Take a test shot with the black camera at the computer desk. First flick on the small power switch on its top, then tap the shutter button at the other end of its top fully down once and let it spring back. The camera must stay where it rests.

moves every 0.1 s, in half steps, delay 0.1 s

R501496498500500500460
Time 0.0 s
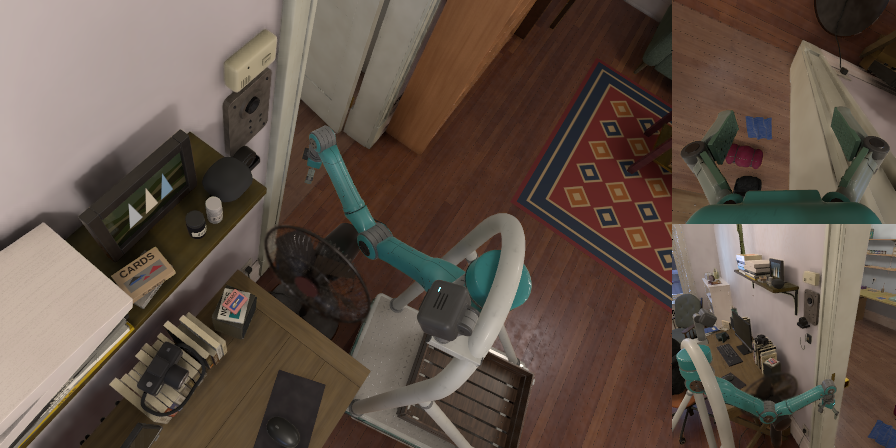C564 R545887482496600505482505402096

R499476504508502503460
R497444513515504510460
R498416519523504513500
R500400520527506514500
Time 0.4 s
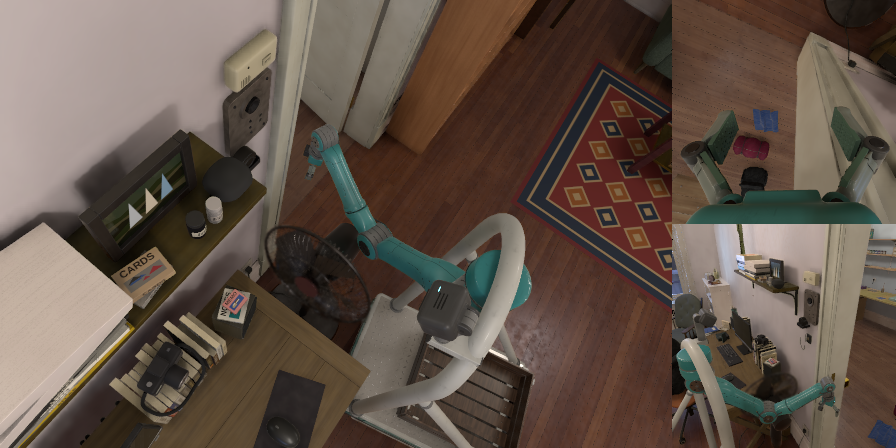C564 R545879484492599513479511403095

R502394517527508514460
R505390514526508515460
R507390508526508515460
R509392505526506513465
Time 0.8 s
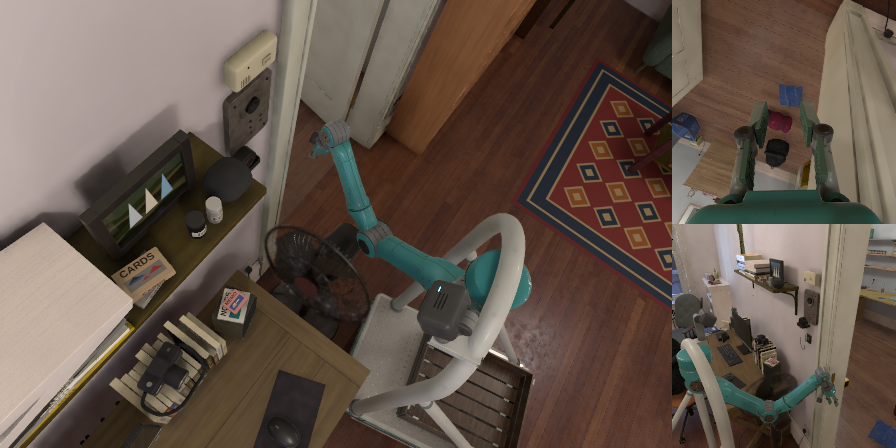C564 R545856488482593534472528408031

R509392502523506513500
R513390500523508513500
R512390497523508513500
R512392494521506512500
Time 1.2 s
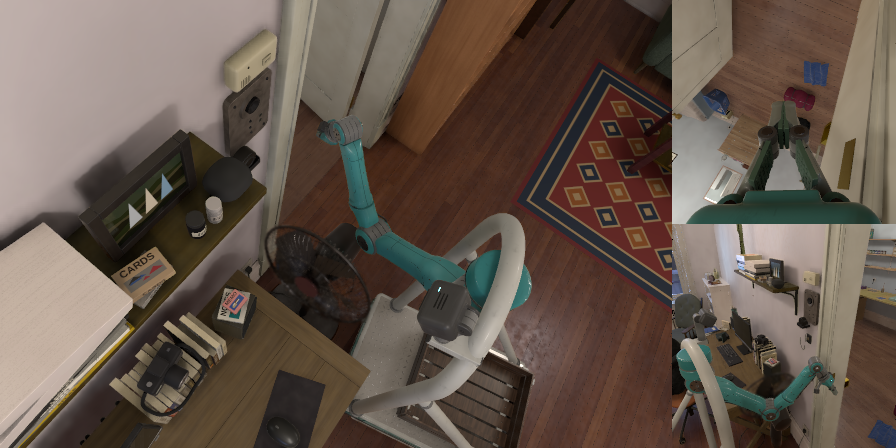C564 R547832488476583551464541416000

R514390495520506513500
R515390494520508513500
R513390490521508512500
R510392487520506510500
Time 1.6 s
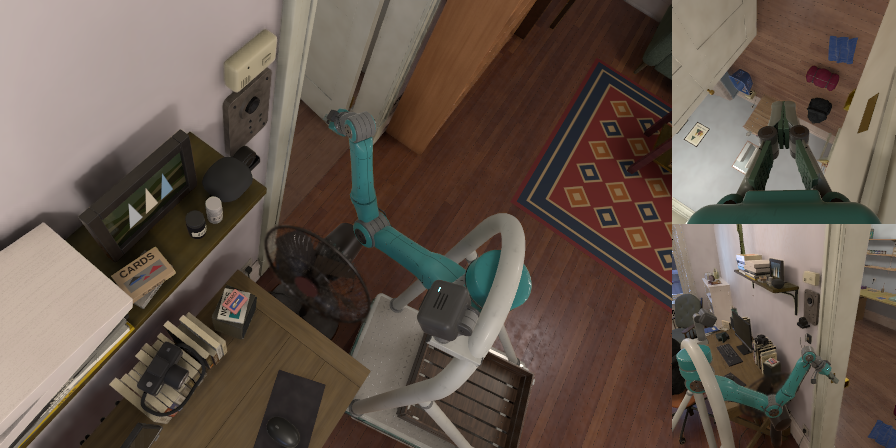C564 R550809487472571564455549425000

R510392485519506512500
R506390482519506512500
R503392477518506509500
R500392474518506509500
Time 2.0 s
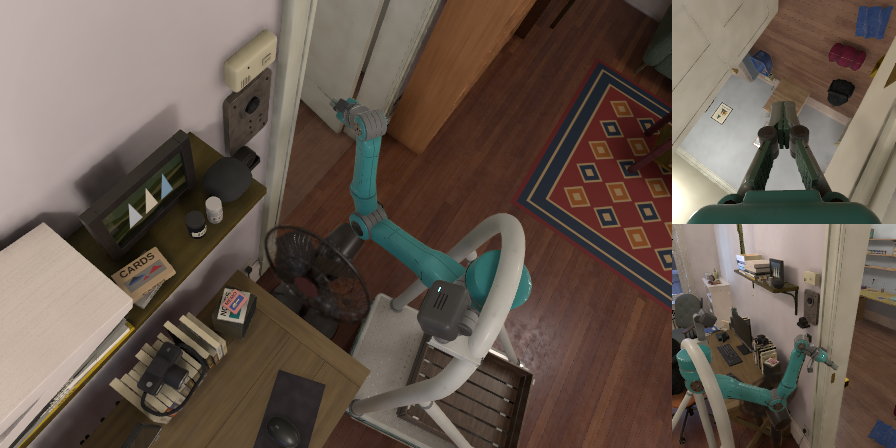C564 R551782483469557576447556436000

R496394469517506511500
R491396463515506510500
R486400456514506508500
R480404451514506508500
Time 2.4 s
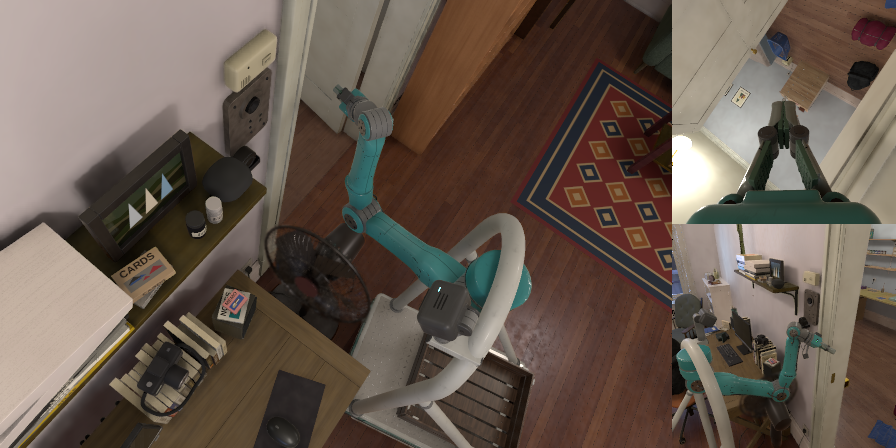C564 R549763477469547582441558444000

R475410445512504507500
R471416439512504507500
R469422433509504507500
R465428424507504508500
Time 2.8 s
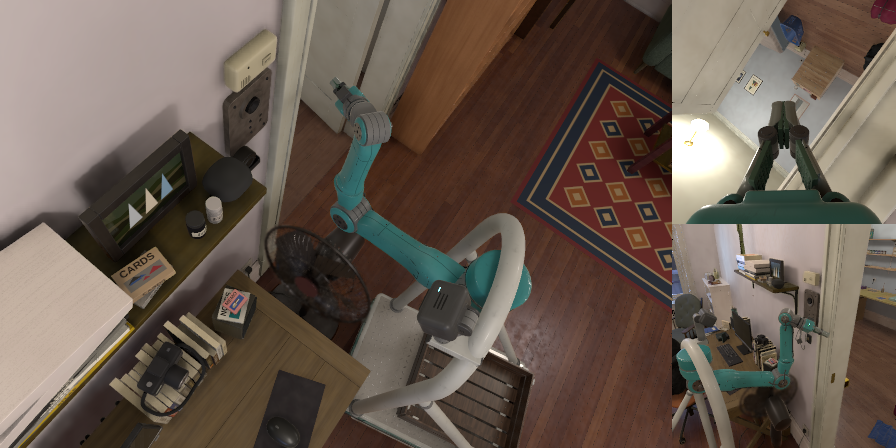C564 R543744465469538587436560452000

R463438418505502507500
R462450412503502505500
R464464413503500505500
R466476417
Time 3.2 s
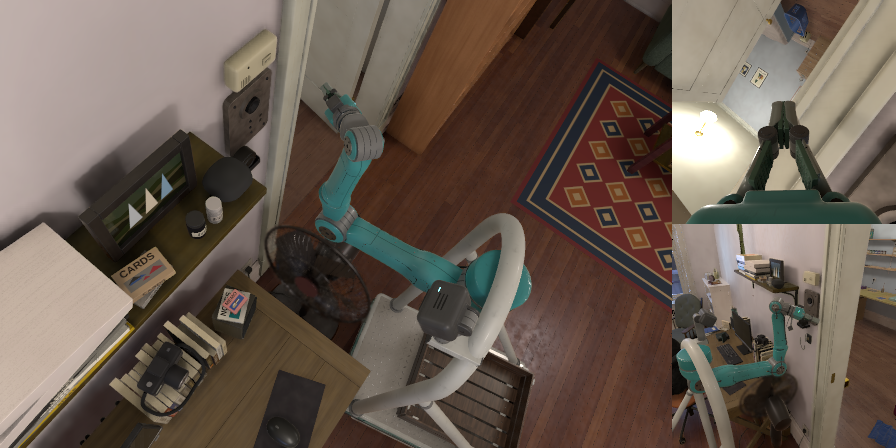C564 R535732447469534589432558454000

R477488442500498503500
R491494475
hold
hold
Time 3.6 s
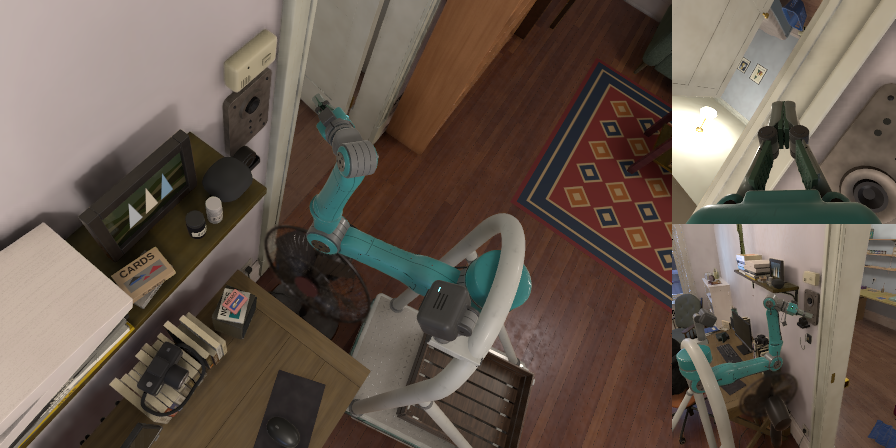C564 R530730437468533589432557454000

hold
hold
R504498498
R506496499
R506496499
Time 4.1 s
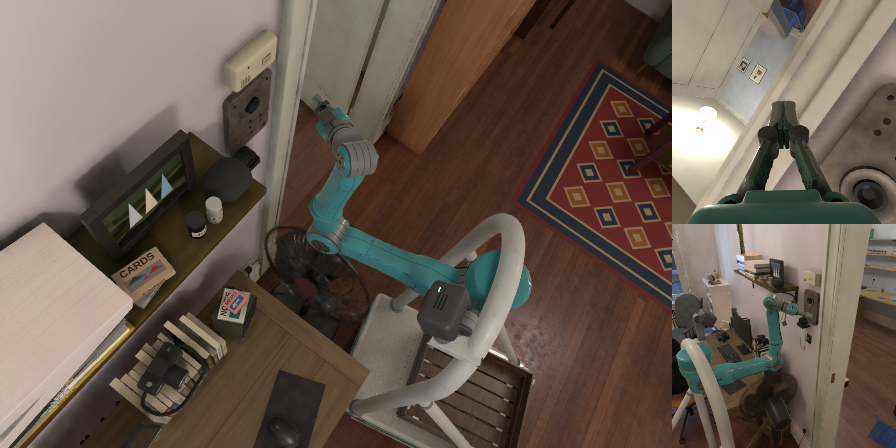C564 R530730437468533589432557454000

hold
hold
R489502466500500503500
R475508432499498504500
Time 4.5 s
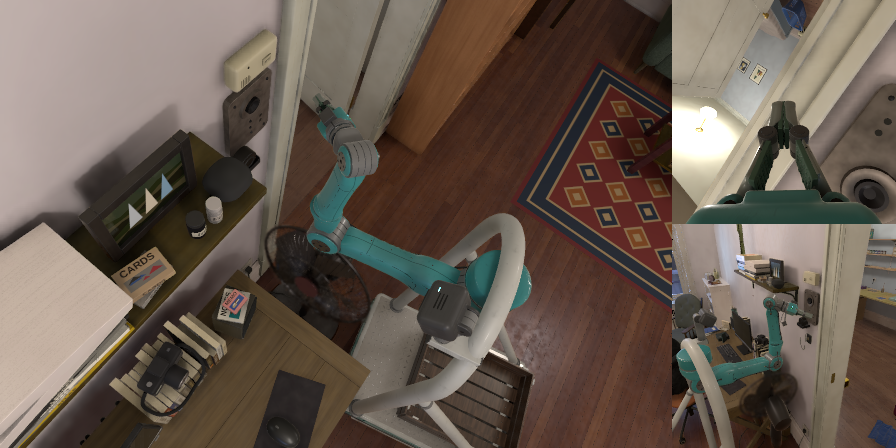C564 R531730437468533589432557454000

R465520409498494503500
R463532405498492503500
R460542405498490503500
R462550409496488502500
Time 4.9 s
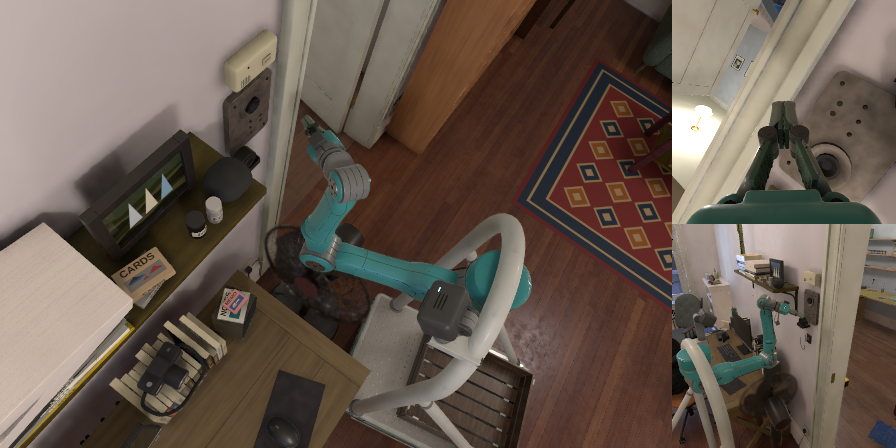C564 R523734420463533587432555451000

R463556410494488501500
R462560412494486501500
R461562416494482501500
R460562418494480501500
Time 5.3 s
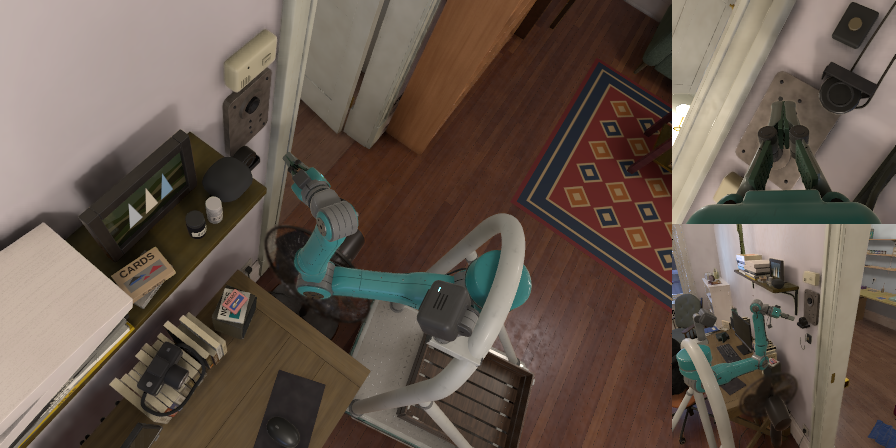C564 R514747400455535582437552443000

R457562418493478499500
R456562420493476499500
R453562420491474498500
R452562419491472498500
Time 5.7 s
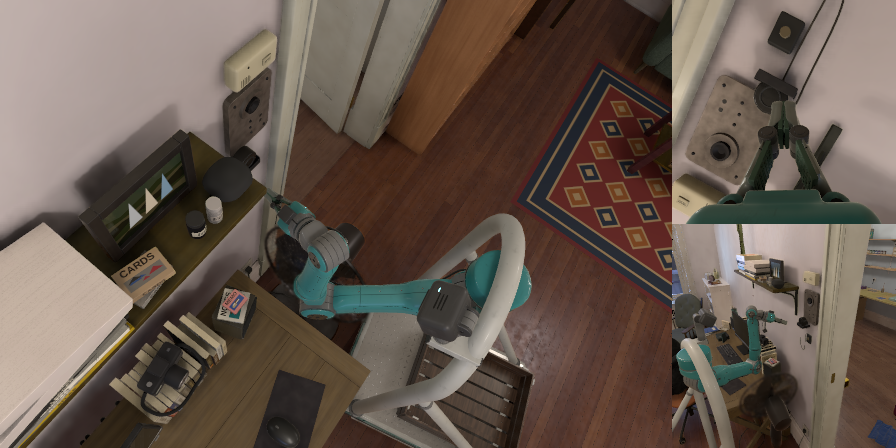C564 R505761382442539572447550431000

R452560419490470497500
R452558419490468497500
R451558416488468496500
R454558416488468496500
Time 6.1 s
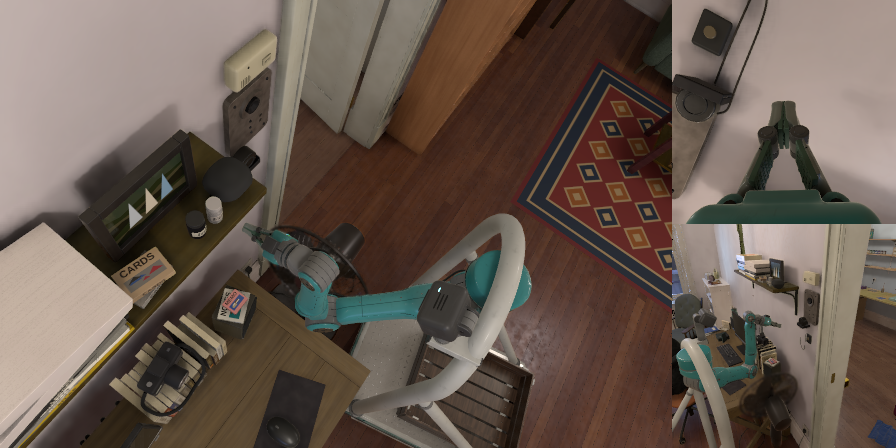C564 R493775364429544555465545418000

R455556414488466496500
R457554413487466495500
R459552410487466495500
R463552408487466495500
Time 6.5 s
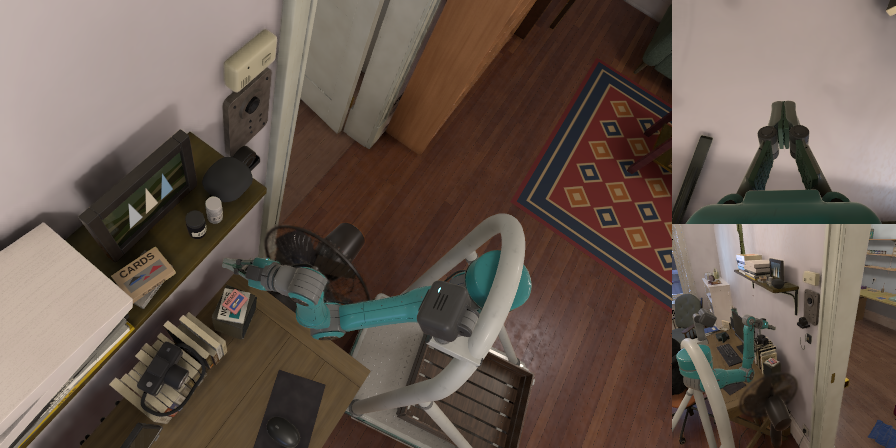C564 R483788345421551533487538409000

R466552407485466496500
R467550406485466496500
R470552405484466495500
R473554408482466496500
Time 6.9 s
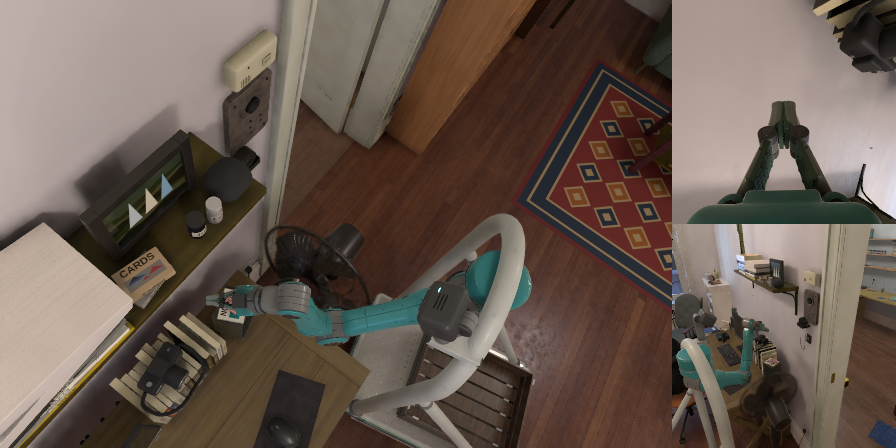C564 R474800324418557507512529405000

R477558413480466497500
R480556421480466497500
R487546442482472496500
R493532464486480499500
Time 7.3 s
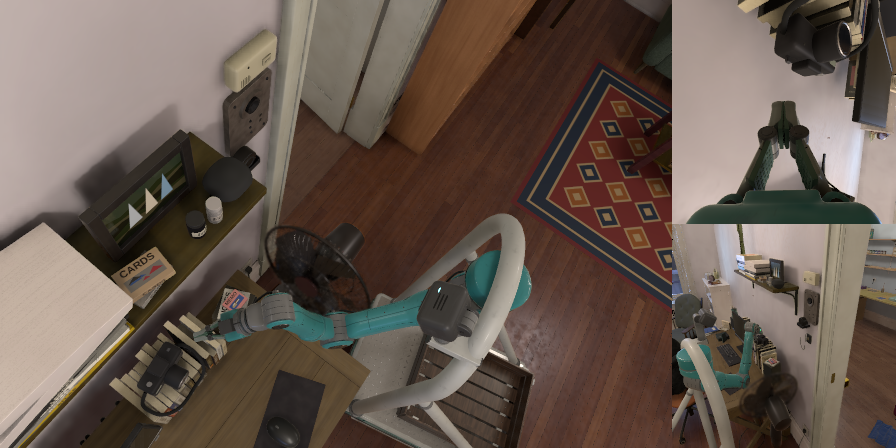C564 R469813305422558479536515408000

R498516483490490500500
hold
hold
hold
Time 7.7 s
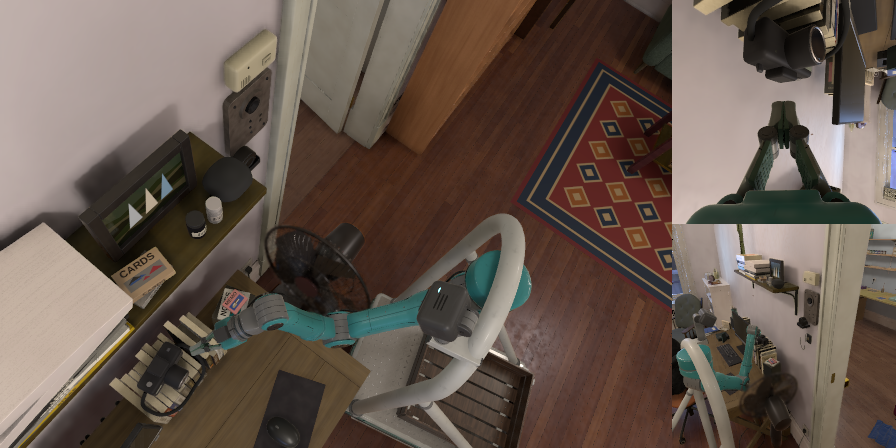C564 R467818300424557468544508411000

hold
R502496501
R500496500
R499494502
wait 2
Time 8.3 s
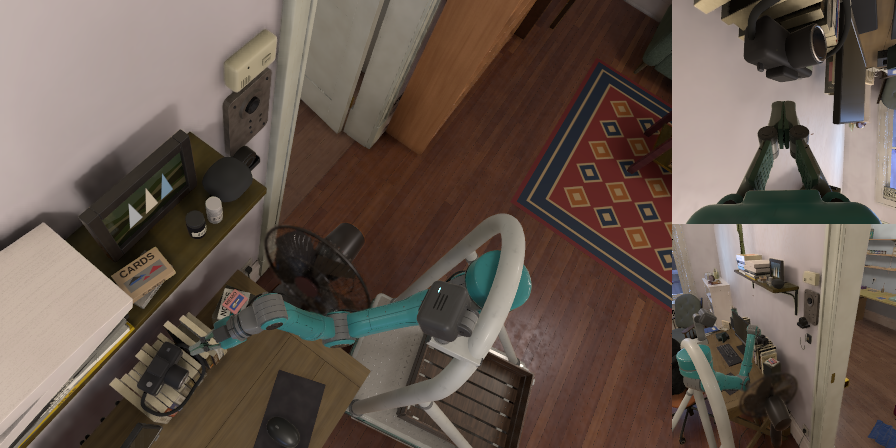C564 R467818300424557468544508411000

hold
R486506502
R463516504
R447524506
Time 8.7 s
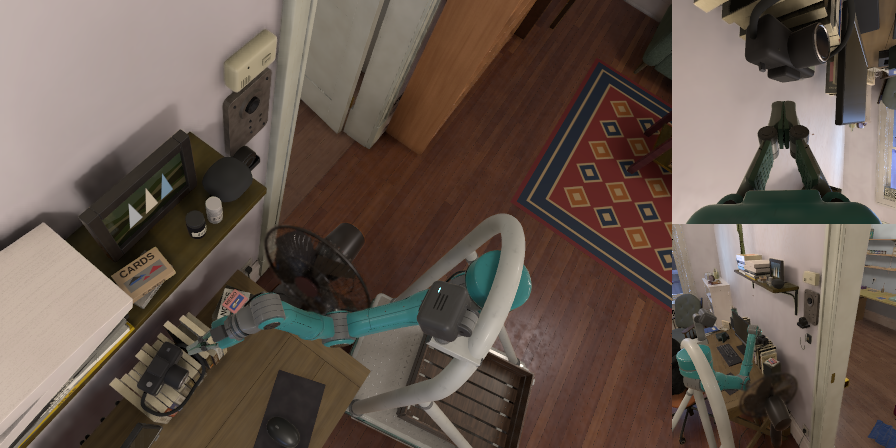C564 R464819300424557468544508411000

R439530506
R445534505
R456530504
R472524503
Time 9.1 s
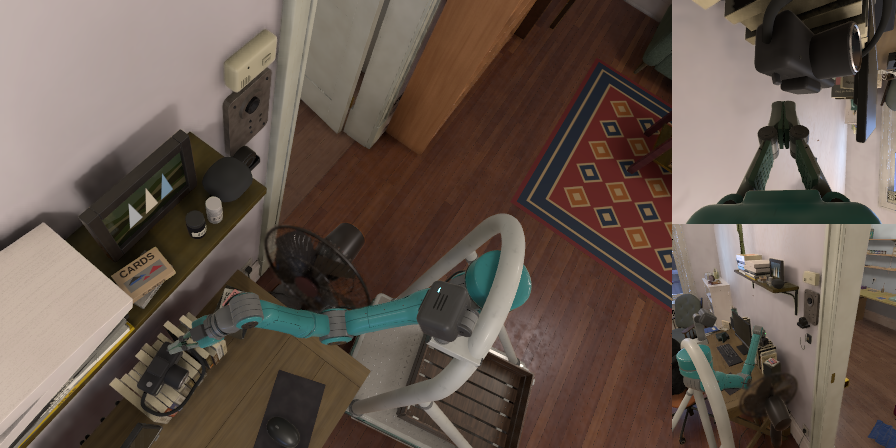C564 R452826301425558468544508411000

R483518502
R493512502
R499508502
R503506500
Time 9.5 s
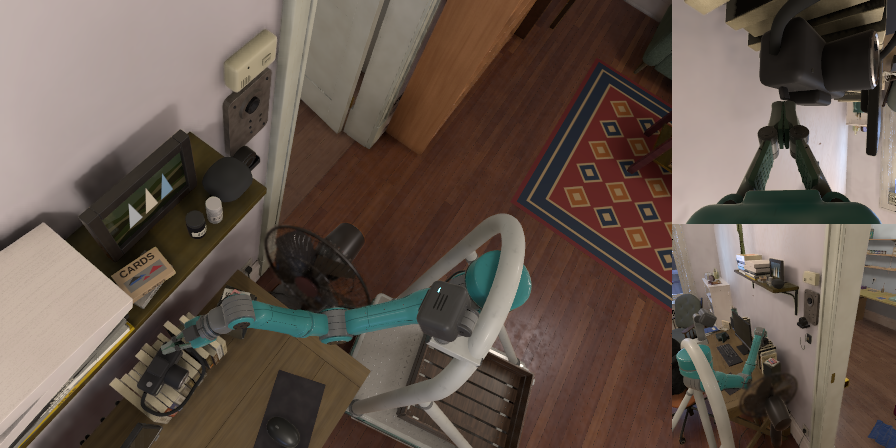C564 R448830302424557468544508411000

R503506500
hold
hold
hold
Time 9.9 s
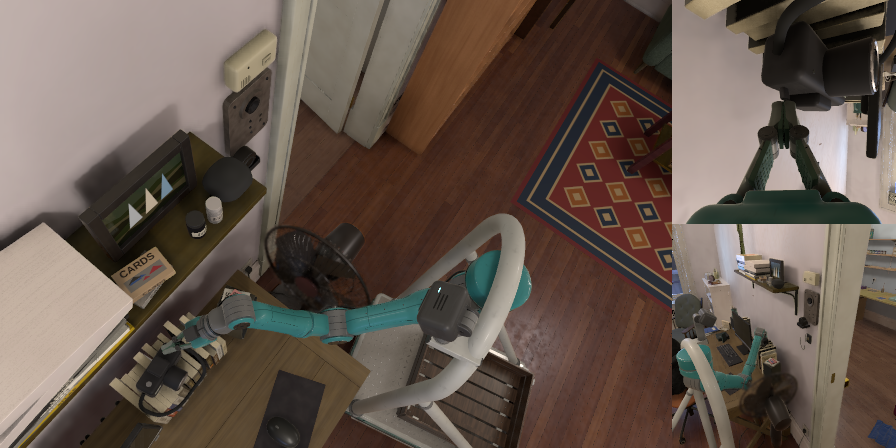C564 R448831302424557468544508411000

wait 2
R503502500
R500504500
R499502502
R496498502
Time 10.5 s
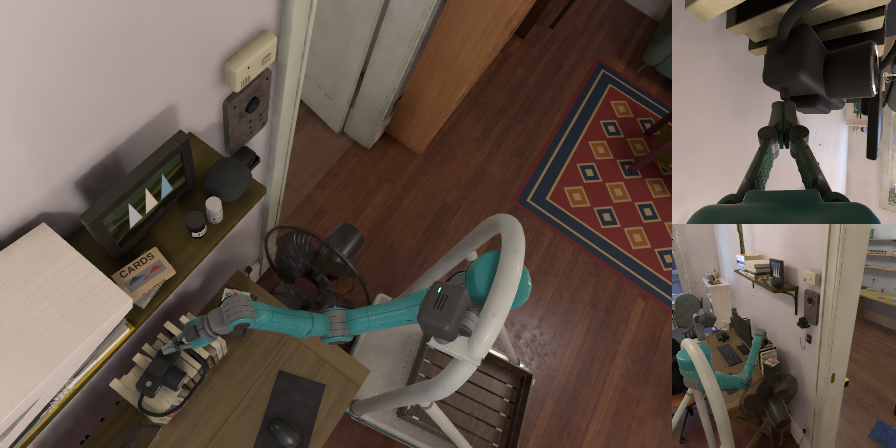C564 R448832302424557468544508411000

R495496503
R493496505
R495484503
R500472500
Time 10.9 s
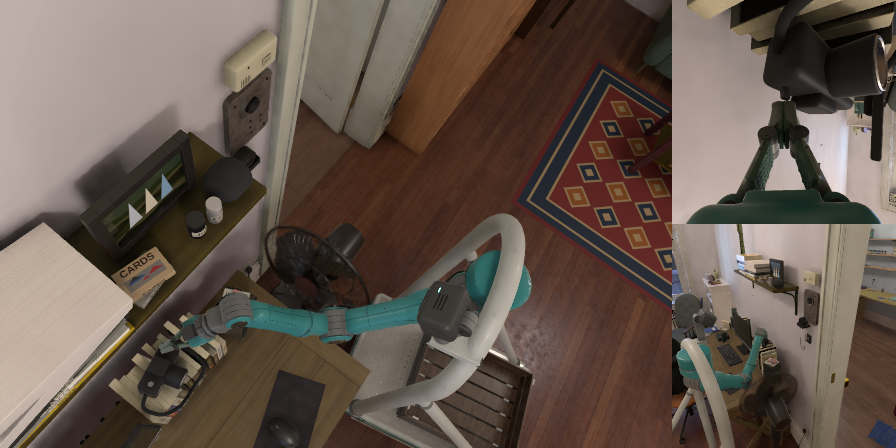C564 R446832302425557468544508411000

R503474500
hold
hold
hold
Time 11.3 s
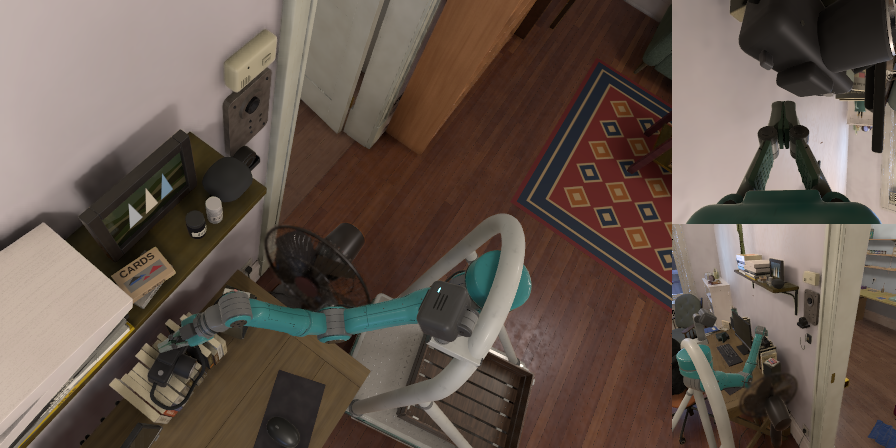C564 R446828302424557468544508411000

hold
hold
R504498501
hold
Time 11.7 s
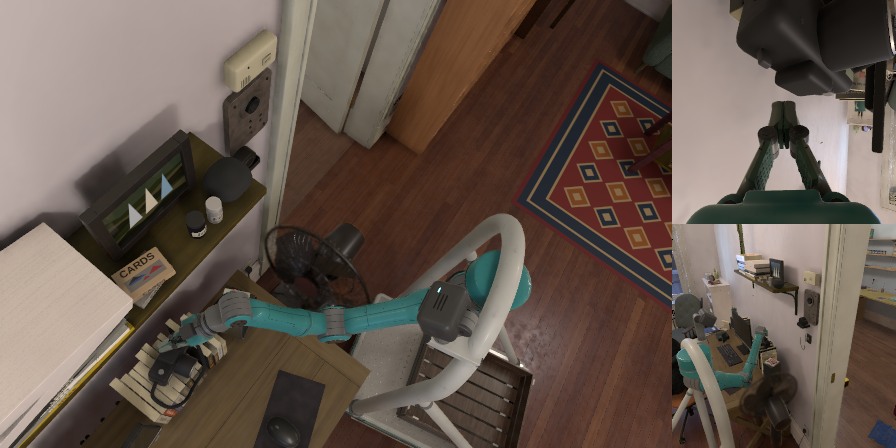C564 R446828302424557468544508411000

hold
R503496500
hold
hold
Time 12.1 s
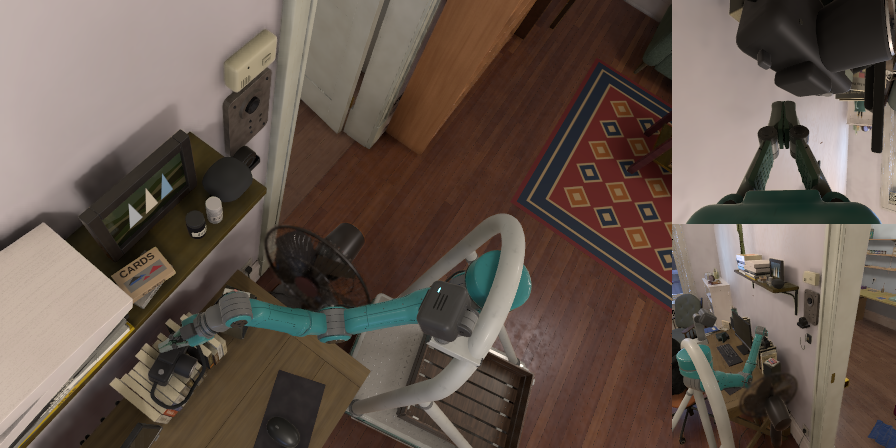C564 R446828302424557468544508411000

hold
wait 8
R519502525499504489500
R534510544497508478500
R529512541496508476500
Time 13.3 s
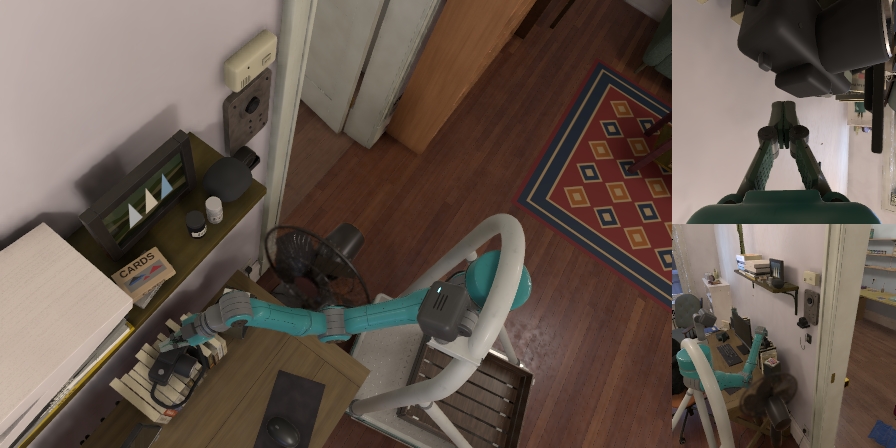C564 R448829304426560469543507410000

R518514522496508479500
R511512511495506483500
R508510503497504488500
R503510500
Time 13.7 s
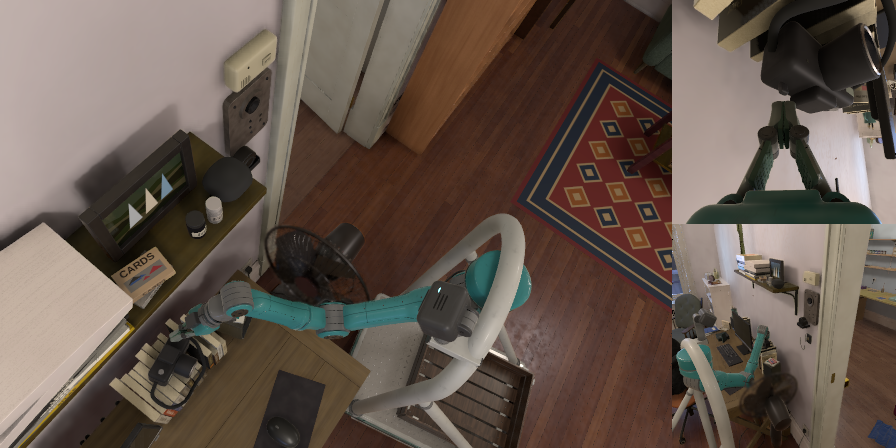C564 R452832310434569471538497408000

R502508497
R501506498
R501508498
hold
hold
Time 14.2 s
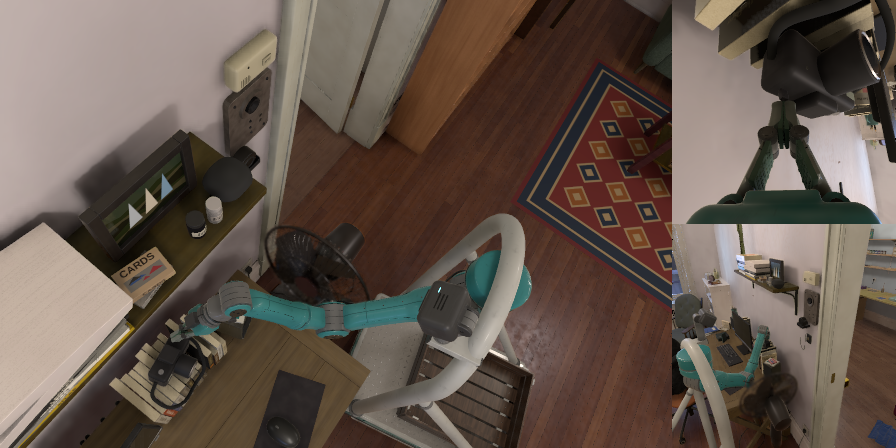C564 R452834310435571471537496407000

R497508500
R493506502501498498500
R492506504
R492502504
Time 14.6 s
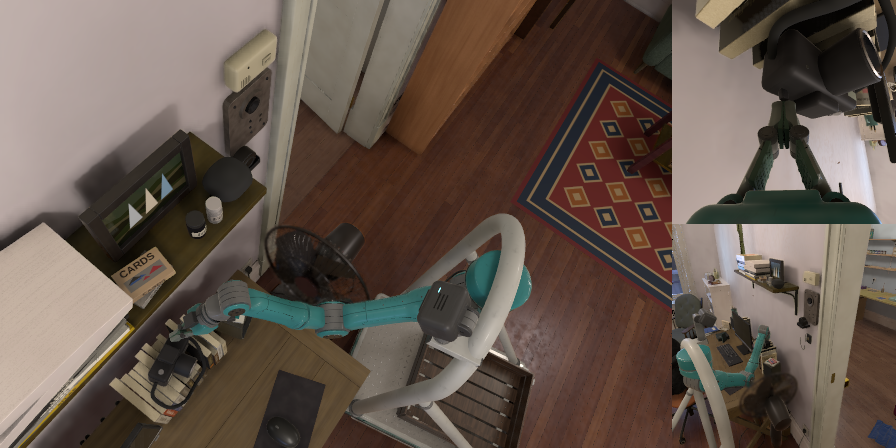C564 R451834310436571471538496408000

R496490505
R501478506
R503478502
R504488501
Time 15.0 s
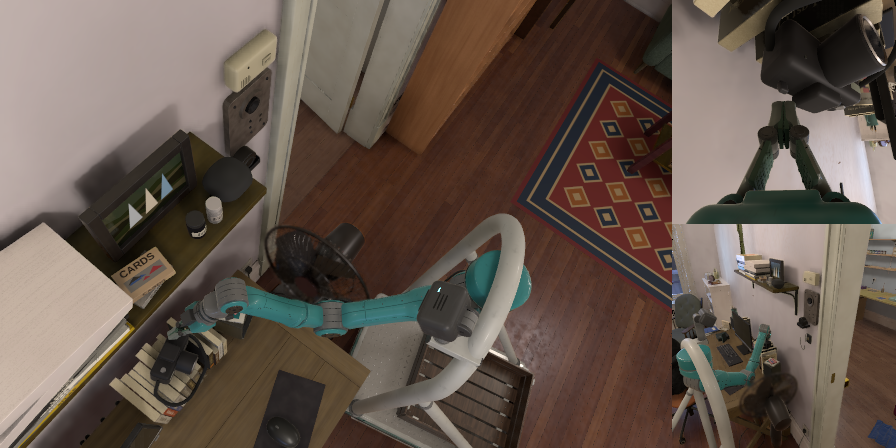C564 R450832311436571471538496408000

hold
hold
hold
hold
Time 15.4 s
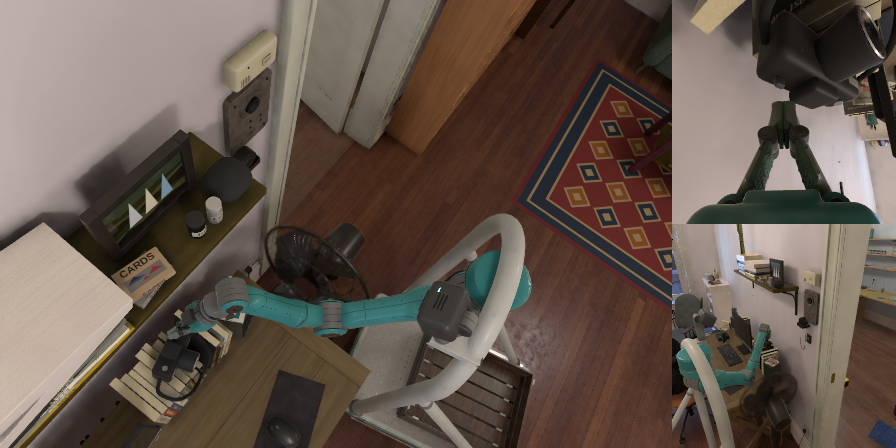C564 R450831311436571471538496408000

hold
hold
R504478495512504507500
R507462488526506515500
R513460477532506517500
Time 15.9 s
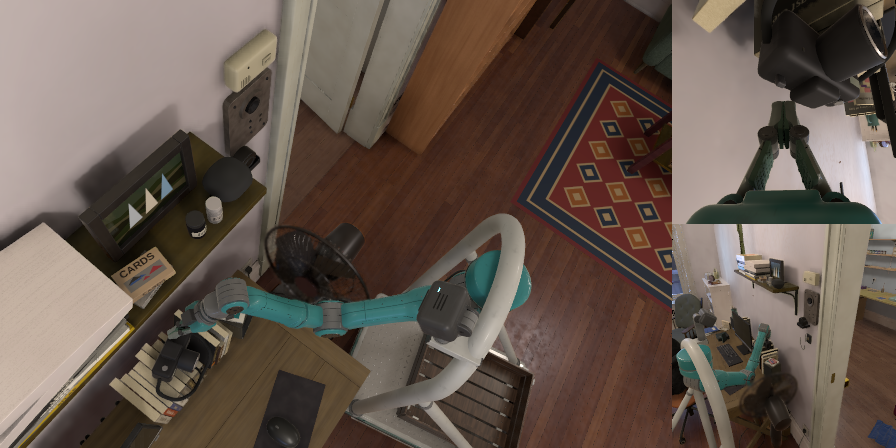C564 R450830311435571474537500407000

R515470474536500516500
R509482482550474514500
R505494494564448512500
R502498501571436510500
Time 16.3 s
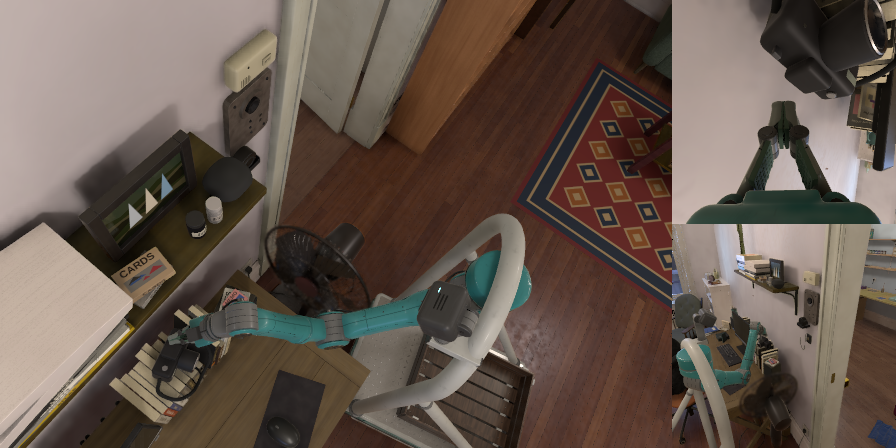C564 R452824306427568490541532414000

R502496501574432510540
R503496500574432510540
R504496501572432508540
R504498501572432508540
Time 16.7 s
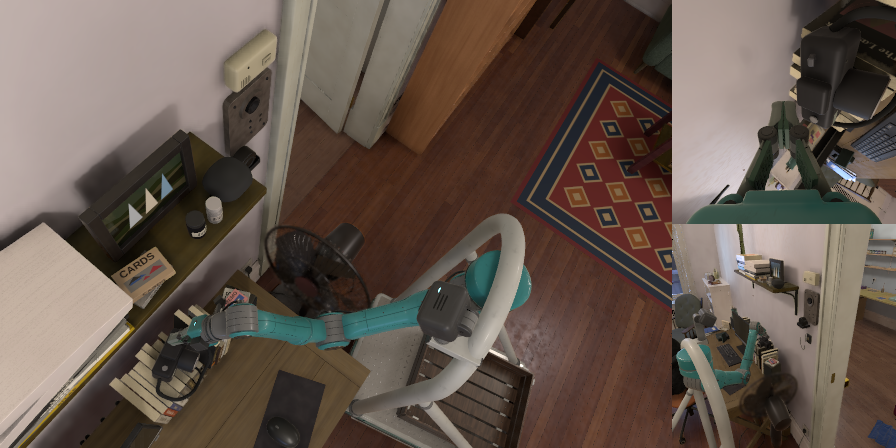C564 R452824306427567491567569471000

R502496501573432511540
R502496501573432511536
R503496502574434510500
R504498501574434510500
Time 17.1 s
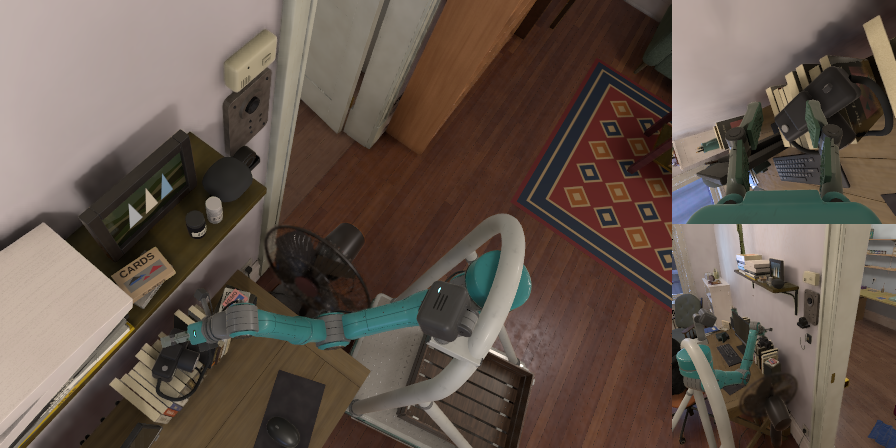C564 R452824306427567490557569545054

R504498498571438510500
R507502488557464509500
R513506477543490510500
R514512475534504512500
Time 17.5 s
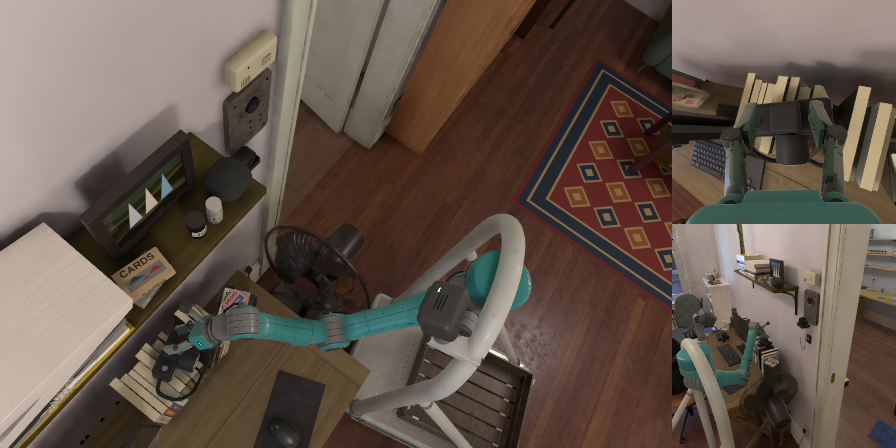C564 R453824305426567494526536590053

R511516483530508511500
R506510492519506508500
hold
hold
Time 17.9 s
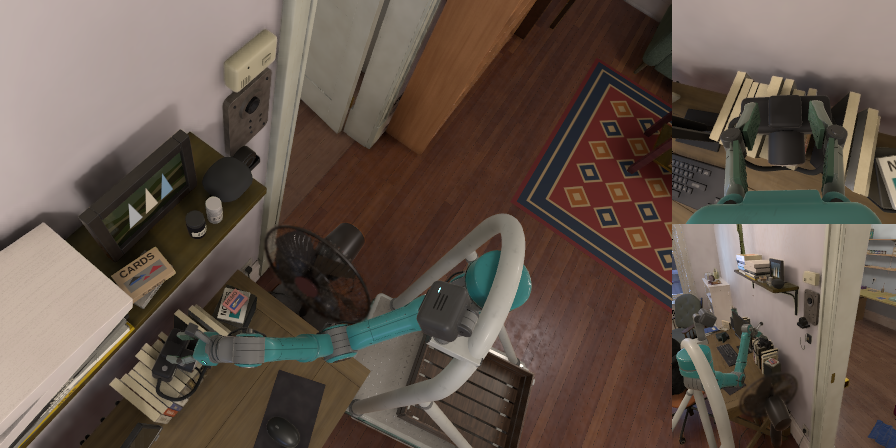C564 R454827302421561511527518595053

hold
hold
R492510501
R482522501
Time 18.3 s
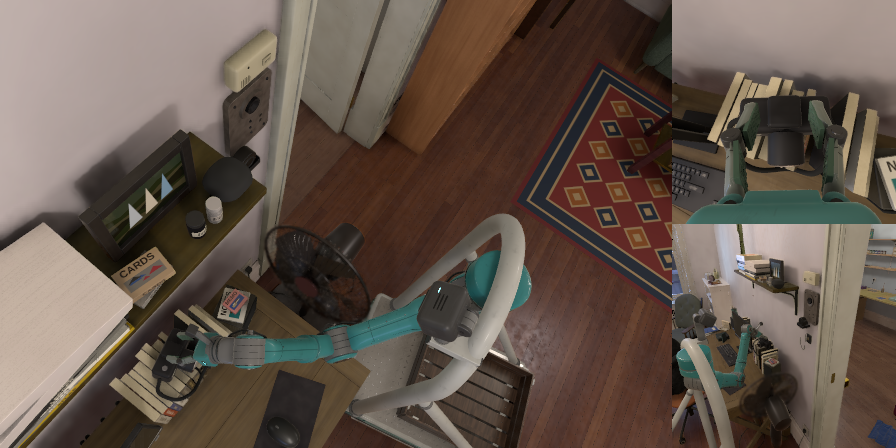C564 R454828301421560511527518595053

R486526499
R494522498500500500500
R498518499
R501510498
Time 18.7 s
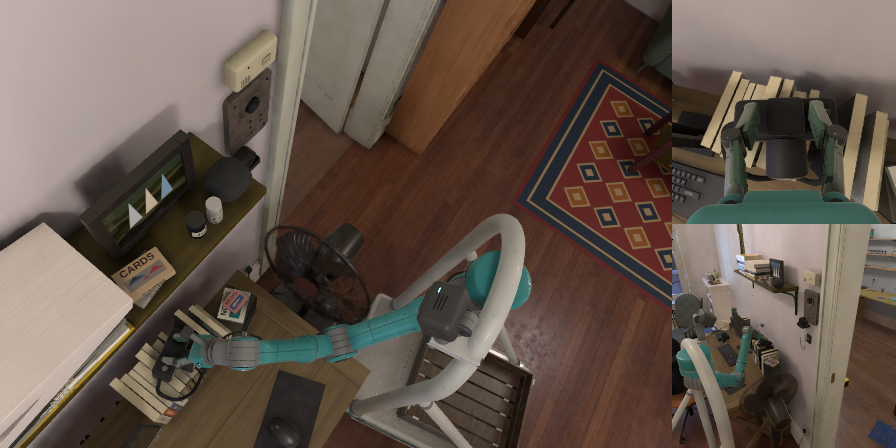C564 R451833301421561511527518595053

R503504500
hold
hold
R503496500500500500480
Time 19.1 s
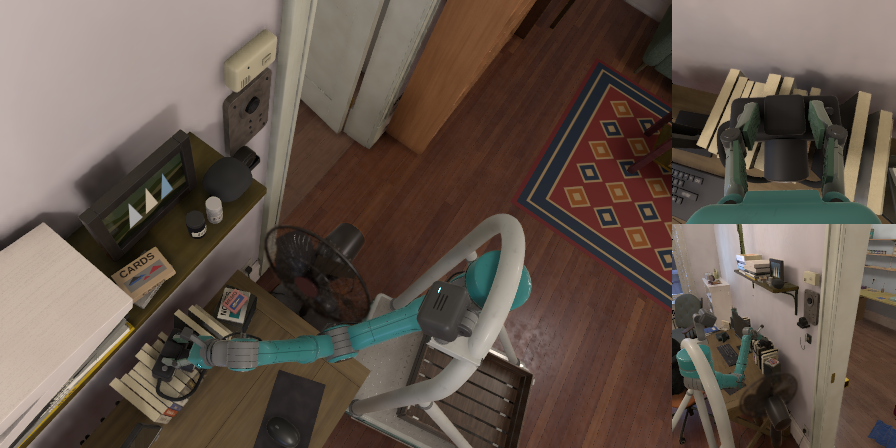C564 R451835301421561511527518595053

hold
hold
hold
hold
hold
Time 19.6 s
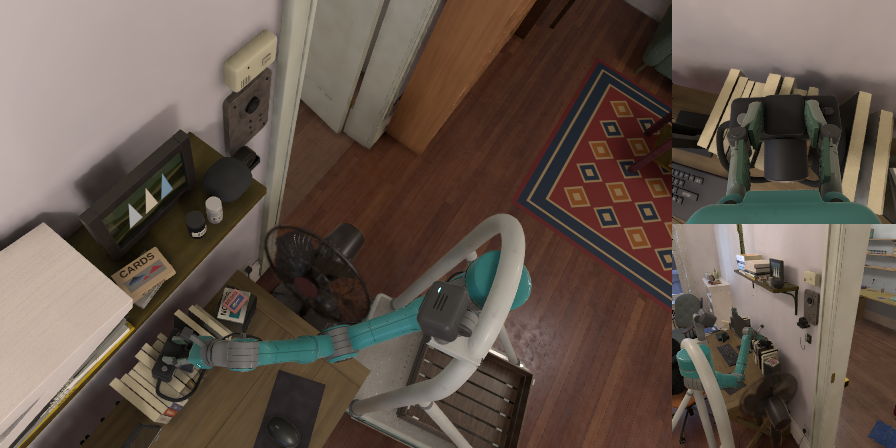C564 R451835301421560511527518595044

hold
hold
hold
hold
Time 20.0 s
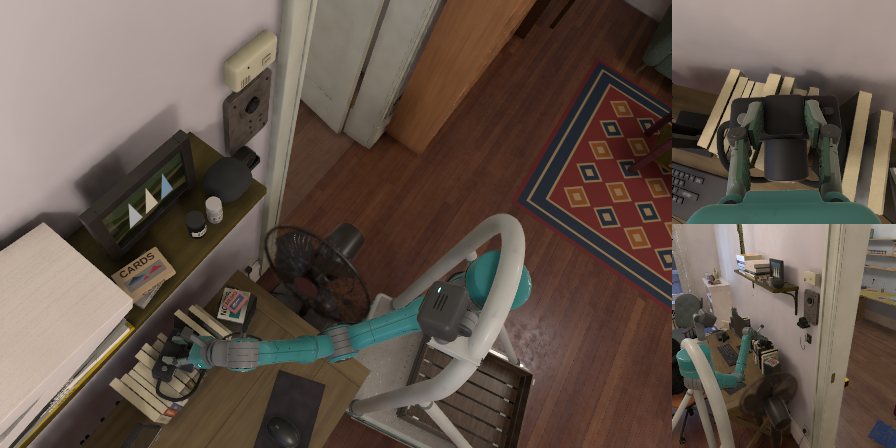C564 R451835301421560511527518595044

R502492501
R502488501
R500484497502504497500
R496480489507508495500
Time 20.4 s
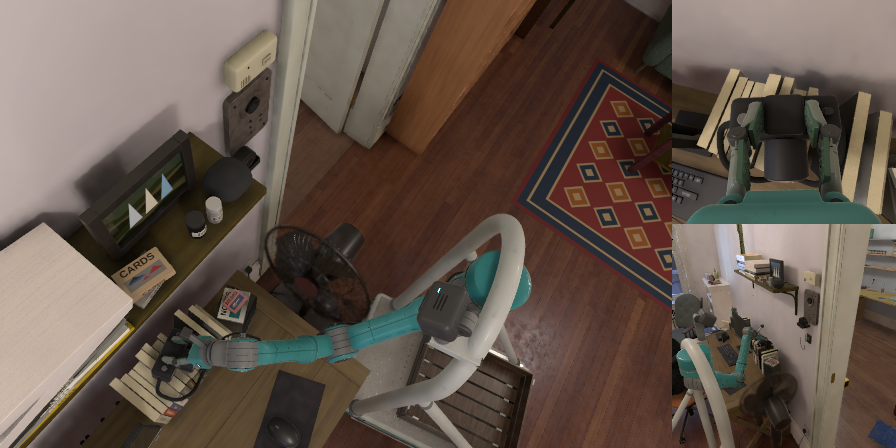C564 R450835301422561512527517595044

R490480477511512493500
R488480470512514491500
R484484465512512491500
R483488464512512491500
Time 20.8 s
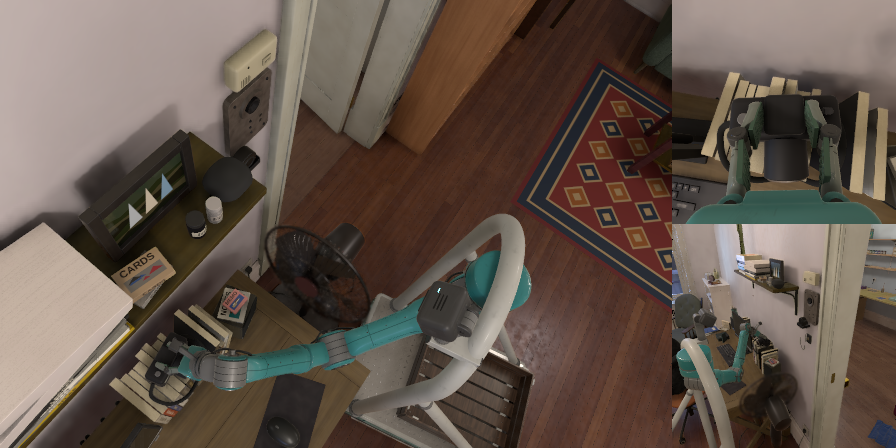C564 R447832295428565525538506592044

R485492468509508495500
R490492477504504498500
R495496486
R501498493500500500500
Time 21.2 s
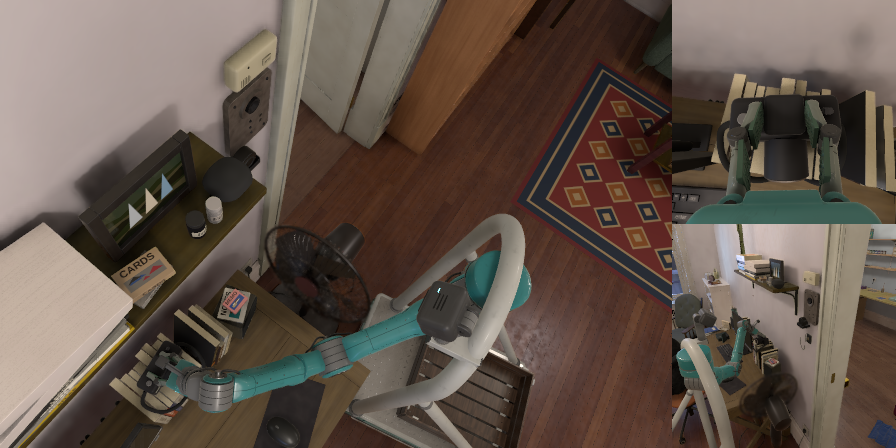C564 R444832290432566531542500591044

R503500500
R503500502
hold
R503494500
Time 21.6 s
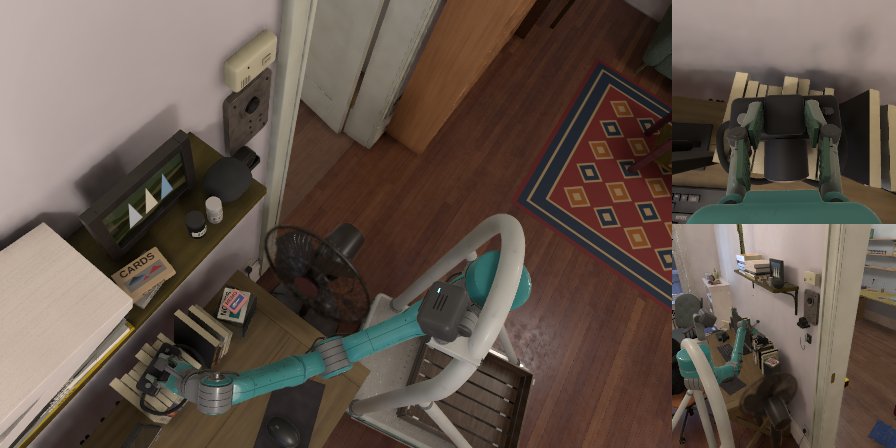C564 R443833289432566531542500591044

hold
hold
R504494501
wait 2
R504496501
R503498502500500500510
R503498502500500500506
hold
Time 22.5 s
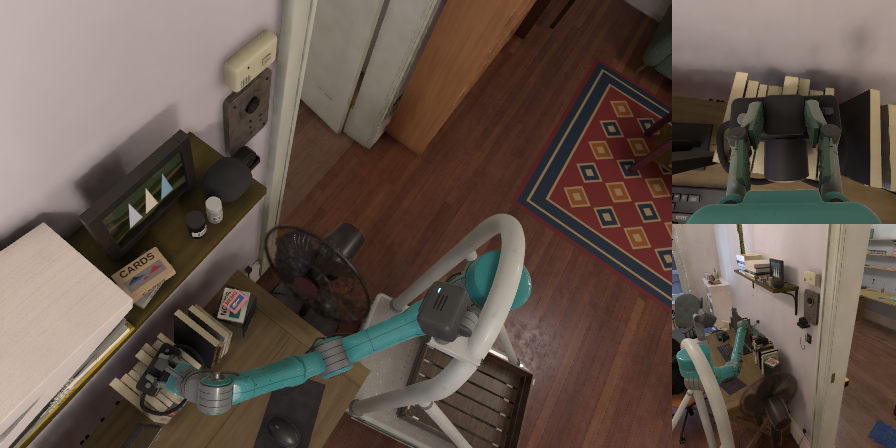C564 R443833289432566531542500591044

hold
hold
R503498500
R503494500
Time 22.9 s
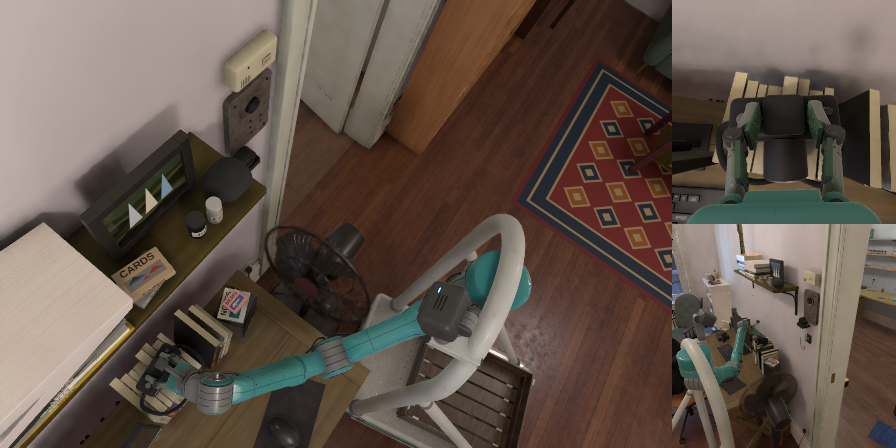C564 R443833289432566531542500591051

R503484500
R502476504500504500500
R499472507500508500500
R497476513500516503536
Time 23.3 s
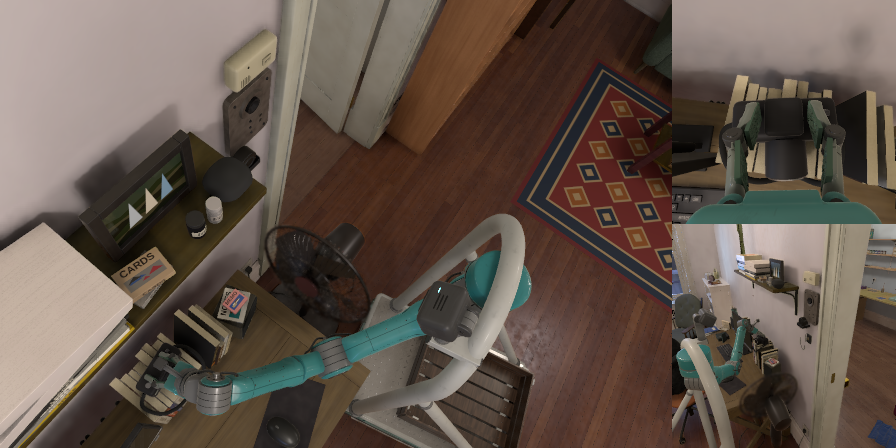C564 R443830289433566533544500590051

R492486519502526504500
R491498521502528501500
R492500519502526501500
R496500515502520501500
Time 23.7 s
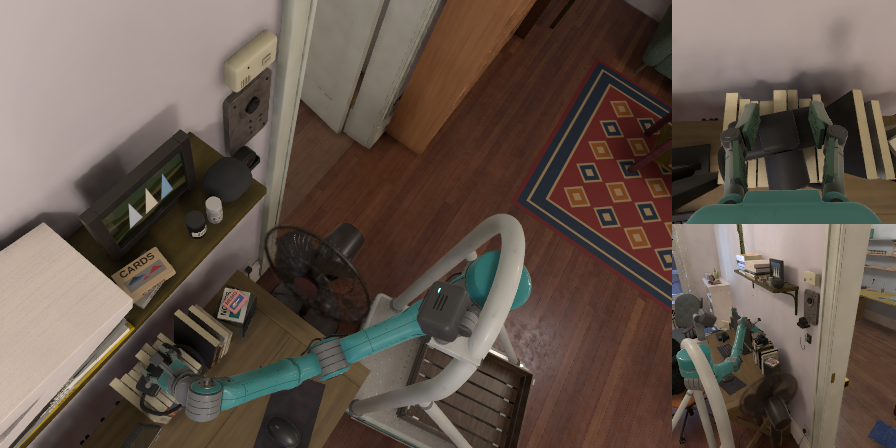C564 R441829293439565545559500581060

R501498506
hold
hold
hold
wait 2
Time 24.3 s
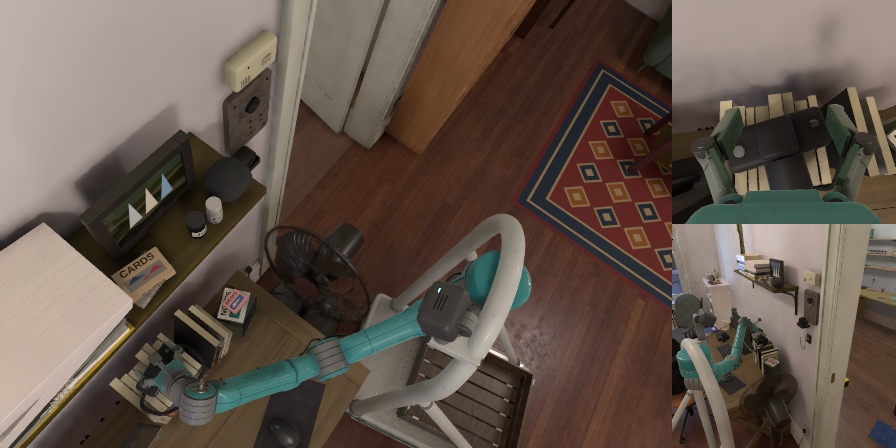C564 R440829294441564549564500577087

R503510502
R505520504
R505522504
R503514502
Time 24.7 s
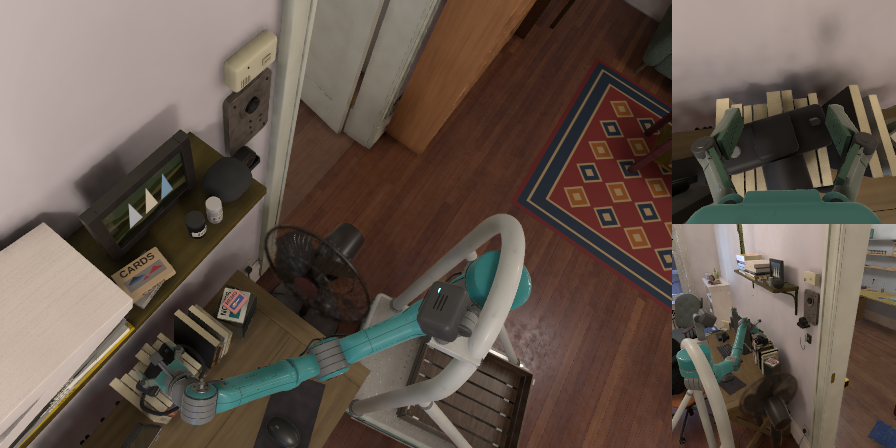C564 R441832294441564549564500577087

hold
hold
R503496500499500502484
hold
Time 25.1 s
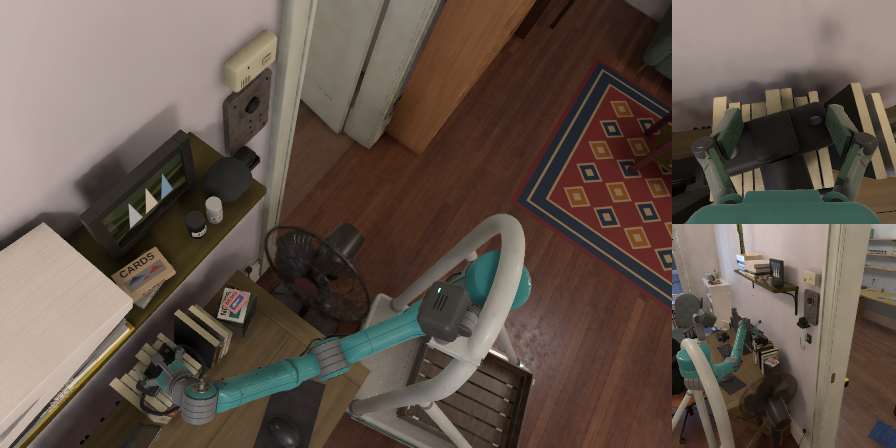C564 R440834294441564549564500577087

R504498501500500500500
R503496502
hold
hold
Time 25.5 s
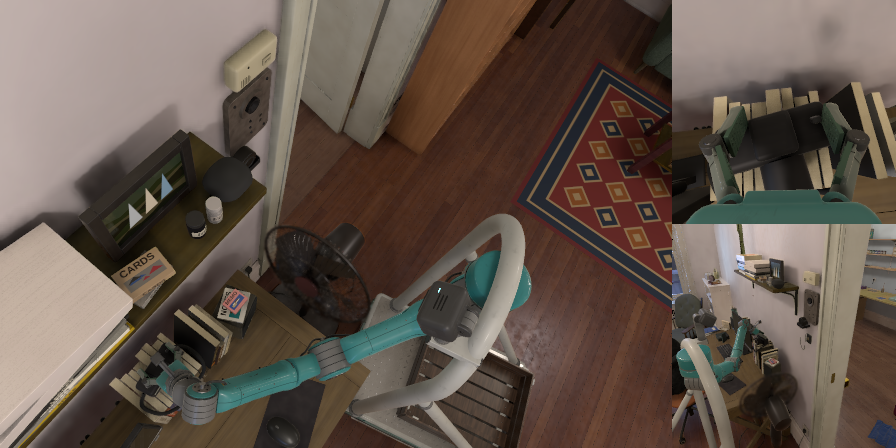C564 R441834294441564549564500577078

hold
R503498500500500500491
hold
R503498500499500502500
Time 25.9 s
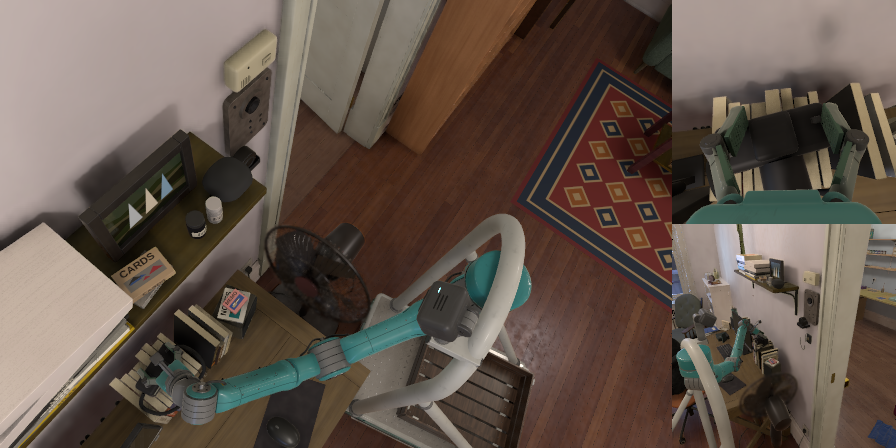C564 R441834294441564549564499577078

hold
hold
R503498500499500502510
R503498500499500502509
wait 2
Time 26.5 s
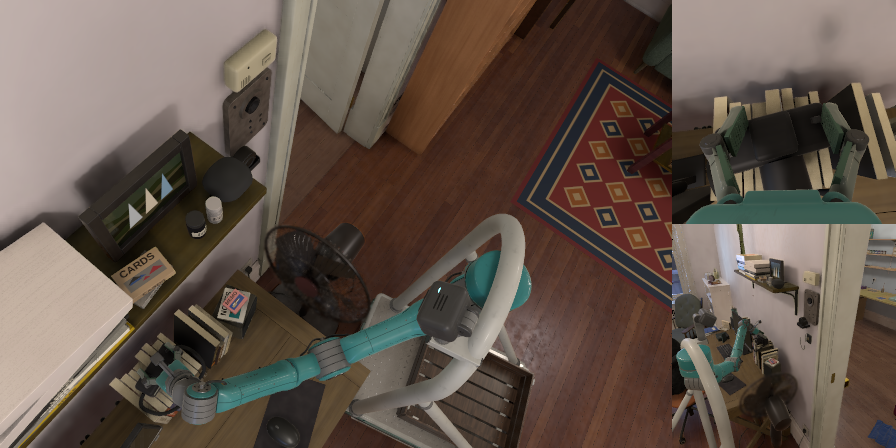C564 R440834294441564549564500577080

R503494502
R503484502
R503474502
R502470501498492499500
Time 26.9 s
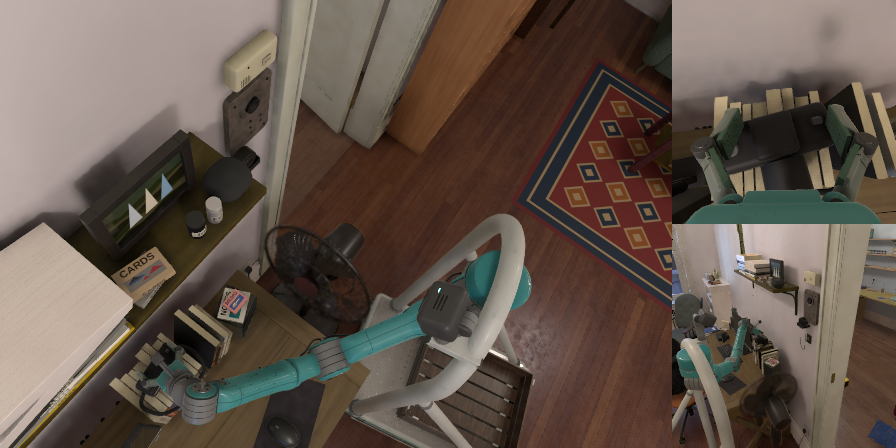C564 R441833294441564549564500577087

R502472501497482498493
R503476502495472496500
R503482502495466496473
R503484505492464497500
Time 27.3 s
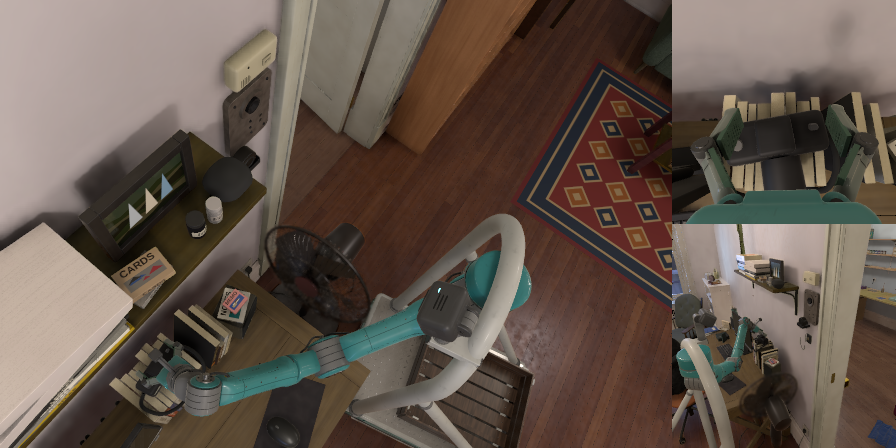C564 R440828294437566540554501584087

R502486507492464497462
R504488508492464497500
R505490509492464497500
R504492511494464495500
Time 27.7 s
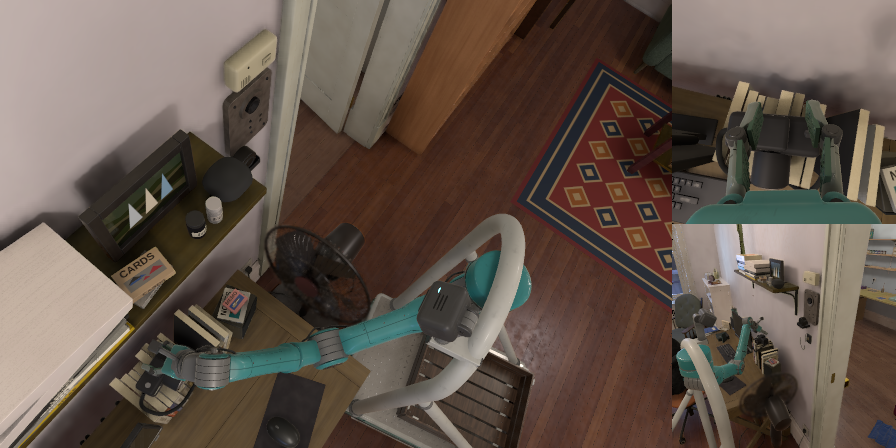C564 R441826295431570518529504596047

R505492514494464495500
R506494512492464497500
R506496512492464497500
R505498514494464495500
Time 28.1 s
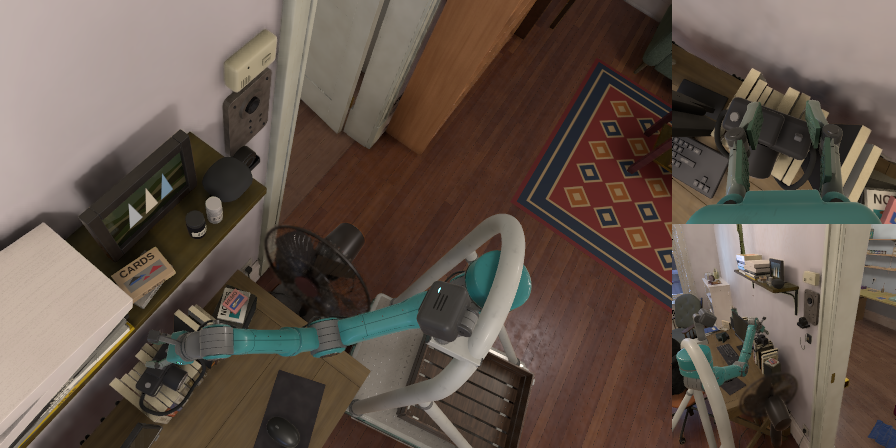C564 R441825298431572496502508600047

R505500514494464495500
R506500512492464497500
R507500511492464497500
R507500511492466497500
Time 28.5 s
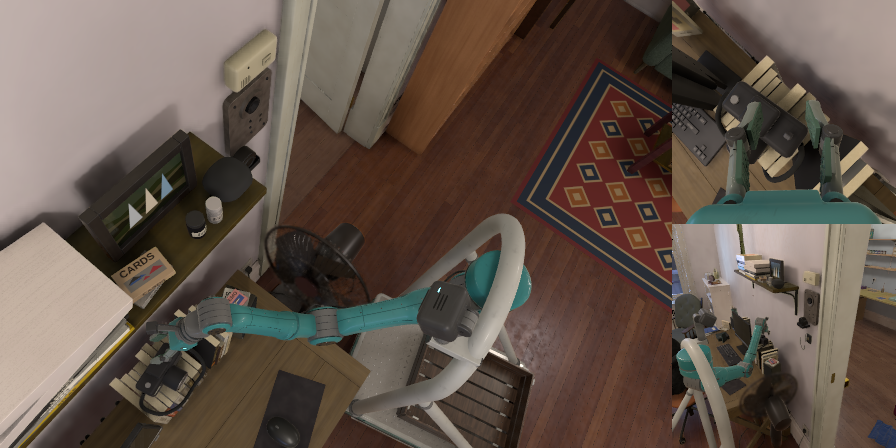C564 R442826300439574471473514595047

R507502511494464495500
R507504511494464495500
R505504509492464497500
R505506507492464497500
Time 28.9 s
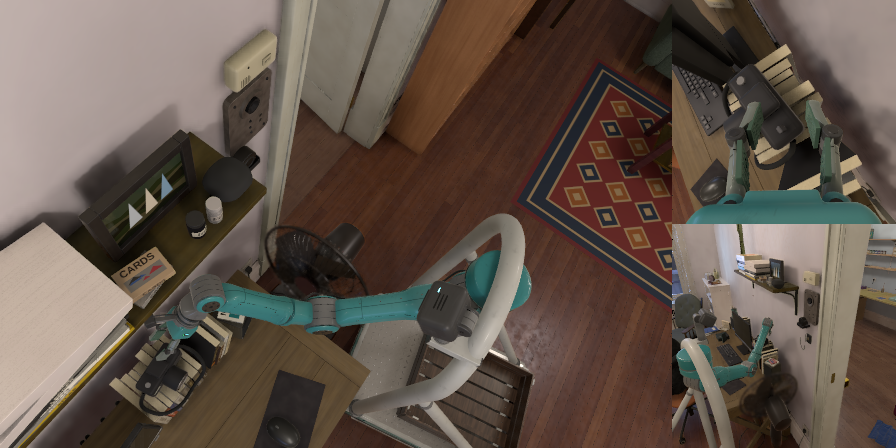C564 R443827302449574455452519585047

R505504507494466495500
R506504502494470495500
R506502502494474498500
R504500501497484500500
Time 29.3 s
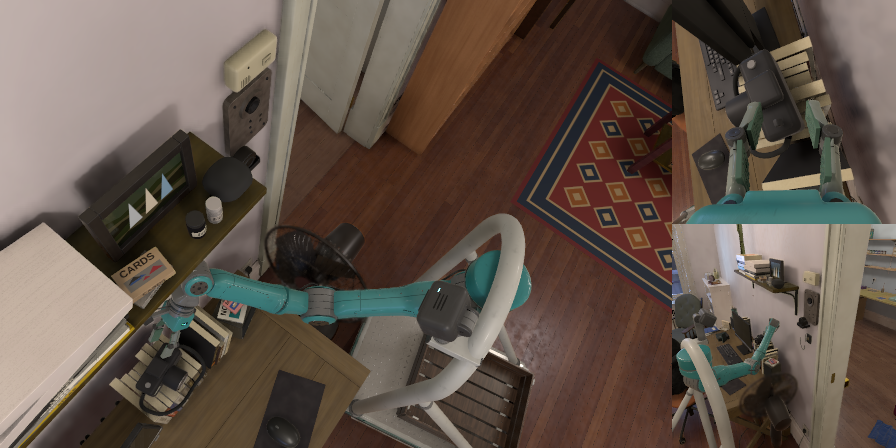C564 R443828303465572440432525569047

hold
R503496500500500500500
hold
R503500500
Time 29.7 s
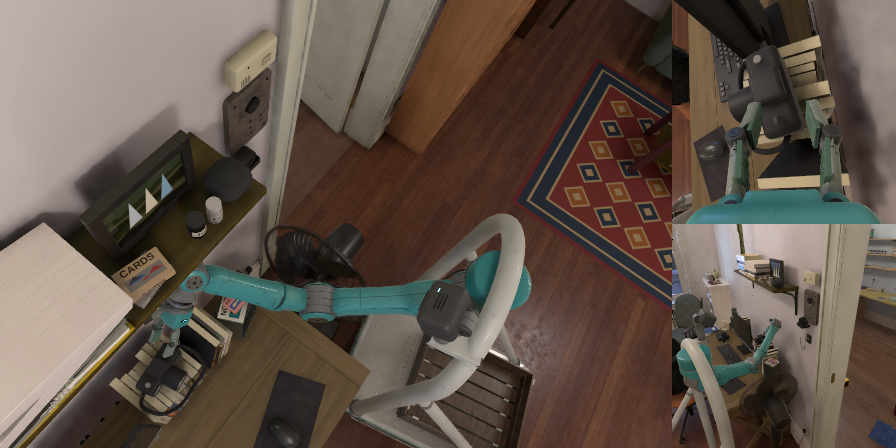C564 R443829303470572437428526564047

R503510500
R504520501
R503522502
R502518501
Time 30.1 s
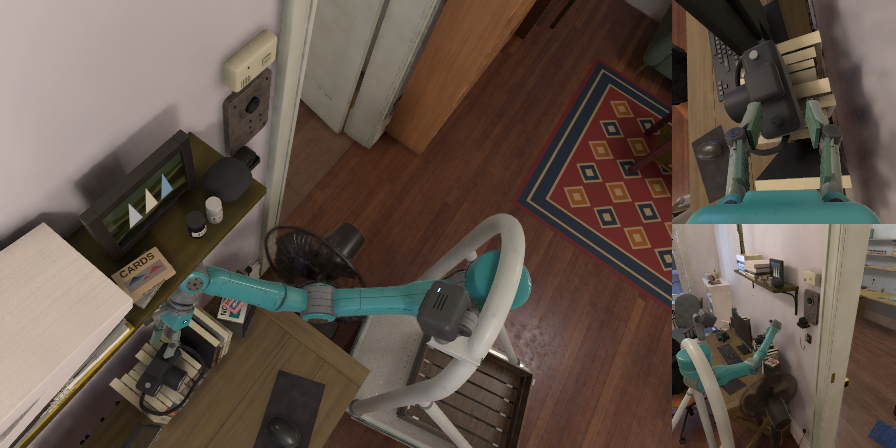C564 R444832303470572437428526564047

hold
R503500500
R503496500500500500476
hold
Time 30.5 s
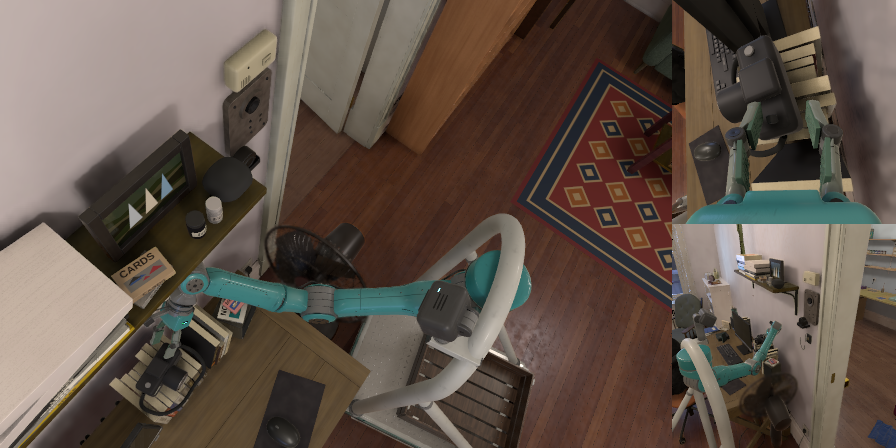C564 R443834303470572437428526564047

hold
hold
hold
hold
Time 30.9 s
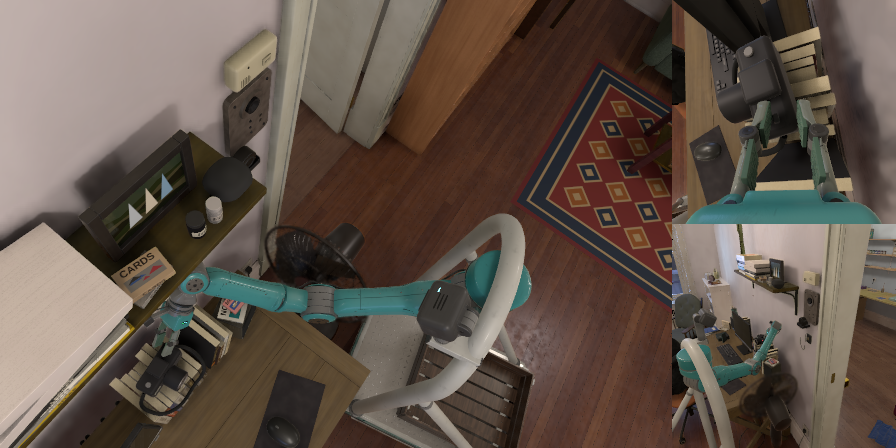C564 R443834303470572437428526564027

R503500500
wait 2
R503498500
R503498500501500498514
hold
R503498500500500500500
hold
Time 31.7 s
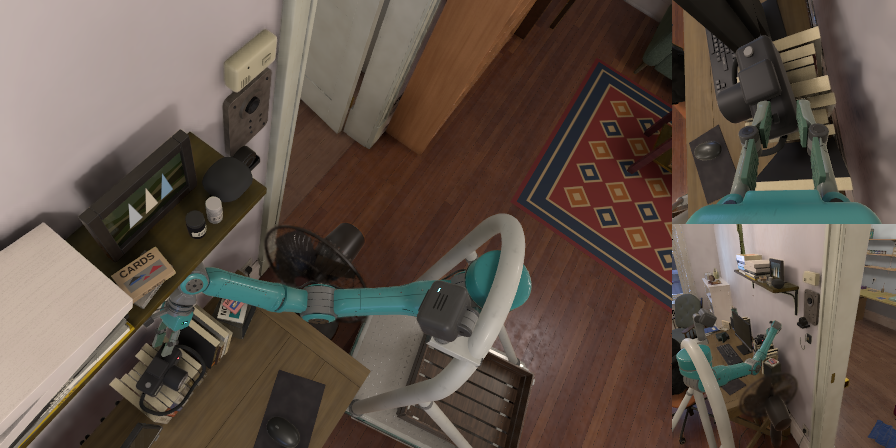C564 R443834303470572438428526564027

hold
hold
R502494501
R504486501
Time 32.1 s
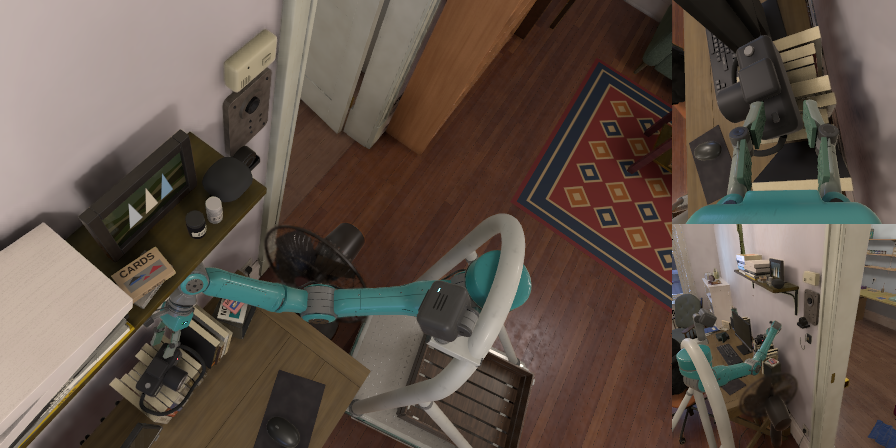C564 R443834303470572437428526564041

R504476501500502500500
R502468501502510501500
R500468500502518504500
R501474496505526507500
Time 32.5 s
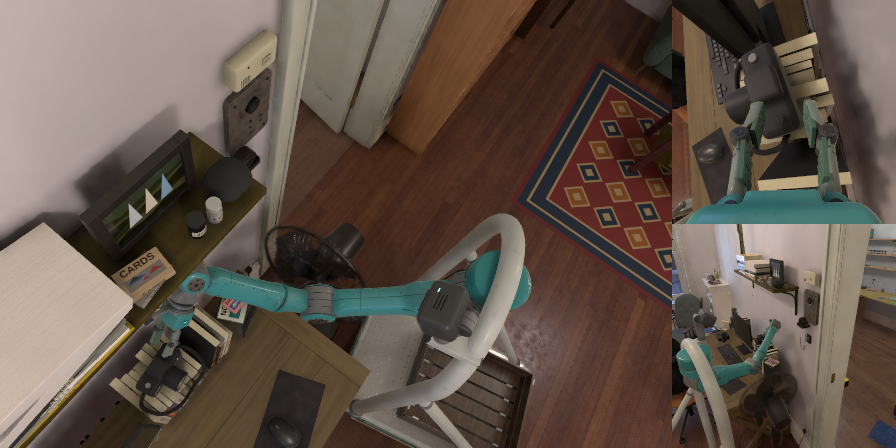C564 R443829303466572440431525568041

R501480493506532505519
R502482491506536505500
R500484490507536508540
R500488487507536508540
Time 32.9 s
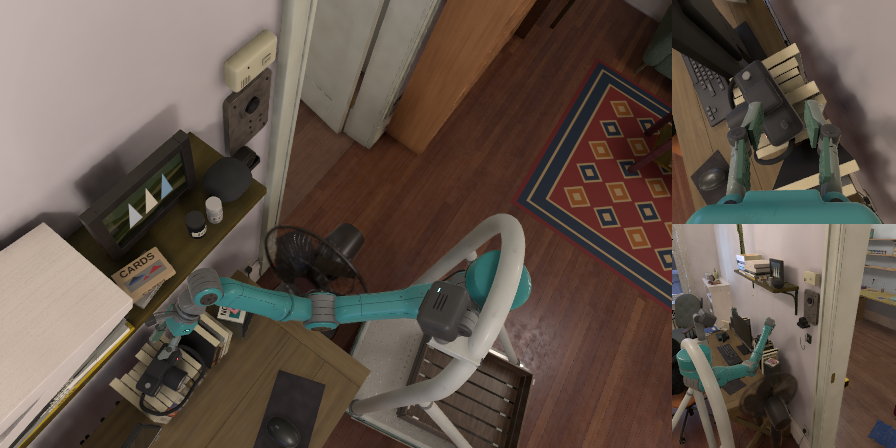C564 R443825302450573453449519584051

R501490486507536508531
R502494484507536508500
R502496481505536507500
R502498481506536505500
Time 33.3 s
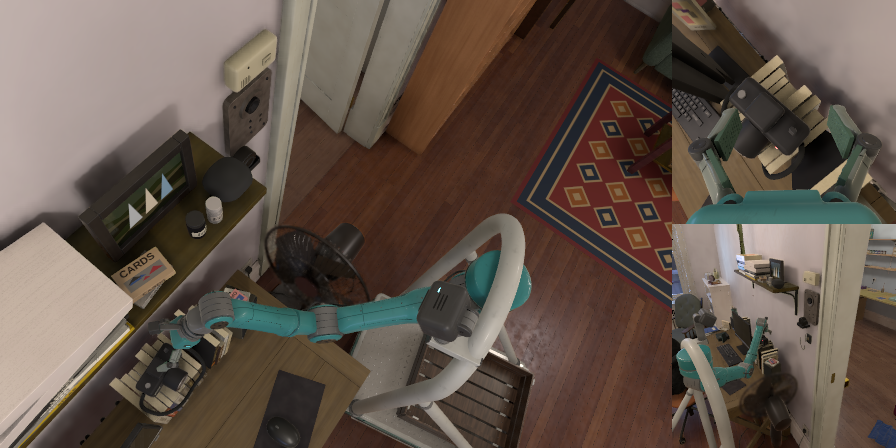C564 R443824299436571472473513595090

R502500484508536506500
R501500483507536508500
R502502481507536508500
R504504482508536506500
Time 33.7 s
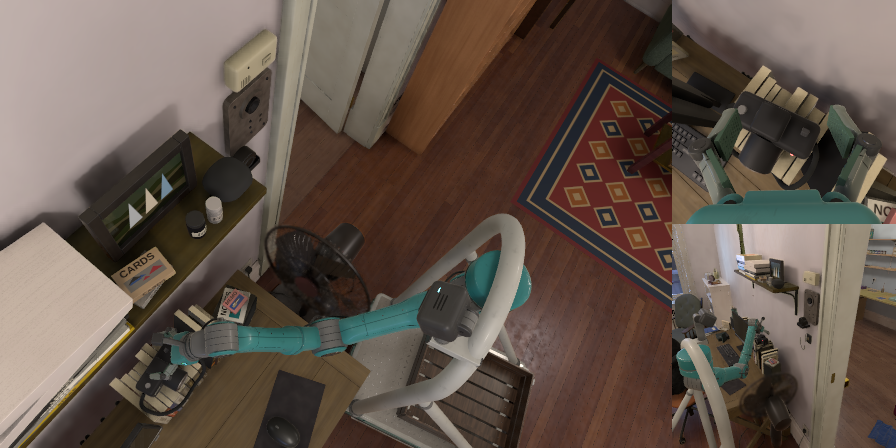C564 R442825295428569494499508600090

R504508485508536506500
R504508488507536508500
R504510488507536508500
R503512490508536506500
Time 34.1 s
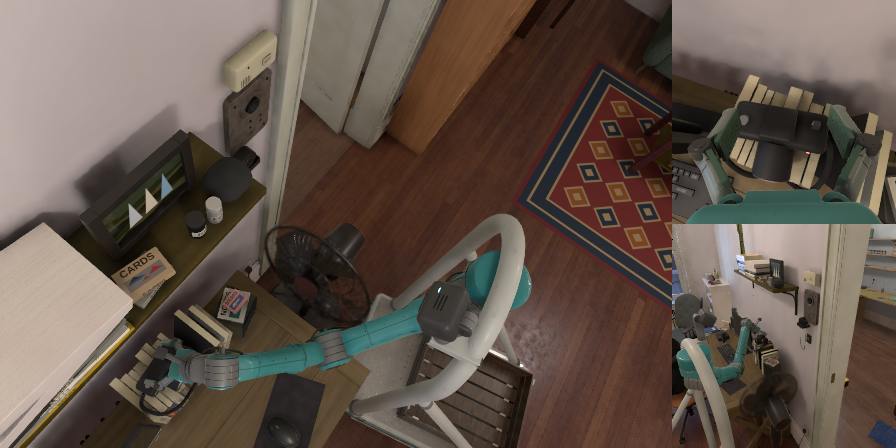C564 R443827291426565518526503597090

R502512494506534505500
R504510498505530507500
R506508499505526507500
R504504501503516502500
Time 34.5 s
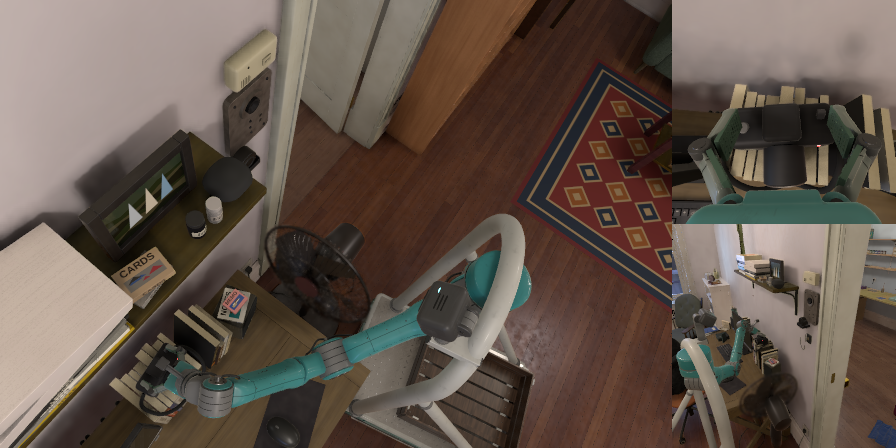C564 R443830290430561538548500588090

hold
hold
hold
R503506502
R503516502
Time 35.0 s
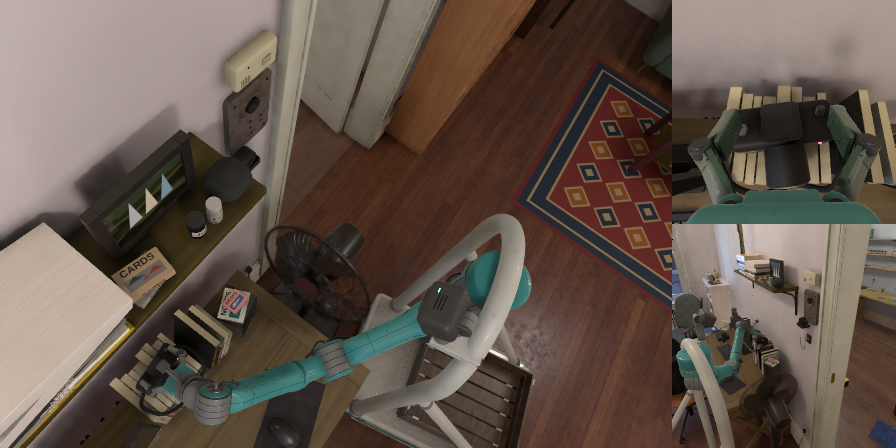C564 R443831290432560542552500585090

R502518501
R502514501
R502512501
R500516503
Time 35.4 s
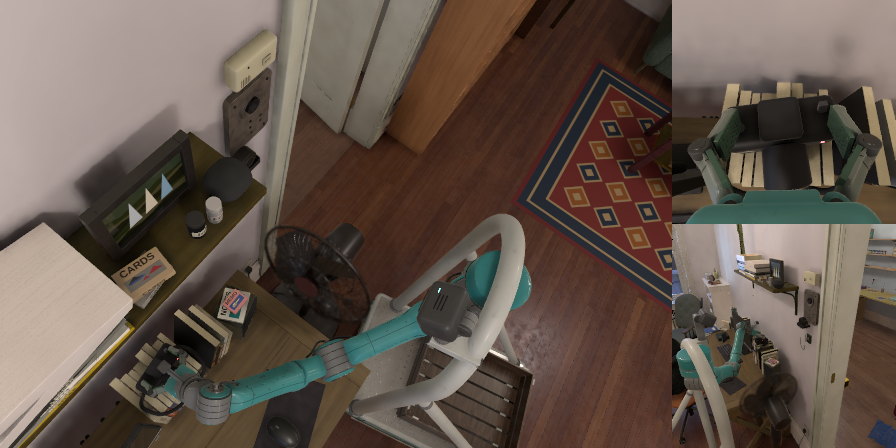C564 R443835290432560542552500585090

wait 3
R500514503
hold
R503504502
R504492501
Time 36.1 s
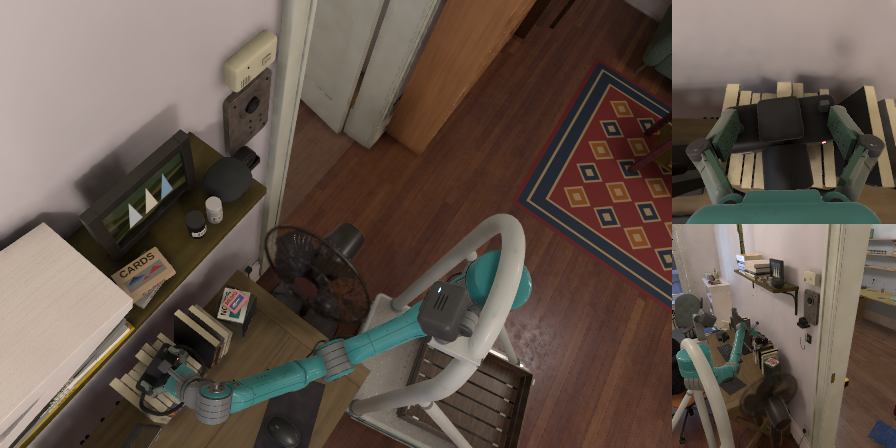C564 R443835290431560542552501585091

R506474499
R508454499501500498506
R520432490
R535422482
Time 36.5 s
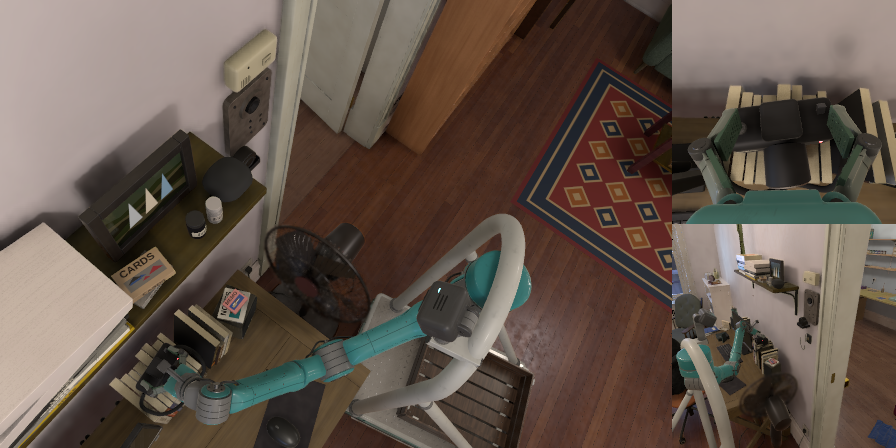C564 R443831290432560542552500585090

R551420471
R566428465500500500500
R575438457
R576450458
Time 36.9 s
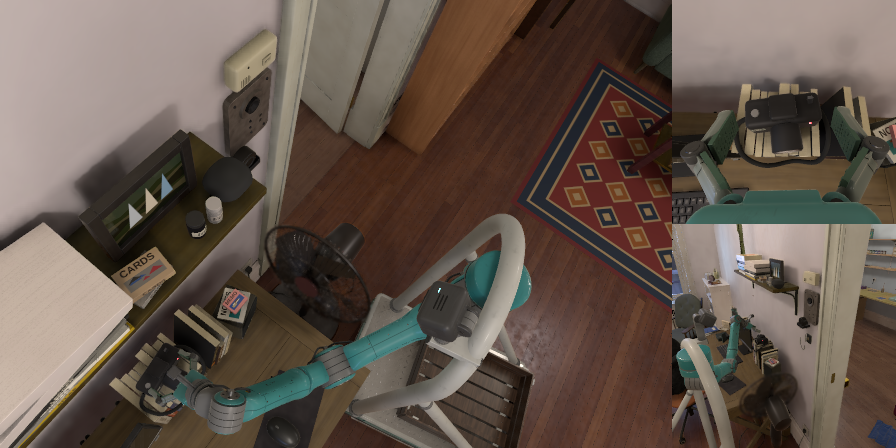C564 R453815284432560541552500586096

R563464465
R543476478
R521488489
hold
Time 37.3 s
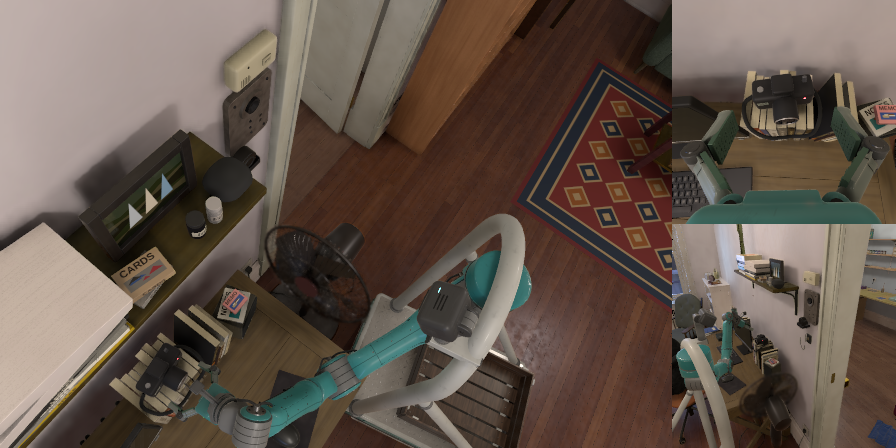C564 R466807276432560541552500585096

hold
R503496502
hold
hold
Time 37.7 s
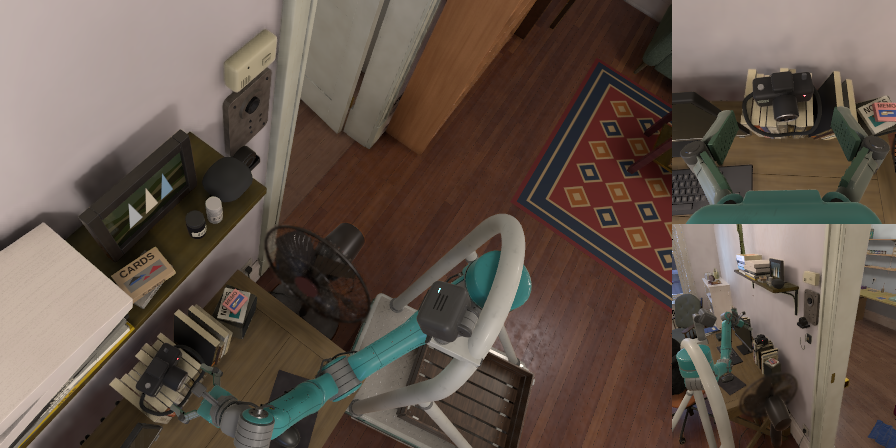C564 R467807275432560542552500585096

hold
hold
hold
hold
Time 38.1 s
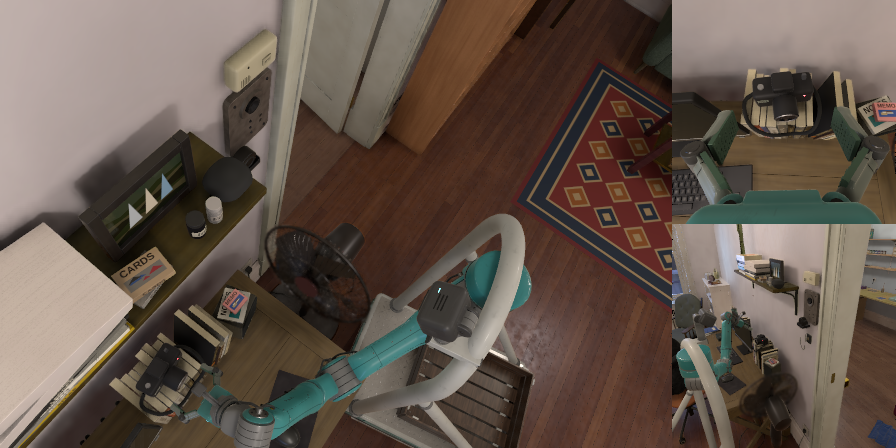C564 R467807276432560542552500585096

hold
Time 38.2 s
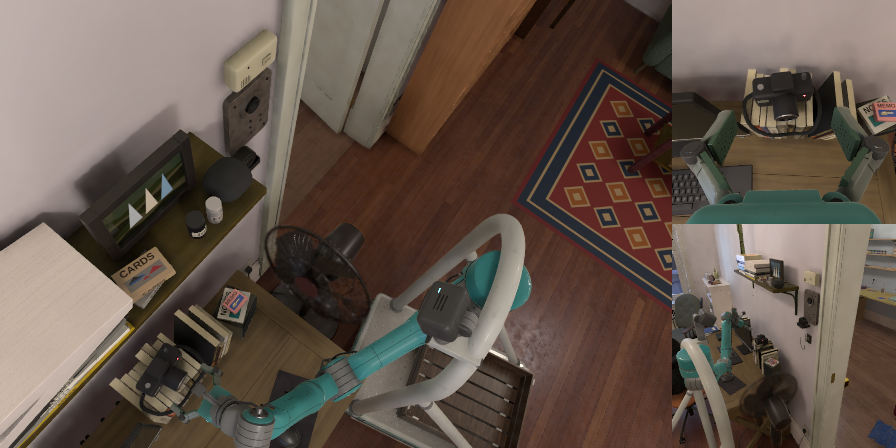C564 R467807276432560542552500585096

hold
hold
R503496502
done
